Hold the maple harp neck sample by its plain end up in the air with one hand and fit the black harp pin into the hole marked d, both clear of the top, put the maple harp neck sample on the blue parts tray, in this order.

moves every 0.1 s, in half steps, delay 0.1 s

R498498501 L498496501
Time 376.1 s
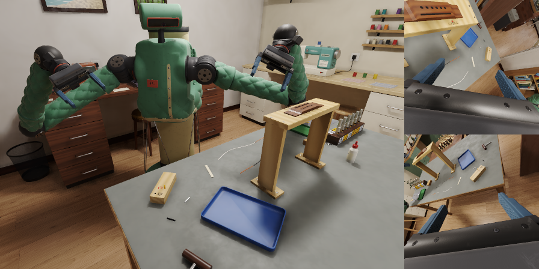C527 R401553431574554459437533430110e282611498 L557543437459564435411457513110e633591549

R498492501 L497490503
R499478502e503484497 L499478504e502478499
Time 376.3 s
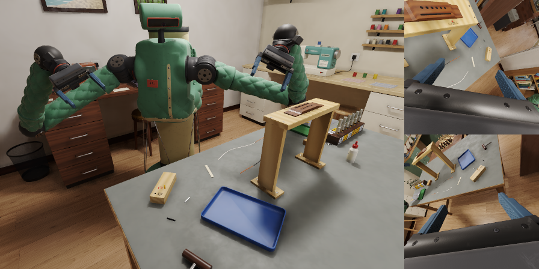C527 R400553431574554459437533430110e282611497 L557542437459564435411457513110e633591548

R499460504e503466497 L499460504e500460500
R497448503e503456497 L499448504e502446499
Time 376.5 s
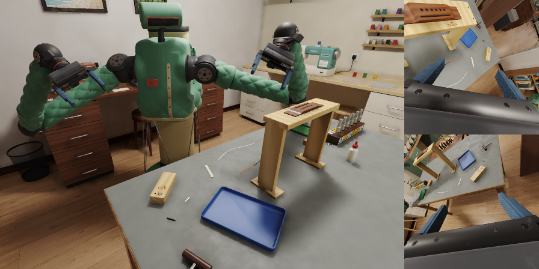C527 R401549431574554459437533430110e282607497 L557539437459564435411457513110e633587548

R497448503e504456495 L497448503e503446497
R498452501e504458495 L498450501e503450497
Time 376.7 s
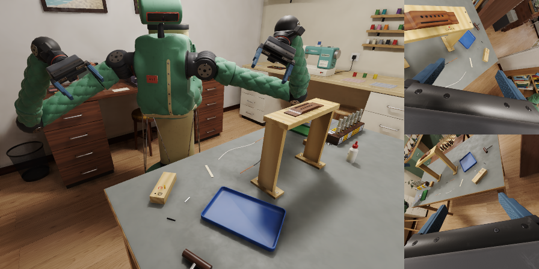C527 R400543431574554459437533430110e282602497 L557533437459564435411457513110e633582548

R499460502e502462501 L498458499e500456500
R499474502e502474507 L499472502e499468504
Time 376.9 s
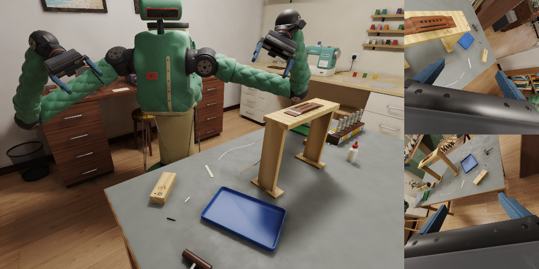C527 R401539431574554459437533430110e282597497 L557529437459564435411457513110e633578548

hold
hold
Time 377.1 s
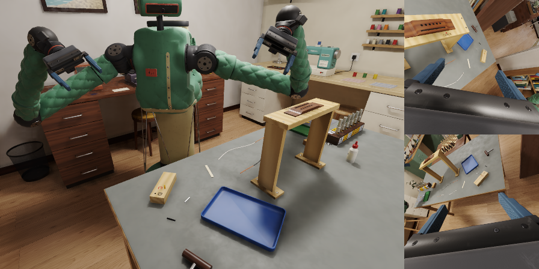C527 R401538431574554459437534430110e282596498 L557528437459564435411457513110e633576549

hold
hold
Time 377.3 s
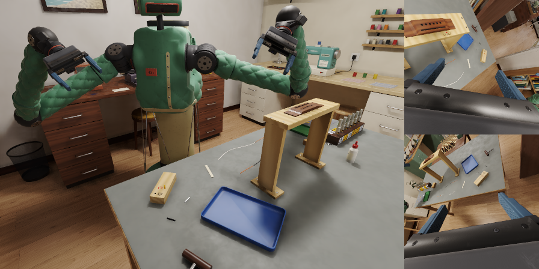C527 R401538431574554459437534430110e282596498 L557528437459564435411457513110e633576549

hold
R503500497 L490502499502500499500
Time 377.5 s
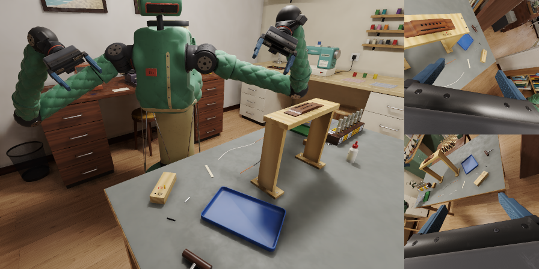C527 R401538431574554459437534430110e282596498 L557528437459564435411457513110e633576549

R508506488499498502460 L479512494505502495462
R519516470498494506460 L462526487511504491500
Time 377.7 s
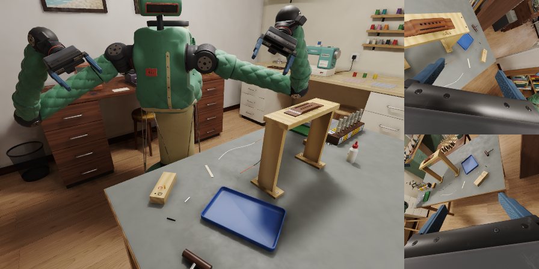C527 R402539430573555460437533430110e283596497 L555529436460566436410458513110e634574548

R527524456498492508460 L448540479514504487500
R534530445497492510500 L433550473519506484500
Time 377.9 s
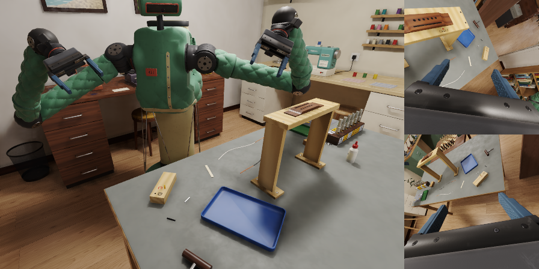C527 R405541425573556461438531428089e286597493 L550534433462571441409461512072e635567546

R538534438497492512460 L423558470522506481500
R540534436497490512460 L423560470524506480500
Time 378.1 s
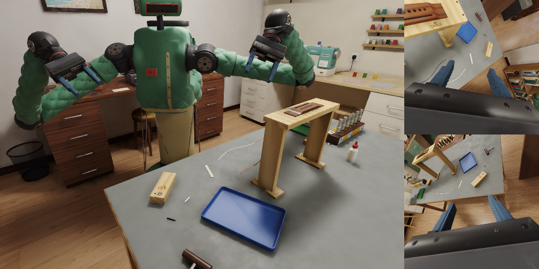C527 R409545418572559463439528426050e290597488 L542540430465578448407466511072e637553542

R537534440497490510477 L429556472522506481500
R536530444497492510500 L432550475519508484500
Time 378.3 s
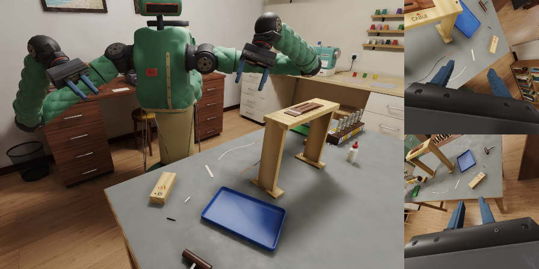C527 R413549412571561466441525423027e295597483 L535547426470584455405472511072e638535536

R534530445497492510500 L434548476519506484500
R536528446497492510500 L434548476519506484500
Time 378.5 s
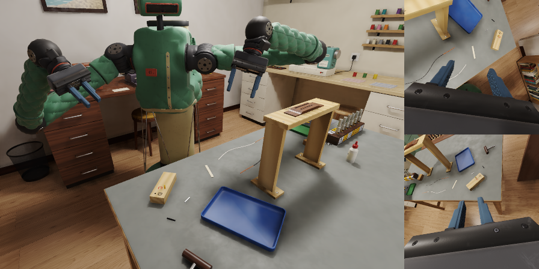C527 R417553406570564467443522421027e299597479 L528552423474589462404476511072e635518529

R534530443497492510500 L430550475521506485500
R535532441497492510500 L432550475521506485500
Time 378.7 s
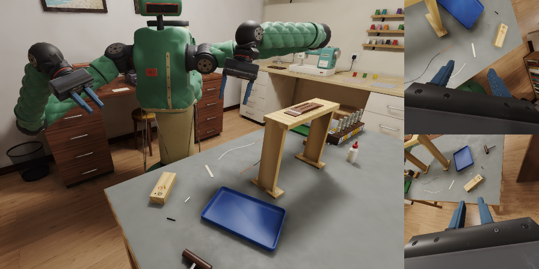C527 R421556399568566469445519419027e303597475 L521558420478593470403481511072e629501519

R537532440497490512500 L431552473521506483500e409380379
R540532438495490511500 L427554472522508481500e396398367
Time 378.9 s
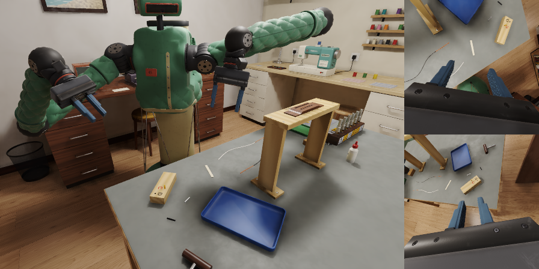C527 R426560393567569471447517417027e308596470 L514564417483596478402486512072e620488507

R540534436495490511500 L425556471522508481500e386418365
R543534433497490512500 L421556470521508483500e378436365
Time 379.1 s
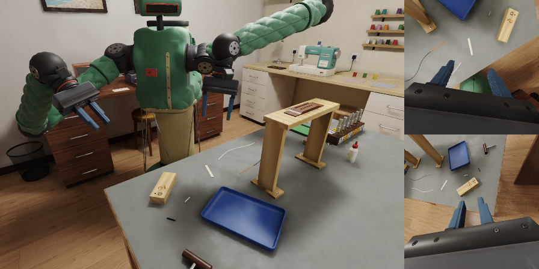C527 R430564386565571473450513415027e313595466 L507570413490599486401492514072e609479494

R541534433497490512500 L424554469519506484500e382462372
R544534431497490512500 L424556467516504488500
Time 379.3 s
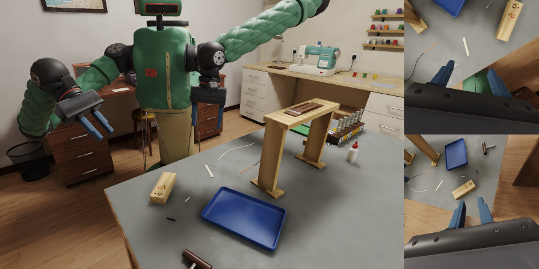C527 R435568378563573475453510413027e319594462 L499577410495600494401496516072e597474481

R543536433497490512500 L425556465511502491500
R543536433497490512500 L425558463505502495500
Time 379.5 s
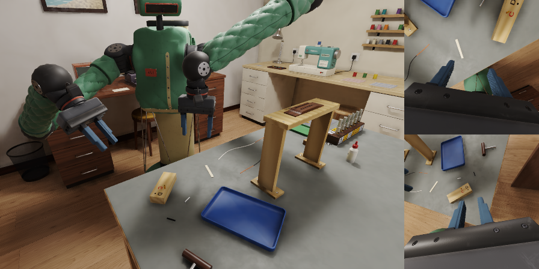C527 R440573371561576477456508411027e325592457 L491583406499600499401499517072e586472470

R541534433495490511500e567488460 L424558458
R539534434495490511500e568488463 L425558456
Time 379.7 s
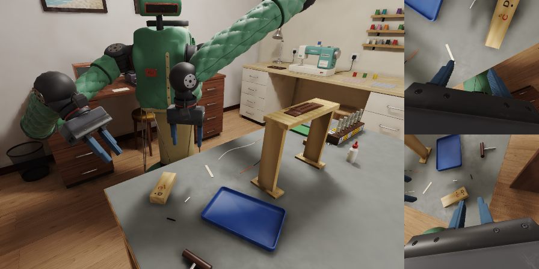C527 R444577363559578478459505409027e331590453 L483590401500600500402500517072e577473462

R537530440497492512500 L430554460
R531526448497494510500 L441546467500500500500e433540436
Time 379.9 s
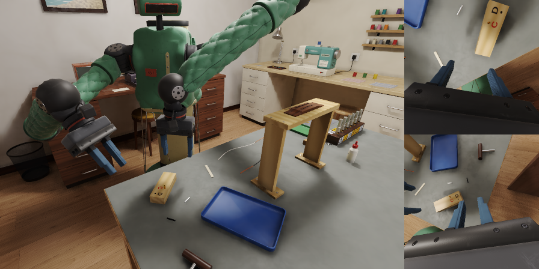C527 R449581357556580479462503407027e337588450 L476596396500600500402500517072e568475454

R520516464496496505500 L458530478e459544453
R514510479497496503500 L473516486e480542467
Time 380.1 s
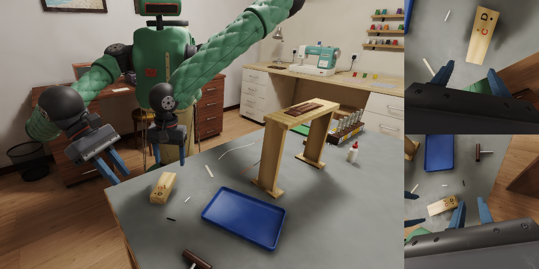C527 R451583352554581480464501407027e341587448 L471600393500600501402500518072e564479450

R507502491 L489504495e491530479
L496500501e494520486
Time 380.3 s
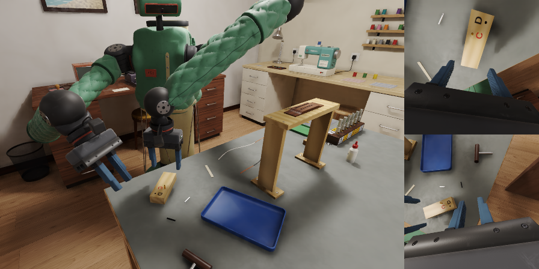C527 R453584351554582480465500406027e343586447 L470601392500600500402500518072e564481448

hold
hold
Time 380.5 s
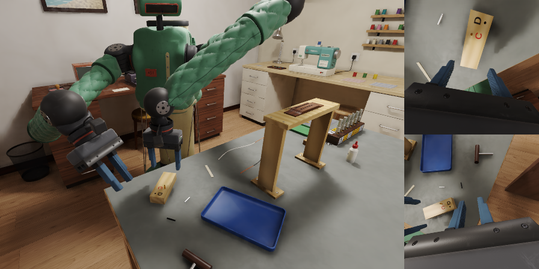C527 R453584351554582480465500406027e343587447 L470601393500600500402500518072e564481448

hold
hold
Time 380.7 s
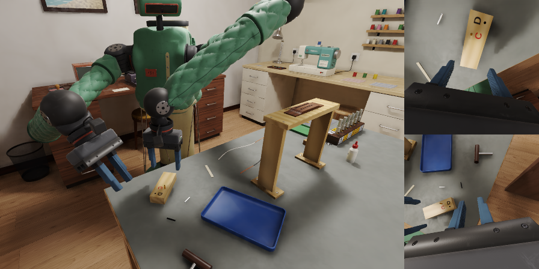C527 R452584351554582480465500406027e342587447 L470601392500600500402500518072e564481448

R499494502 L499494502
R499492504 L497492503
L497494503
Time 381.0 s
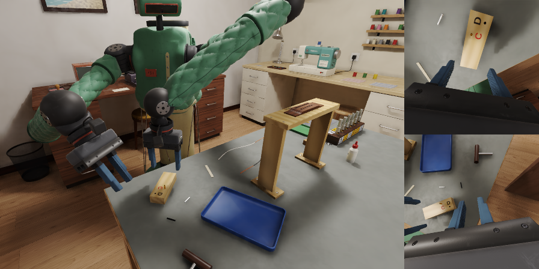C527 R453584351554582480465500406027e343586447 L470601392500600500402500517072e564481448

hold
hold
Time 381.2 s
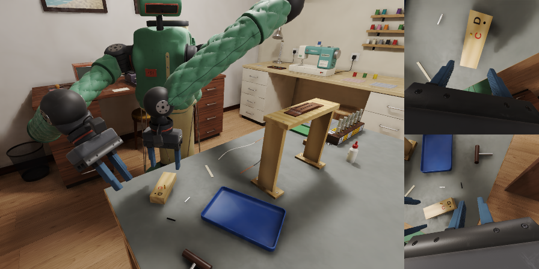C527 R452583351554582480465500406027e342586447 L470601393500600500402500517072e564481448

hold
L499504502
L501512502
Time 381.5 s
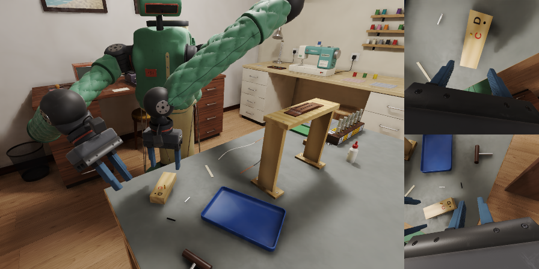C527 R452583351554582480465500406027e342586447 L470601392500600500402500517072e564481448

L504524501
L504532499e493534479
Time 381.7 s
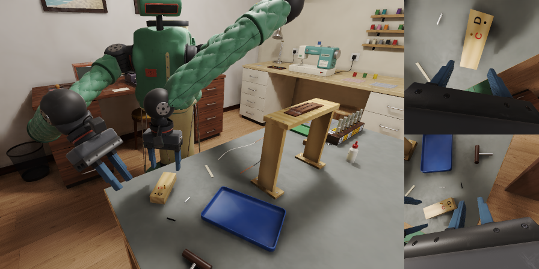C527 R452583351554582480465500406027e342586447 L470603393500600500402500518072e563482448

L502538501500502500500e494544476
L502540501e494544476
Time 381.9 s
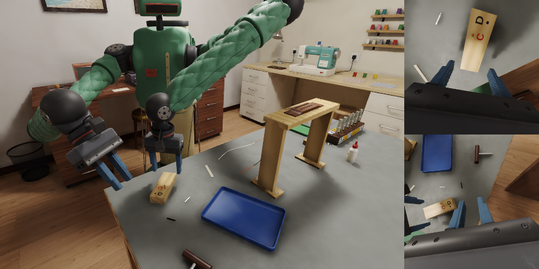C527 R452583351554582480465500406027e342586447 L471607392500600500402500518072e564485446

L500534500e493538479
L499526502e493534481
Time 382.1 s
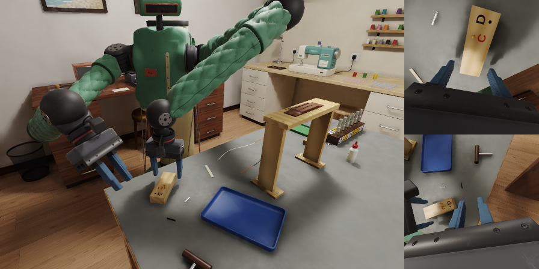C527 R453583351554582480465500406027e342586447 L471612392500600500402500518072e564488445

L499514502498500499500e492526485
L499506502e493520488
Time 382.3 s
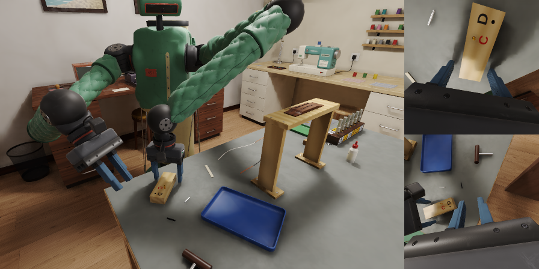C527 R452584351554582480465500406027e342586447 L471614392500600500402500518072e564489444

hold
hold
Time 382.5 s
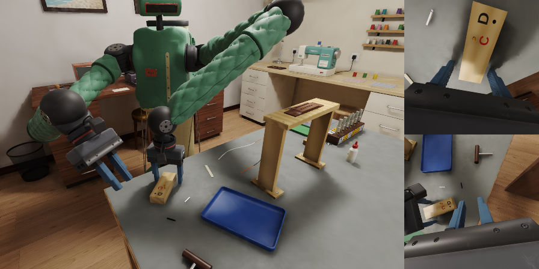C527 R452583351554582480465500406027e342586447 L471615392500600500402500518072e564490444

L499496502500500500460
L499498502500500500460
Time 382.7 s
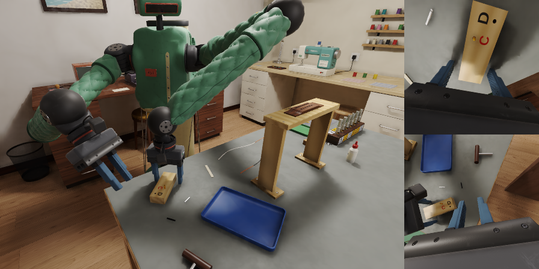C527 R452583351554582480465500406027e342586447 L471615392500600500402500518072e564490444

L498498501500500500460
L498496501500500500460
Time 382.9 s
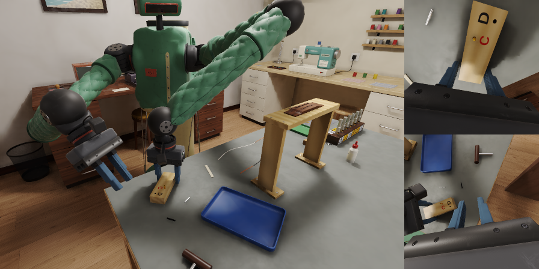C527 R452583351554582480465500406027e342586447 L471615392500600500402500518044e564490444

L499496502500500500490
L499496502500500500490
L499496504500500500490
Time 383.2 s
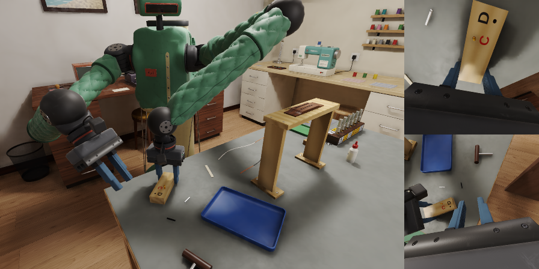C527 R452583351554582480465500406027e342586447 L471615392500600500402500518045e564490444

hold
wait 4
L498488501
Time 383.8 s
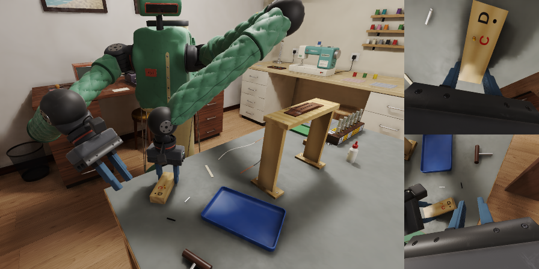C527 R452583351554582480465500406027e342586447 L471615392500600500402500518045e564490444

L499478502
R503500503501500504500 L501464502
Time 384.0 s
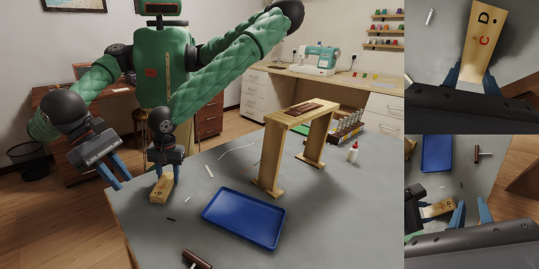C527 R452584351554582480465500406027e342586447 L471613392500600500402500518045e564489445

R512504503504500509500 L504454501498498501500
R524512503506500516500 L512446501496494507500
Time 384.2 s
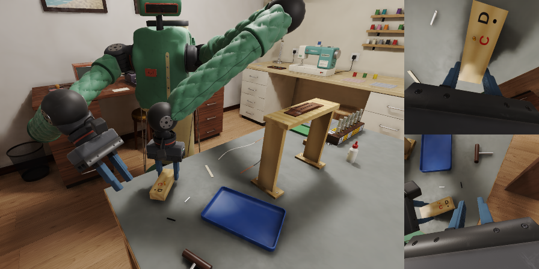C527 R454584351551584481465500406027e344585446 L471609392499600500402499518045e565487446

R534520503509500521500 L522448502496490513500e549508526
R546526505511500528500 L537456502495484519500e575520537
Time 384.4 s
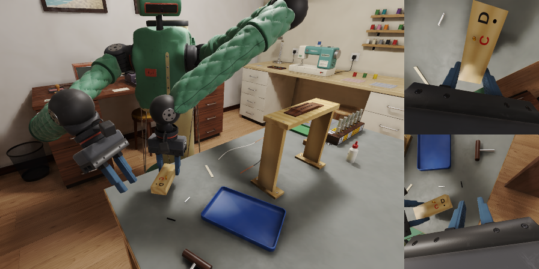C527 R457587351545588483465500406027e348582443 L474604392495600498401495514045e571485450

R551526502512500532500 L546466500493480525500
R555528503511498534500 L550470499491480526500
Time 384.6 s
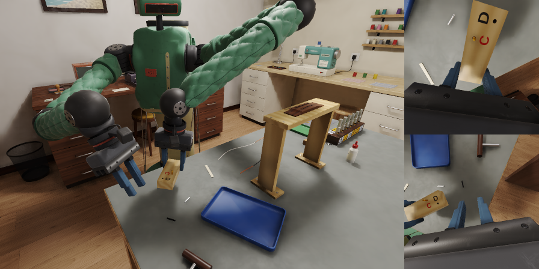C527 R463590351535593487465500406027e356578440 L478600392487599495401487508045e581487456

R553530504511498534500 L550472499491480526500
R551530504513500535500 L548472501491478526500e569514557
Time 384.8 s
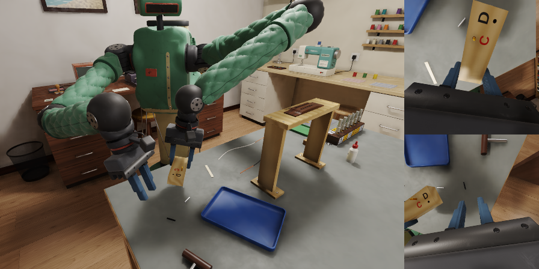C527 R468593351523597491466500406027e364573437 L484598392478597490403478501045e590489463

R548530505512500532500 L549470501492478529500e565508559
R540534505509500527500 L552468500492478529500e560502562
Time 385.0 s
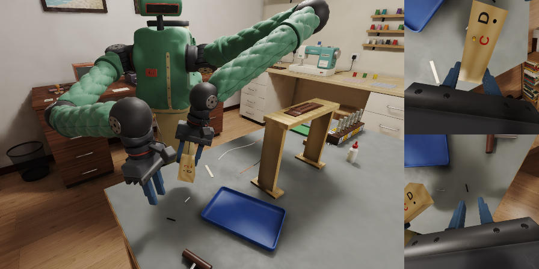C527 R474597352511599496466500406027e374569435 L489595392469594485406467494045e597489470

R530540504507500521500 L552470500491478526500e558512560
R518542503505500514500 L544474500492482523500e553528550
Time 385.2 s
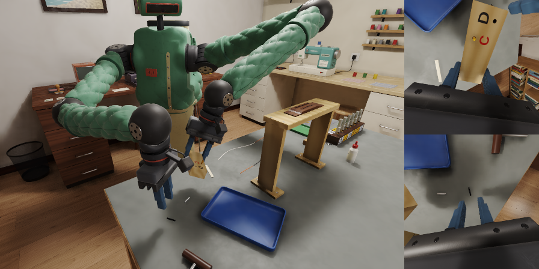C527 R478602352503600499466500406027e381567435 L495592392461590479410458488045e604489478

R510542501502500507500 L535478499493486519500
R502534501 L525482499496488513500
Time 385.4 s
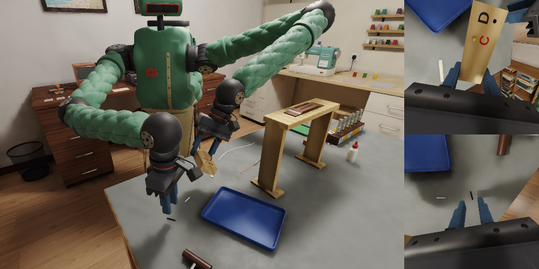C527 R479606352500600500466500406027e384568435 L499590391456586475414451485045e609492484

R499520502 L515486500497492510500
R498504501 L503492503
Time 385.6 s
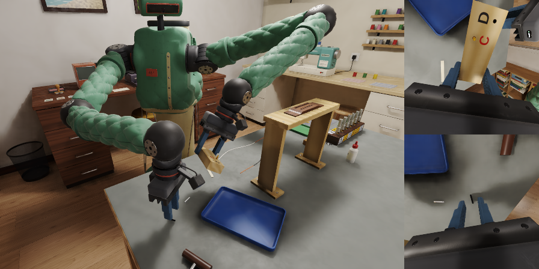C527 R479609352500600500466500406027e384569435 L501589391453584472417448482045e612494487

R499500504
L499496504
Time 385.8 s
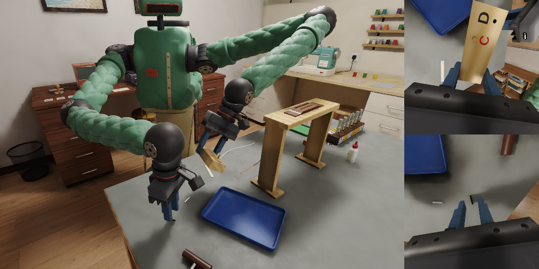C527 R479610352500600500466500406027e384570435 L501589391453584472417447482045e612494487

hold
R499496502
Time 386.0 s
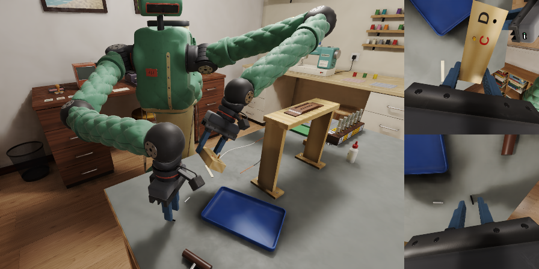C527 R479610352500600500466500406027e384570435 L502589391453584472417447482045e613494488

R499500502
R499508502500498500500
R499516504
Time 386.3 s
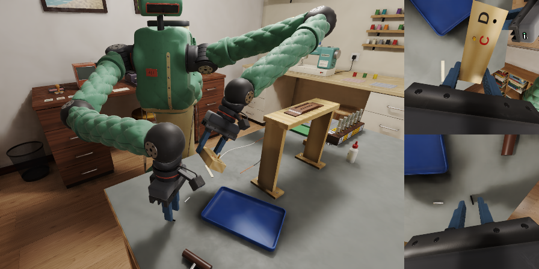C527 R479610352500600500466500406027e384570435 L502589391453584472417447482045e612494487

R499522504
R499520504
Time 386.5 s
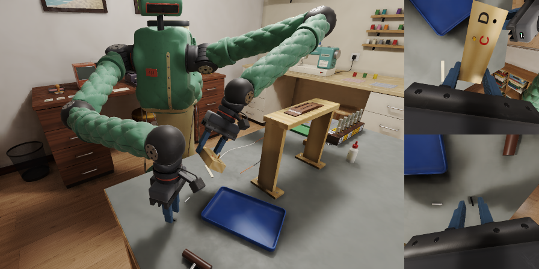C527 R479612352500600500467500406027e384571435 L501589391453584472417447482045e612494487

R499516504
R499508502
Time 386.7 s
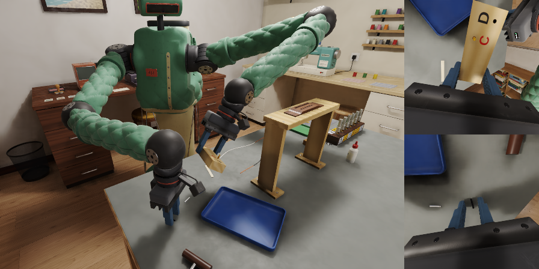C527 R479615352500600500467500406027e384572436 L501589391453584472417447482045e612494487

R498504501
hold
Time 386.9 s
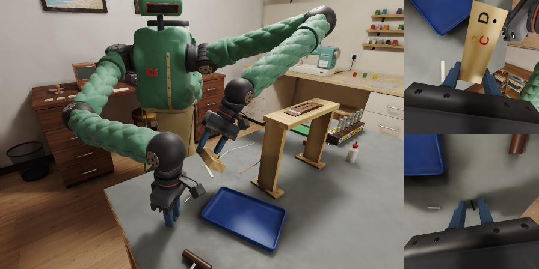C527 R479616352500600500467500406027e384572436 L501589391453584472417447482045e612494487

hold
R498502501500500500474
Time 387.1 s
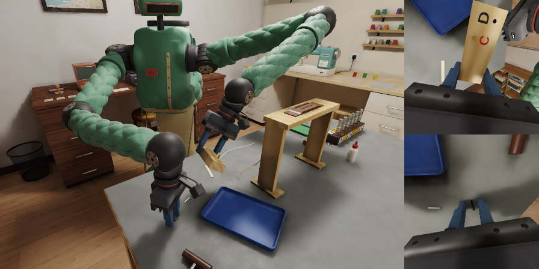C527 R479616352500600500467500406027e384572436 L502589391453584472417447482045e612494487

hold
hold
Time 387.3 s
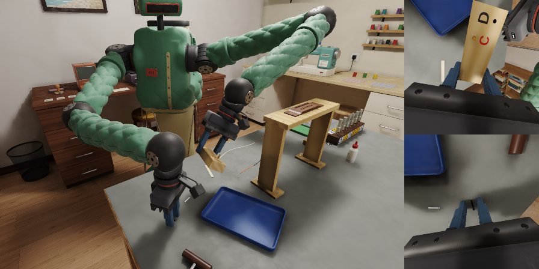C527 R479616352500600500467500406003e384572436 L501589391453584472417447482045e612494487

R499502502
R499498502
R499490502
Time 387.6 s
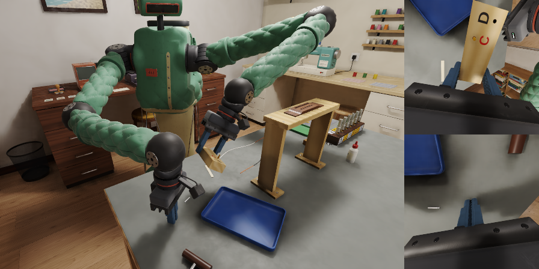C527 R479616352500600500467500406003e384572436 L501589391453584472417447482045e612494487

R501476504
R503458505499498498500e515492498
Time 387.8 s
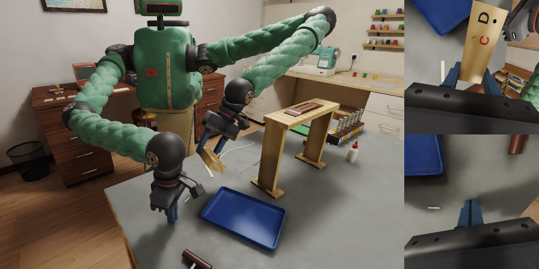C527 R479614352500600500467500406003e384571436 L502589391453584472417447482045e612495487

R508444510498494491500
R516434517498490485500
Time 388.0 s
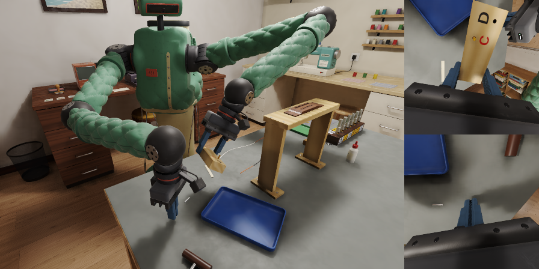C527 R480609353502600500468500405003e384571435 L502589391453584472417447482045e613495488

R523428523497486481500
R529430529497484474500
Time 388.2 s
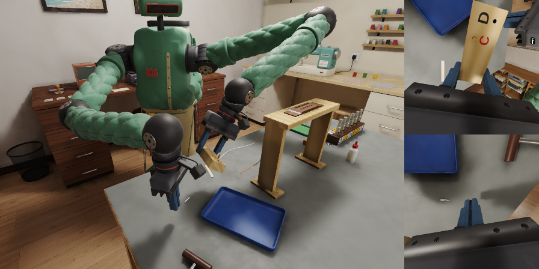C527 R483602355509600499473501404003e381570435 L501589391453584472417447482045e613495488

R537426533494482469500
R540426536494480467500
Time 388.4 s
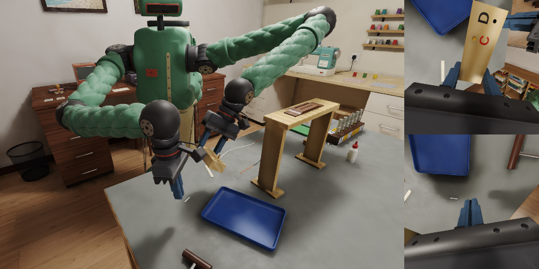C527 R487594358520598498480502402003e379570435 L501589391453584472417447482045e613495488

R540426536496478468500e502520507
R538424535496478468500
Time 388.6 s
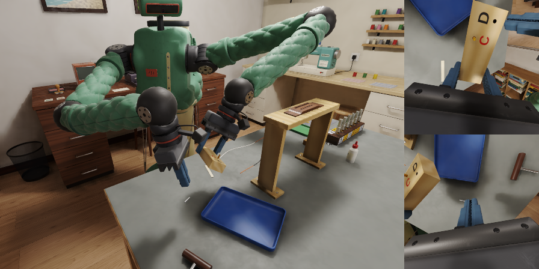C527 R491587362531595498488502401003e377572436 L501589391453584472417447482045e613495488

R536426535494480467500
R535424537494480467500
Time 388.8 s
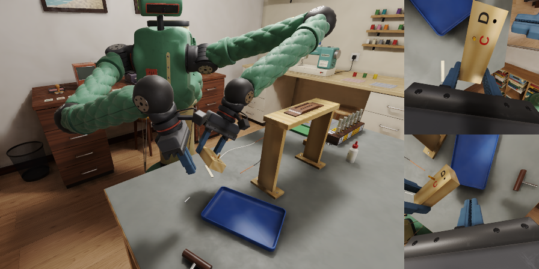C527 R495579365542591499495501400003e377574436 L502589391453584472417447482045e612495487

R535428537495480465500
R538436533495478465500
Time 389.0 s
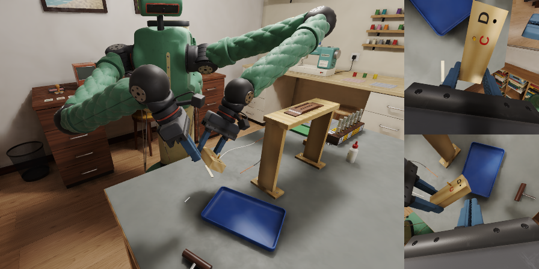C527 R499572369552585501503500400003e376575437 L501589391453584472417447482045e612495487

R534452528494480467500
R532472521496480470500e530542512
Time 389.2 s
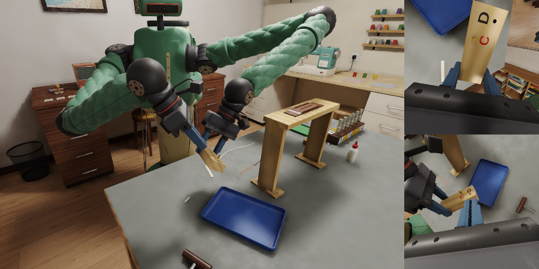C527 R503567372562579504510497401003e377578438 L501589391453584472417447482045e613495487

R529490514496480470500e529550516
R530502512494480467500e530554519
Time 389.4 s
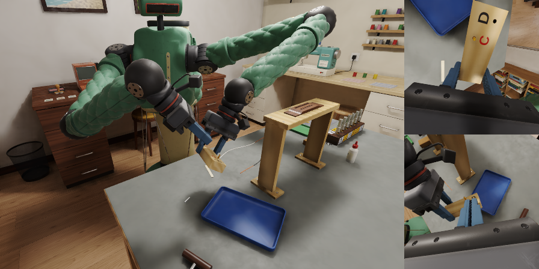C527 R506566373569572508517494402003e379583439 L502589391453584472417447482045e612495487

R526510509494480467500
R523512508495482472500
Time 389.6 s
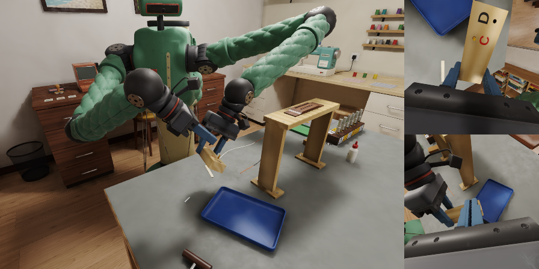C527 R509567374577563512523490403003e381589441 L501589391453584472417447482045e612494487

R517514507496486478500
R511518505497490482500
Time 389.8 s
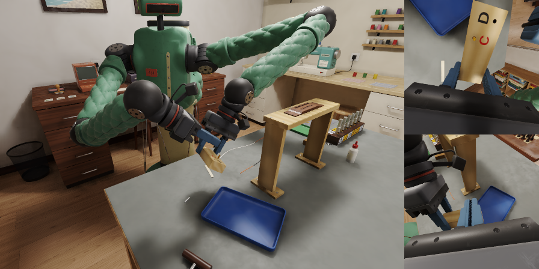C527 R511569375581557516528487405003e383593443 L502589391453584472417447482045e612494487

R506522502499494489500
R499520498
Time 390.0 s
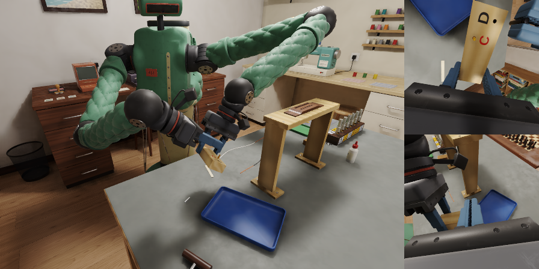C527 R512571375583553517529485406003e384596445 L502589391453584472417447482045e612495487

R496514499
R496508501
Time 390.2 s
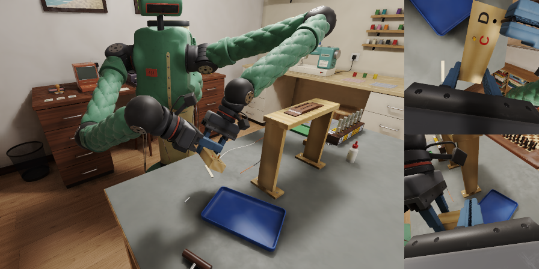C527 R512573374583553518529485406003e384597445 L502589391453584472417447482045e612494487

R498502501
hold
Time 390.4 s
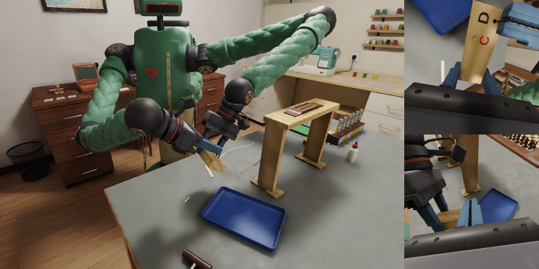C527 R511574374583553518529485406003e384597445 L501589391453584472417447482045e612494487

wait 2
R498498501
R498500501
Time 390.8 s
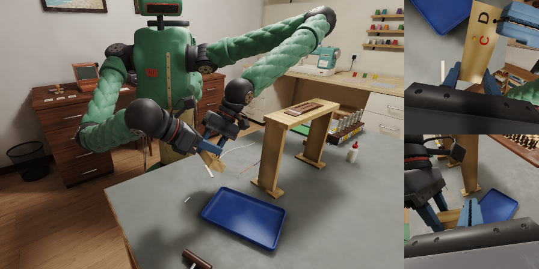C527 R511574374583553517529485406003e384597445 L502589391453584472417447482045e612494487

R498502501
R498502501
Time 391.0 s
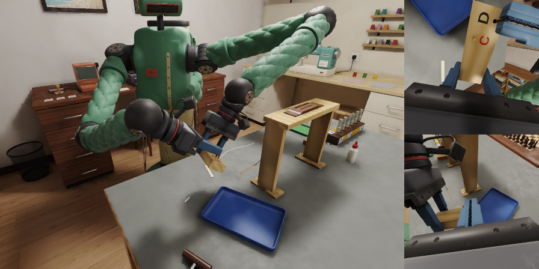C527 R511575374583553518529485406003e384598445 L501589391453584472417447482045e612494487

R498502501
R498502501
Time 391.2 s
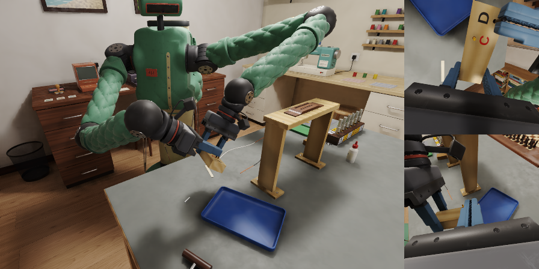C527 R511575374583553517529485406003e384598445 L501589391453584472417447482045e612494487

R496502499
R496502499
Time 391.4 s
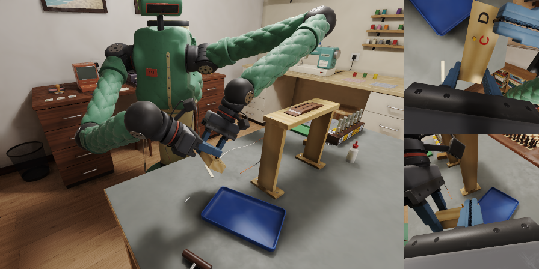C527 R511576374583553517529485406003e384598446 L501589391453584472417447482045e612494487

R496502501
R495500503
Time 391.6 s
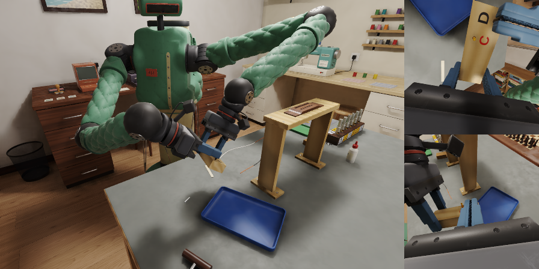C527 R511577373583553518529485406003e384598446 L501589391453584472417447482045e612495487

R496502501
R496502501
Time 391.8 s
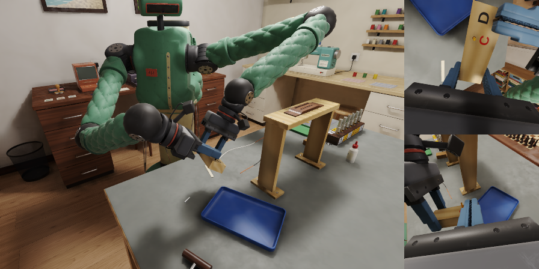C527 R511577373583553517529485406003e383599446 L501589391453584473417447482045e612495487

R496500501
R498500501
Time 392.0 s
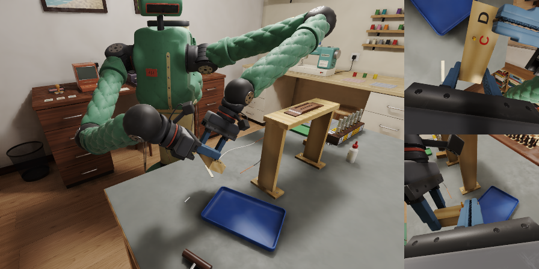C527 R510578373583553518529485406003e383599446 L501589391453584473417447482045e612495487

hold
R498498501
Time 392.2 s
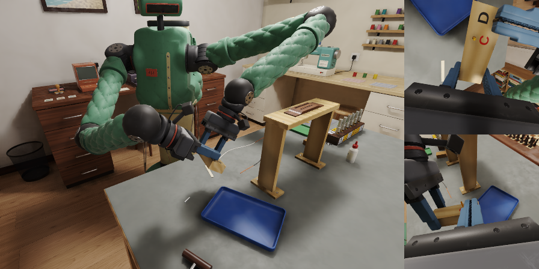C527 R510578373583553518529485406003e383599446 L501589391453584473417447482045e612495487

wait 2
R498498501500500500513
hold
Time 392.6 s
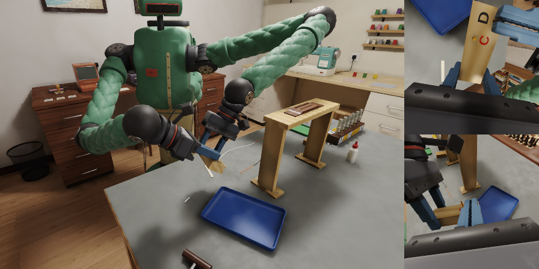C527 R510578373583553518530485406003e383599446 L501589391453584473417447482044e612495487

hold
hold
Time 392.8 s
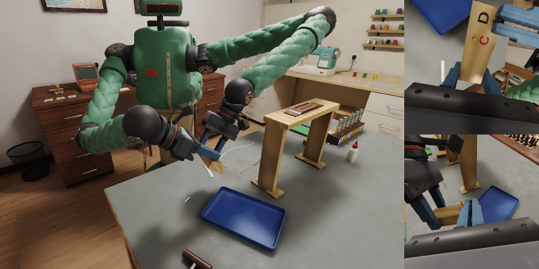C527 R510578373583553518530485406016e383599446 L501589391453584472417447482044e612494487

hold
R497492503
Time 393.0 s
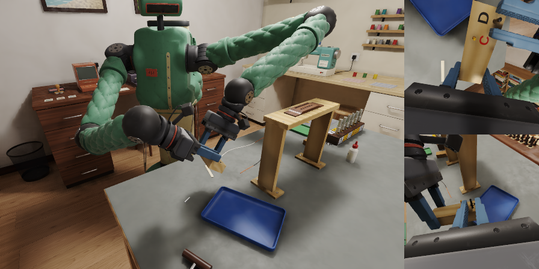C527 R510578373583553518530485406016e383599446 L501589391453584472417447482044e612494487

R493490502
R489488501502502499500
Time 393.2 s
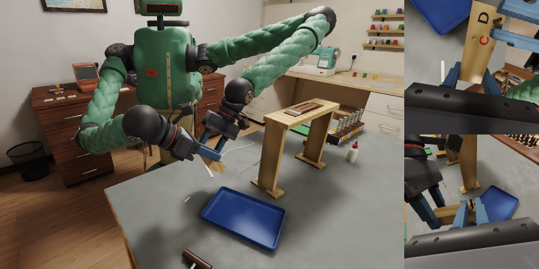C527 R510577373583553518530485406016e383598446 L502589391453584472417447482044e612494487

R487486501508506500500
R485488502516512500500
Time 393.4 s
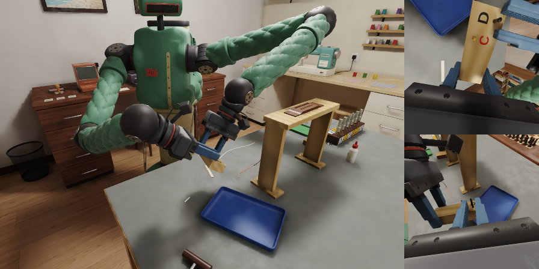C527 R509576373583552518528488405016e382598446 L501589391453584472417447482044e612494487

R485490502522518502500
R485492500529520502500
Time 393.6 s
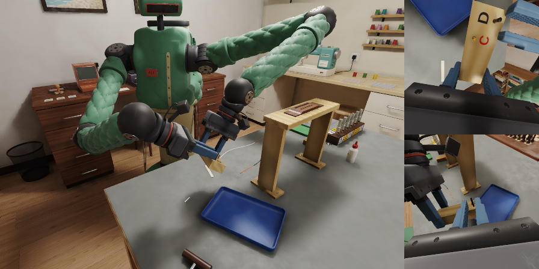C527 R507576373584552516522496402016e380599446 L501589391453584472417447482044e612495487

R487492501531520502500e507508504
R487494501531522502500
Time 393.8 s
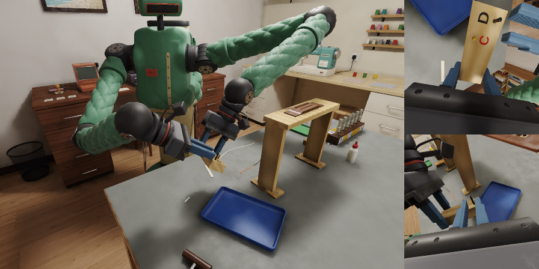C527 R506575372585551516514507401016e380600447 L501589391453584472417447482044e612495487

R489496501529522502500
R485492500529522502500
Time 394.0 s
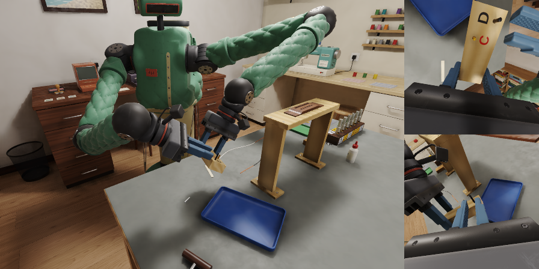C527 R505575372586550514506517402016e379601447 L502589391453584472417447482044e612495487

R485492502531522502500
R487492503531520502500
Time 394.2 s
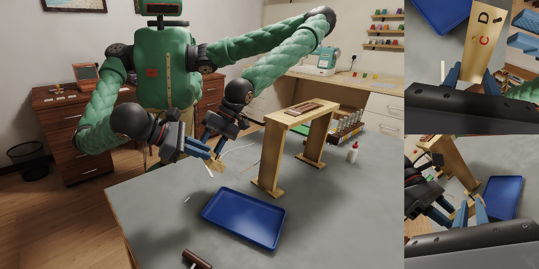C527 R503575372586549513498528404016e378602448 L501589391453584472417447482044e612495487

R487494501531522502540
R489496501529522502540
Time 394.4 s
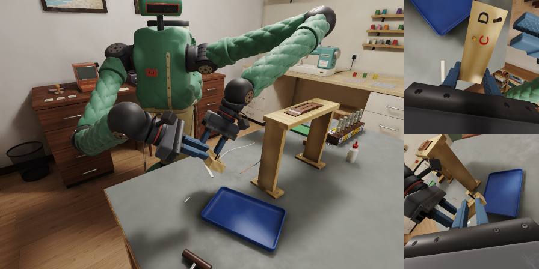C527 R502574372587549512491539408016e377602448 L501589391453584472417447482044e613495487

R489496501529522502540
R494498500529520502528
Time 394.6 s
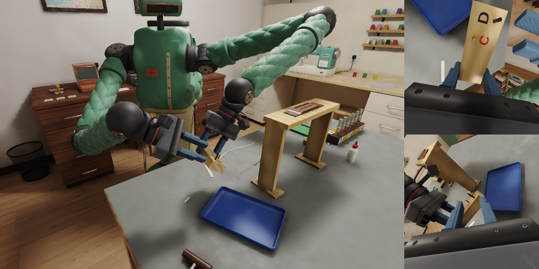C527 R502574372587548510483548414056e375603448 L501589391453584472417447482044e613495487

R496500501531522502500e511510505
R499502502531522502500
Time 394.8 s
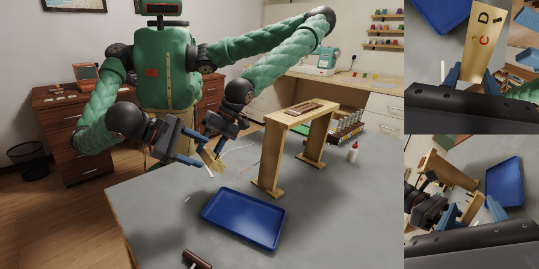C527 R501575371587548508476557421063e375604449 L501589391453584472417447482044e613495487

R501502504531522502500
R499502502531522502500
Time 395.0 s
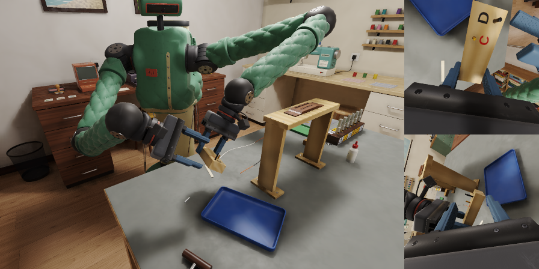C527 R501575372587548507469565431063e376605450 L502589391453584472417447482044e613495487

R498502501529522502500
R498500501529522502500
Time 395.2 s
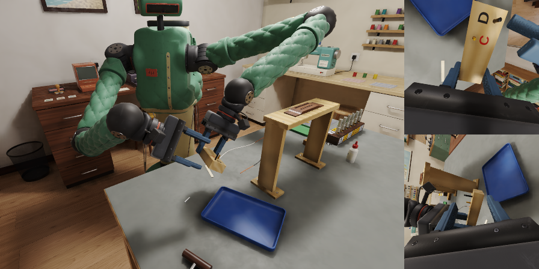C527 R501576371587548505464572441063e375606450 L501589391453584472417447482044e612495487

R499500504531520502500
R499502504531520502500
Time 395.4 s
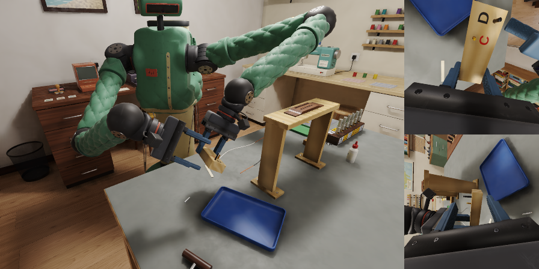C527 R501576371587549504459577452063e375606450 L501589391453584472417447482044e612495487

R499504502529520502500
R504504501522518502500
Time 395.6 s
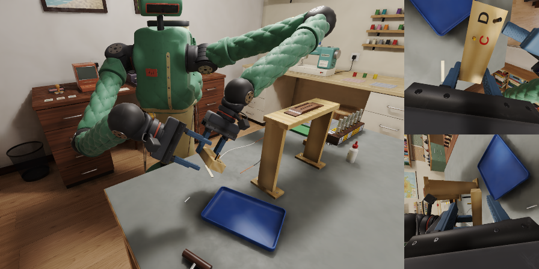C527 R501577372587549502455582464063e375607451 L502589391453584472417447482044e612495487

R512506503516514500500
R522510504510508501500
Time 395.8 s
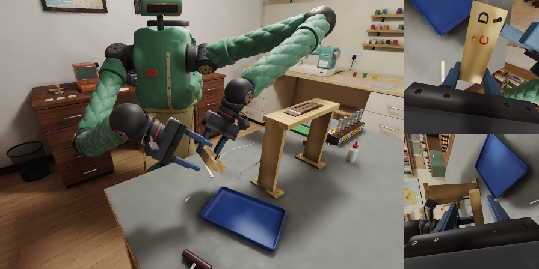C527 R503578372587550501453583472063e375607451 L501589391453584472417447482044e613495487

R529514502
R529514500
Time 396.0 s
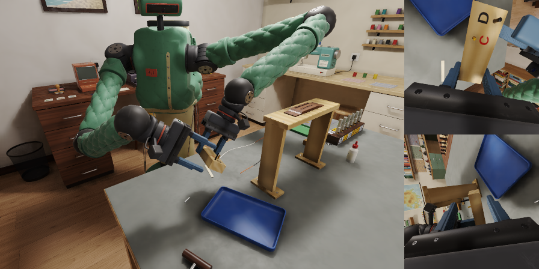C527 R506580372587550501452584474063e377607451 L502589391453584472417447482044e613495487

R529516502e534506503
R520510503
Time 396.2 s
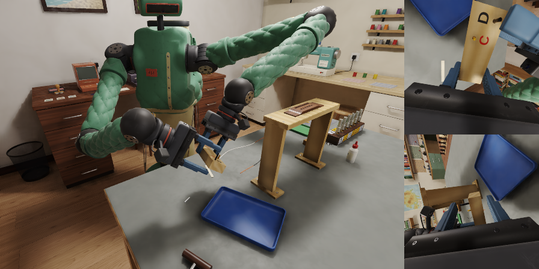C527 R509582371587550501452584474063e380608451 L502589391453584472417447482044e612494487

R513504504500500500460
R502500501500500500460
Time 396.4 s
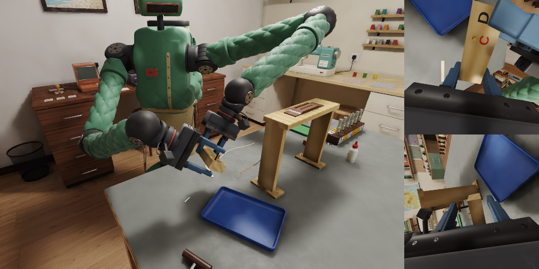C527 R511583372587550501452584474063e381609452 L501589391453584472417447482044e612494487

R498500501500500500460
R496500501498500499460
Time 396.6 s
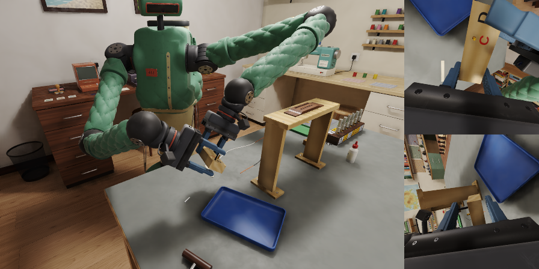C527 R510583371587550501452584474041e381609452 L501589391453584472417447482045e612494487

R497500503498500499460
L498496501
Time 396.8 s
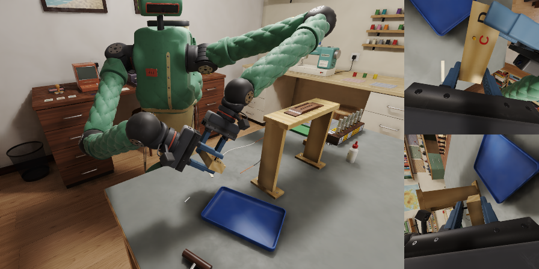C527 R510583371587550501452584474037e381609452 L501589391453584472417447482045e612494487

R497498503500500500500
hold
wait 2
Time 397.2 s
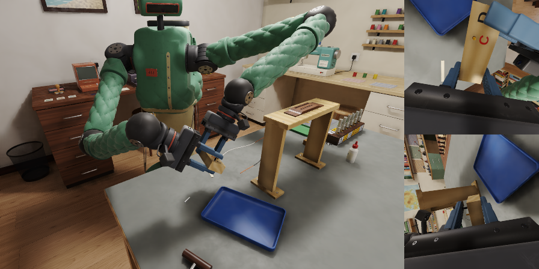C527 R510583371587550501452584474037e381609452 L501589391453584472417447482044e612494487

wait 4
R499496504498500499515
hold
hold
R499498502500500500500
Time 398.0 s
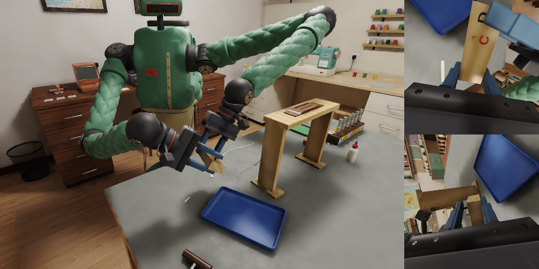C527 R510583371587550501452584474052e381609452 L501589391453584472417447482044e612494487

R498496501
R489492501
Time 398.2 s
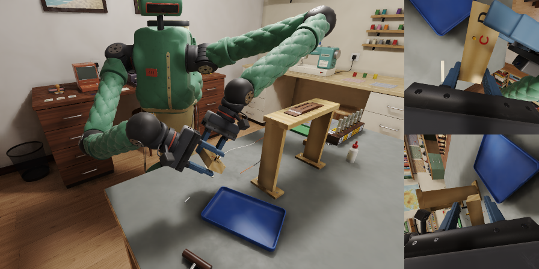C527 R510584371587550501452584474052e381609452 L501589391453584472417447482044e612494487

R479484502
R466476503
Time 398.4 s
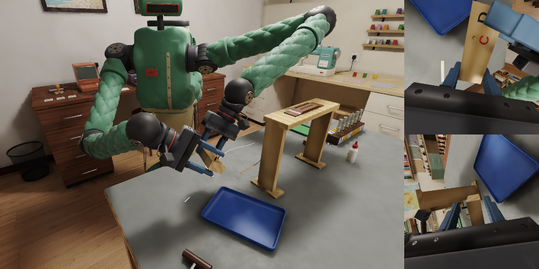C527 R509583371587550501452584474052e380609452 L501589391453584472417447482044e612494487

R458472503
R465470505
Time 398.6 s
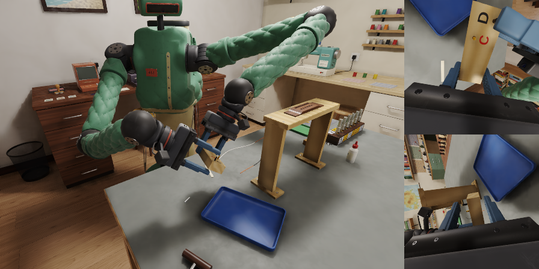C527 R506581371587550501452584474052e377608451 L501589391453584472417447482044e612494487

R483468508
R502470509
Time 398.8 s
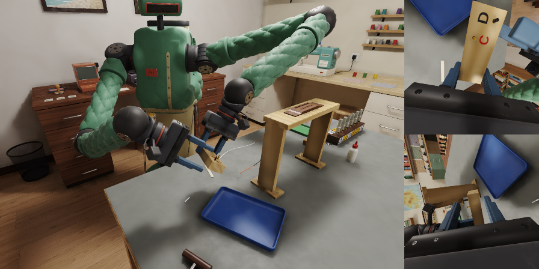C527 R502578372587550501452584474052e375607451 L501589391453584472417447482044e612494487

R506474508498498499464
R505484505473484499500
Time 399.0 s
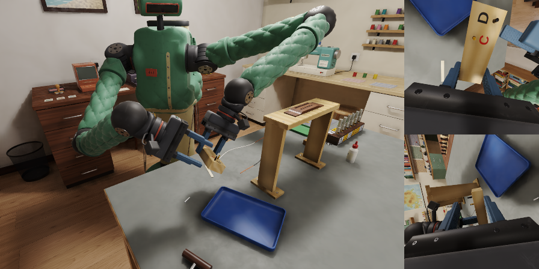C527 R503575372587550501452584474052e376606450 L501589391453584472417447482044e612494487

R501492504436464499500e505494495
R497496503413450501500e502492494
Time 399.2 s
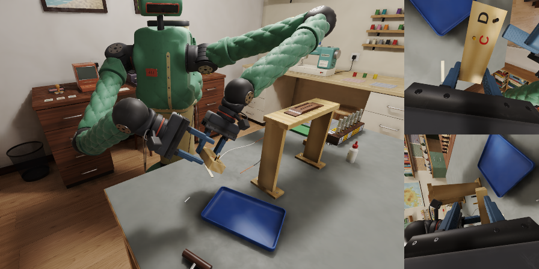C527 R504574373587550501455580460035e375605450 L501589391453584472417447482044e612494487

R499496504406446501500
R499494502404446501500
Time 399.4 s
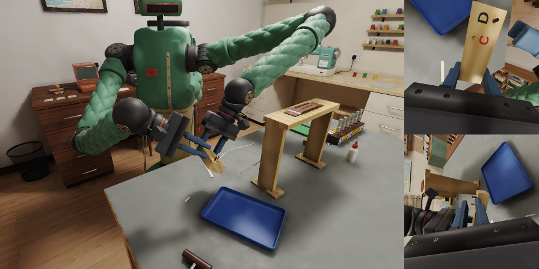C527 R503574373587550501466560428016e374604449 L501589391453584472417447482044e612494487

R499496502407446499500
R498498501407446499500e501492496
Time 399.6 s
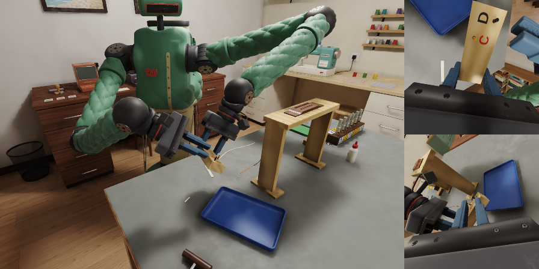C527 R504574373587550501483532407016e373603449 L501589391453584472417447482044e612495487

R498498501409446500500
R503500503432460500500
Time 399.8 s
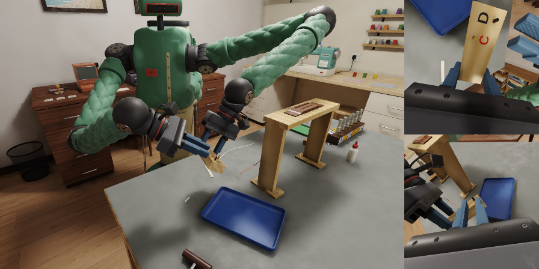C527 R504574373587550501502500400016e372602448 L501589391453584472417447482044e612494487

R512504503
R522510504494496500500
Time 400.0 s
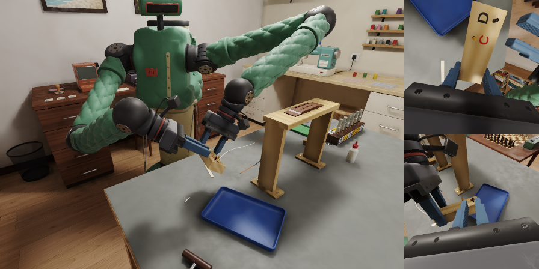C527 R504575373587550502514478403016e372602448 L501589391453584472417447482044e612494487

R529512502
R525512501
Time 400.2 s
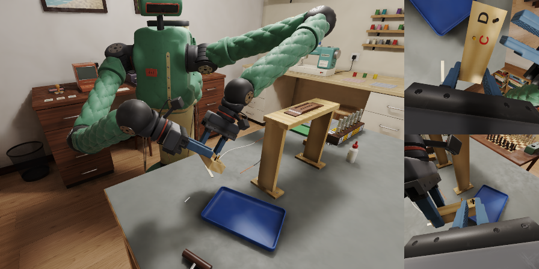C527 R507576373587550502515478404016e375602448 L501589391453584472417447482044e612494487

R522510502e531508502
R512504503
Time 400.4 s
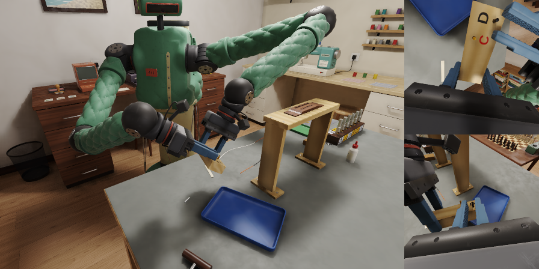C527 R510578373587550502515478404016e377603448 L501589391453584472417447482044e612494487

hold
R498496501
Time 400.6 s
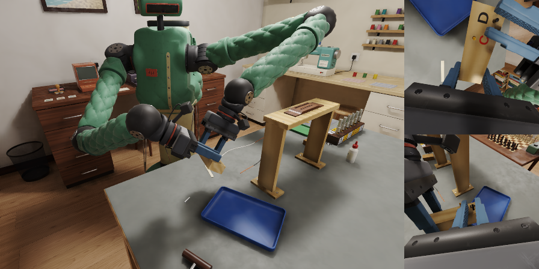C527 R511578373587550502515478404016e377603448 L501589391453584472417447482044e612494487

R498496501500502500484
hold
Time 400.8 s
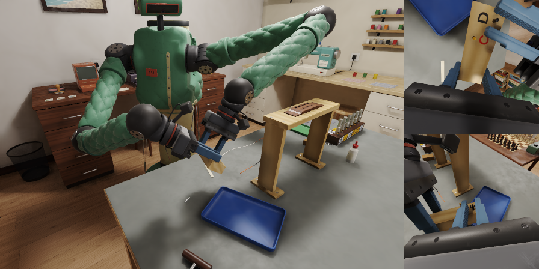C527 R511578373587550502514478403016e377603448 L501589391453584472417447482044e612494487

hold
R499498504
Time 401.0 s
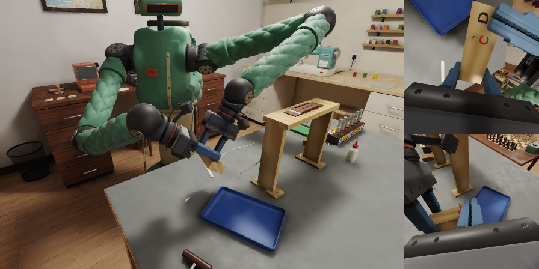C527 R511578373587550501514478403003e377603448 L501589391453584472417447482044e612494487

hold
R499496504
hold
R501494504
hold
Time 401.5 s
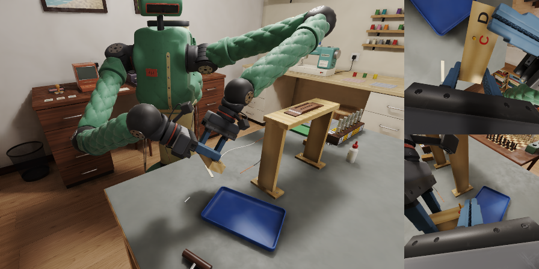C527 R511578373587550501514478403003e377603448 L501589391453584472417447482044e612494487

hold
hold
R499496504500498500514
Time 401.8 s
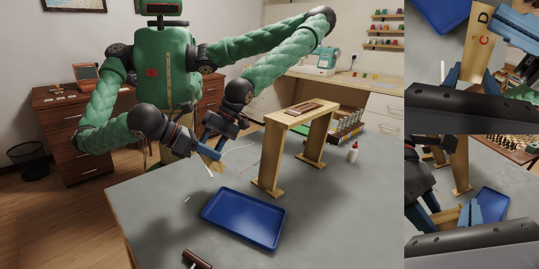C527 R511578373587550501514478403003e377603448 L501589391453584472417447482044e612494487

hold
hold
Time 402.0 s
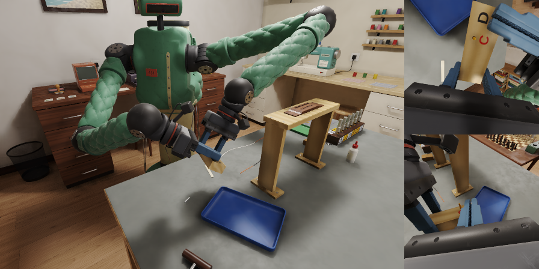C527 R511578373586550502515478404017e378603448 L501589391453584472417447482044e612494487

hold
R497494503
R491492504
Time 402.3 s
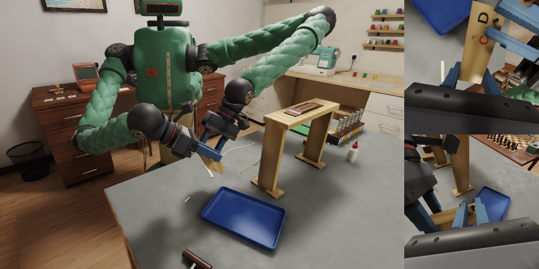C527 R511578373586550502515478404017e378603448 L501589391453584472417447482044e612494487

R483486502
R468480502
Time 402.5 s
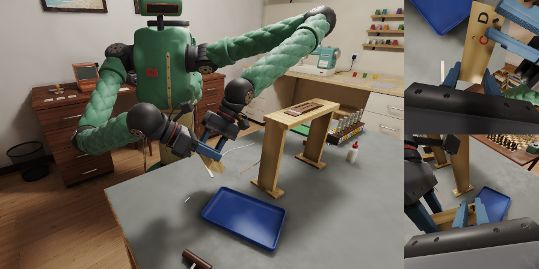C527 R510578373586550502515478404017e376602448 L501589391453584472417447482044e612494487

R460474503500502500500 L499496502500498500500
R452468501502504501500 L501498498501496498500
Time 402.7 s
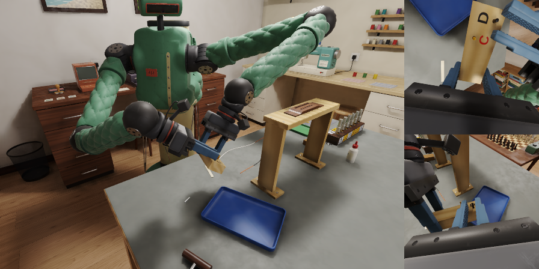C527 R507576373586550501514478403017e373602448 L501589391453584472417447482044e612494487

R450466501504508501500 L502498492503490497500
R451466499505516504500 L505502483508482494500
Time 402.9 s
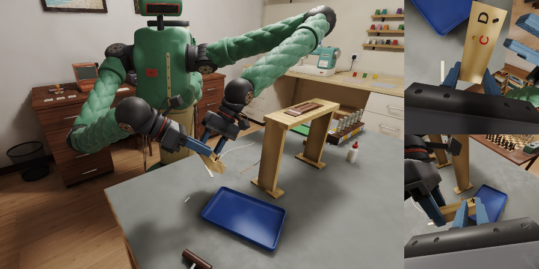C527 R502573373586551500512479403017e369601448 L502589391454584472417448480044e611493486

R455470498509522507500 L509504475511476491500
R458470495510526509500e476482496 L510504470513472489500
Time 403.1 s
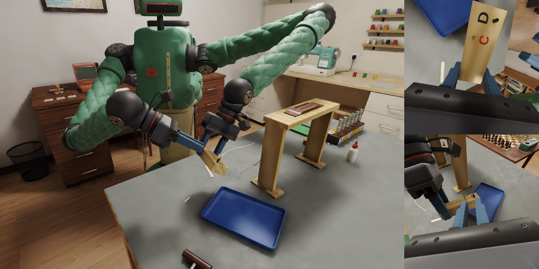C527 R497569372585552495506481402017e365599448 L503590388458586472418451472044e608489484

R460472495511530511500e479480494 L513506468515468490500e451472453
R462472496511532511500 L513506466515466490500e447476452
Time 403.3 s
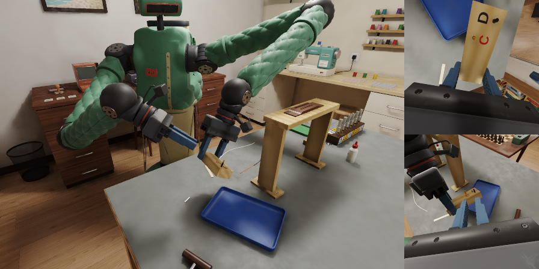C527 R493567371583555489497485401017e362597447 L504591385464589472420455460044e603485480

R464474496512530510500 L513506466516466488500
R464476494510526509500 L513504466516466488500
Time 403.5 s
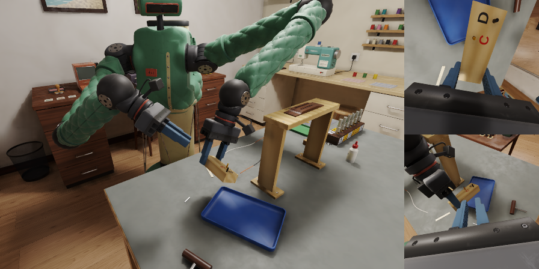C527 R489565371579559482486489402017e359595446 L506592381470592474424461448044e598481476

R470478496509522507500 L512504466516466488500
R480484499507516506500 L513506466518466488500
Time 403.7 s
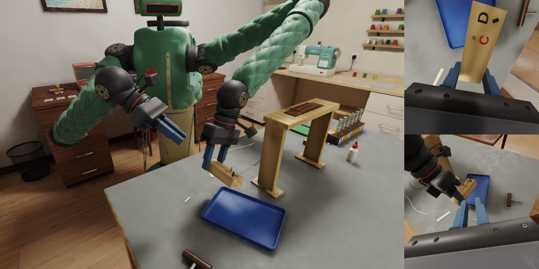C527 R486562370575562478477492403017e357592446 L507593377477595477430467437044e592478472

R489492501503508503500 L513506466518466488500
R495494503 L513506468516466488500
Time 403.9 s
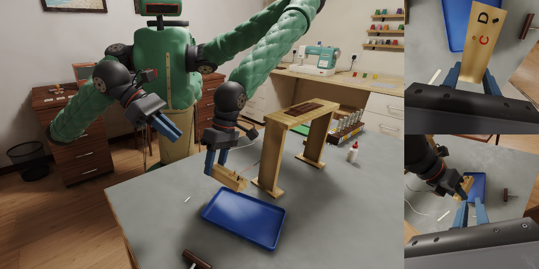C527 R484561369573564475473494404017e356591445 L509594374484597481437475426044e586476468

L511504468516466488500e442504449
R497496503500500500500 L511504468516466488500e454524448
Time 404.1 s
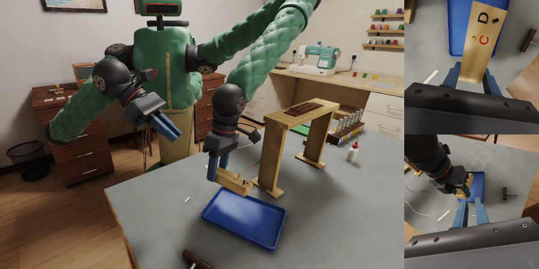C527 R484561369572564475472494404017e356591445 L510595370490598485446482418044e581474464

L512506470515466490500e468540450
R499496502 L512512472515468490500e464540449
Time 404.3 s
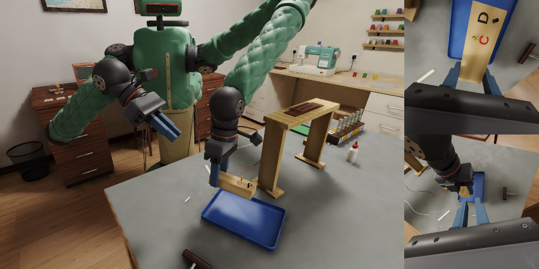C527 R483561369572564475472494404017e356591445 L512596366495599490456489411044e578477460

L509520475513474491500
L505530483508482492500
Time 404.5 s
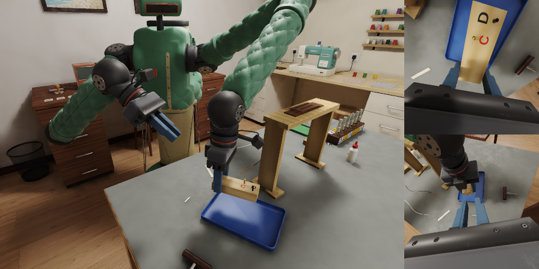C527 R484561369572564475472494404017e356591445 L513598363499600496466496406044e575479456

R497496503 L502534492505488495500
L501530496
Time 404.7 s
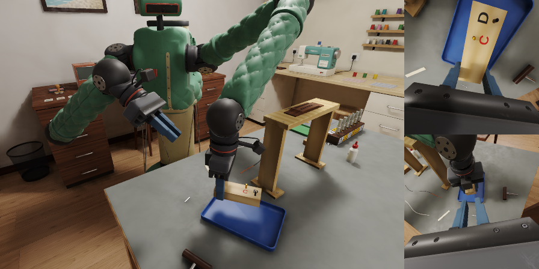C527 R484561369572564475472494404017e356591445 L514602361502600499472499404044e572481453

L500520500
L499508502
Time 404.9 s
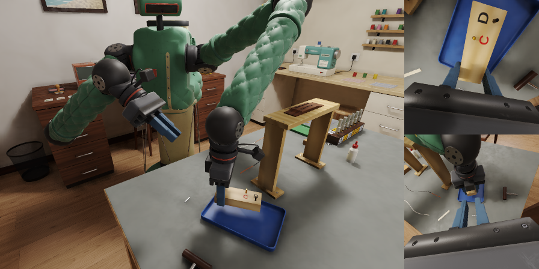C527 R484561369572564475472494404017e356591445 L514606361502600500473500404044e571482452

hold
hold
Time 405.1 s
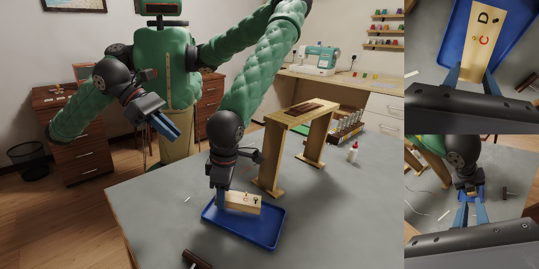C527 R484561369572564475472494404017e356591445 L514607361502600499473500404044e571482452

L499494502501498498500
hold
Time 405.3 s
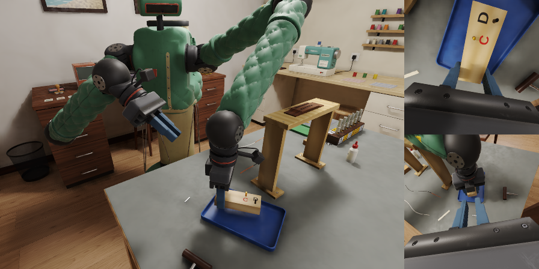C527 R484561369572564475472494404017e356591445 L514606361502600500474500404044e571482452

L498496501
L499504502
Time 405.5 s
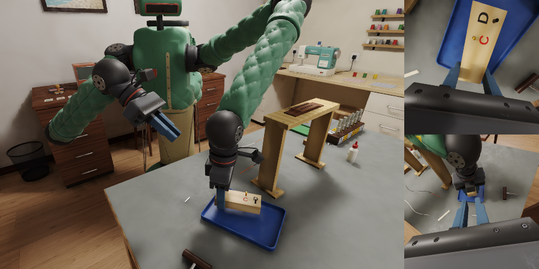C527 R484561369572564475472494404017e356591445 L514607361502600500474501403044e570482452

L499512502
L499522502
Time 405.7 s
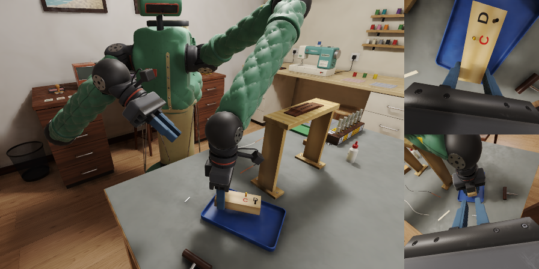C527 R484561369572564475472494404017e356591445 L514608361502600500474501403044e570483451

L500526500
L499522502498498499500
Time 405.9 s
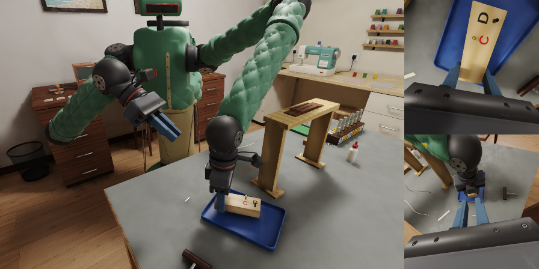C527 R484561369572564475472494404017e356591445 L514611361502600500474501403044e569484450

L499514502
L499506502e492526483
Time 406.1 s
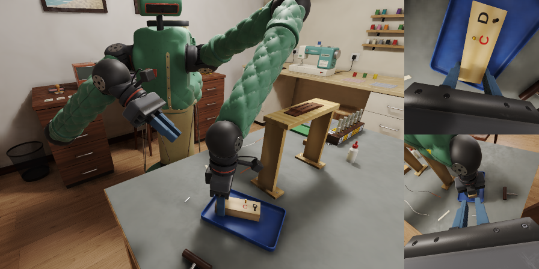C527 R484561369572564475472494404017e356591445 L514613361502600499475500403044e569485450

L499500502e494526484
hold
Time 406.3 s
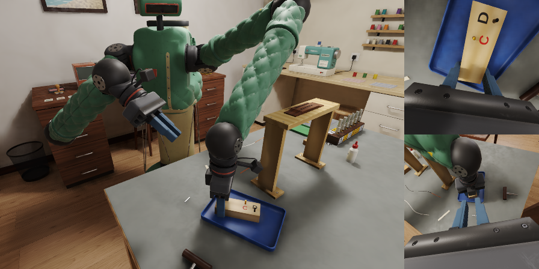C527 R484561369572564475472494404017e356591445 L514614360503600499475500403044e570486449

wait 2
L497498503
hold
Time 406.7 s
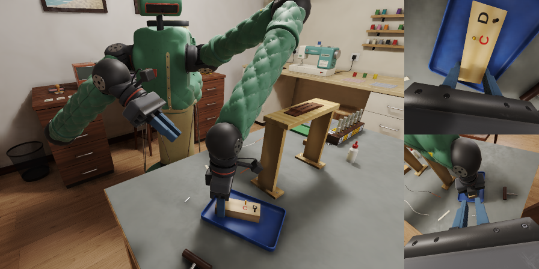C527 R484561369572564475472494404017e356591445 L514614361502600499475500403044e570486449

L499498502
hold
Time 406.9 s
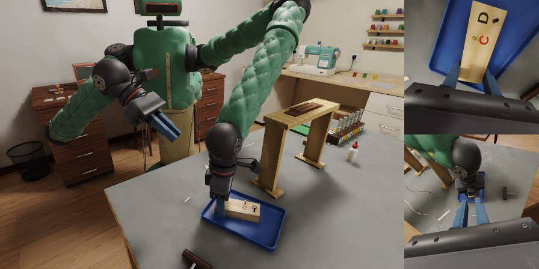C527 R484561369572564475472494404017e356591445 L514614361502600499475500403044e570486449

L499498502501500498500
hold
hold
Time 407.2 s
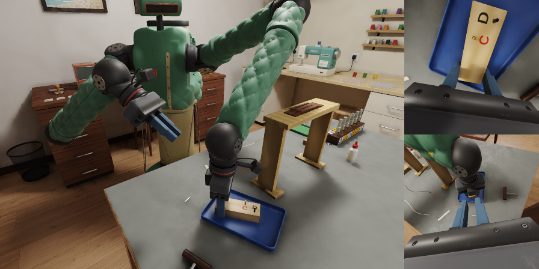C527 R484561369572564475472494404017e356591445 L514614361503600499475500403044e569486449

L499500502500500500513
hold
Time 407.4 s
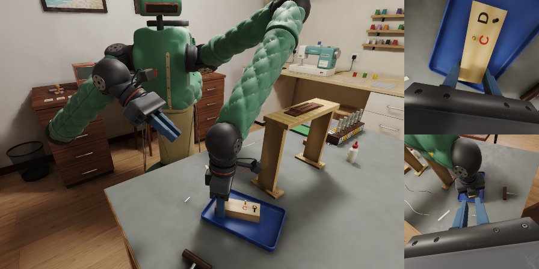C527 R484561369572564475472494404017e356591445 L514614361502600499475500403044e569486449

hold
hold
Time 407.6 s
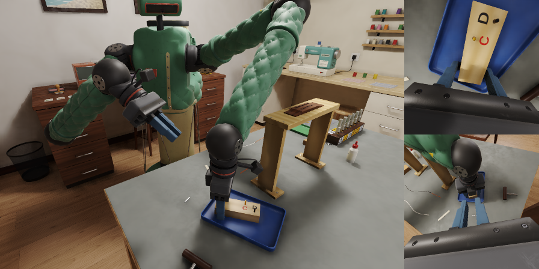C527 R484561369572564475472494404017e356591445 L514615360502600500475500403057e569486449

hold
L499490504
L499482504
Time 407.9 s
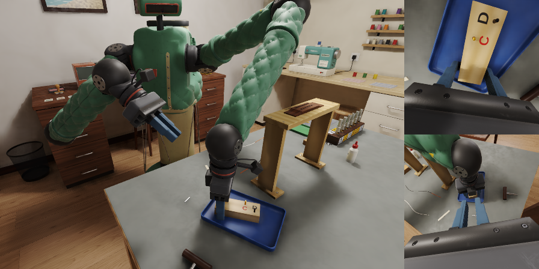C527 R484561369572564475472494404017e356591445 L514615360503600500475500403057e569486449

L498468501
L498456501
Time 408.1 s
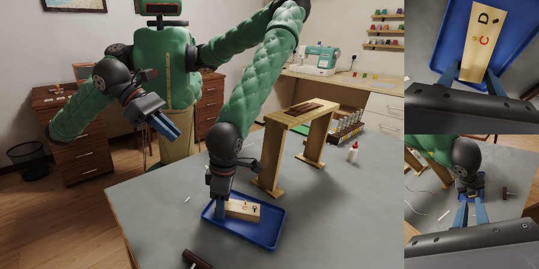C527 R484561369572564475472494404017e356591445 L514613361503600500475500403057e570484450

L498440501
L497428503e516504509
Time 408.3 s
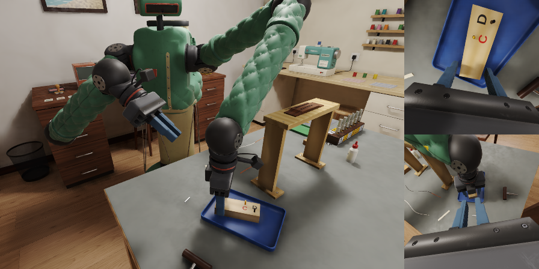C527 R484561369572564475472494404017e356591445 L514608361503600500475500403057e570481452

L498414501e528512512
L499410502e520502512
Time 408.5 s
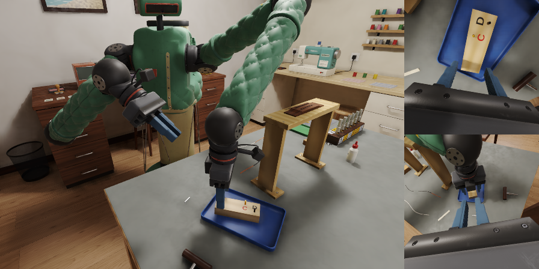C527 R483561369572564475472494404017e356591445 L514600361503600499475500403057e574481455

L499414502e504488509
L495426503e495486505
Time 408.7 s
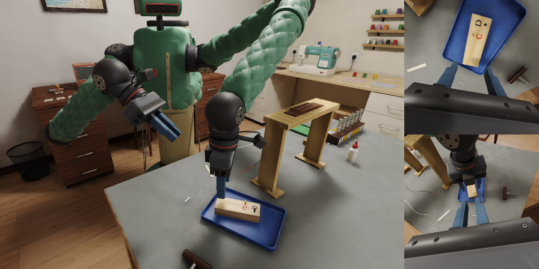C527 R484561369572564475472494404017e356591445 L514591361502600499475500403057e576478457

L497450503e493498496
L498470501
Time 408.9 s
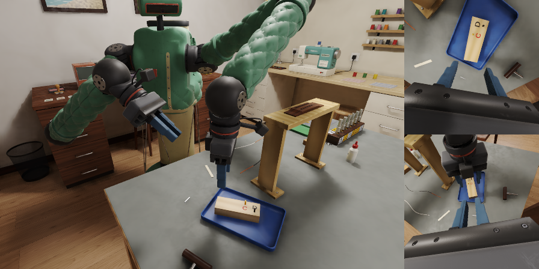C527 R484561370572564475472494404017e356591445 L513584361502600499475500403057e576476459

L499486502
hold
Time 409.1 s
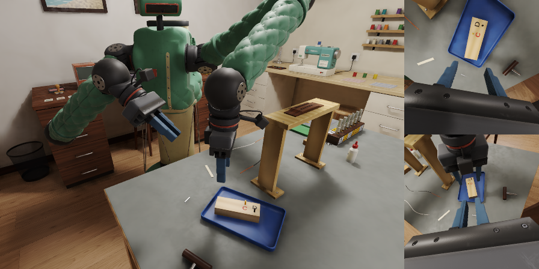C527 R483561369572564475472494404017e356591445 L513582361503600500475500403057e576476459

hold
hold
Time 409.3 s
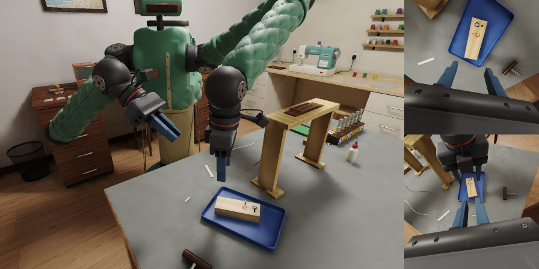C527 R484561369572564475472494404017e356591445 L514582361503600500475500403057e576476459

hold
hold
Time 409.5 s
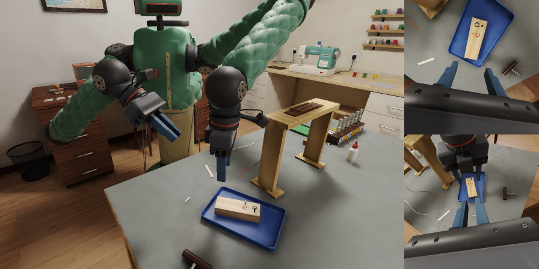C527 R484561369572564475472494404017e356591445 L514582361503600500475500403057e576476459

hold
hold
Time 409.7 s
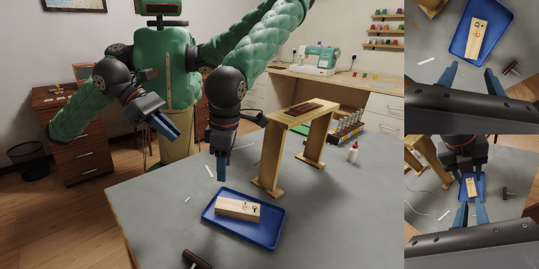C527 R484561369572564475472494404017e356591445 L514582361503600500475500403057e576476459

hold
hold
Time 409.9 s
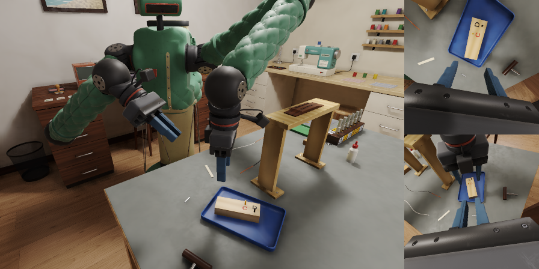C527 R484561369572564475472494404017e356591445 L514582361503600500475500403057e576476459

done
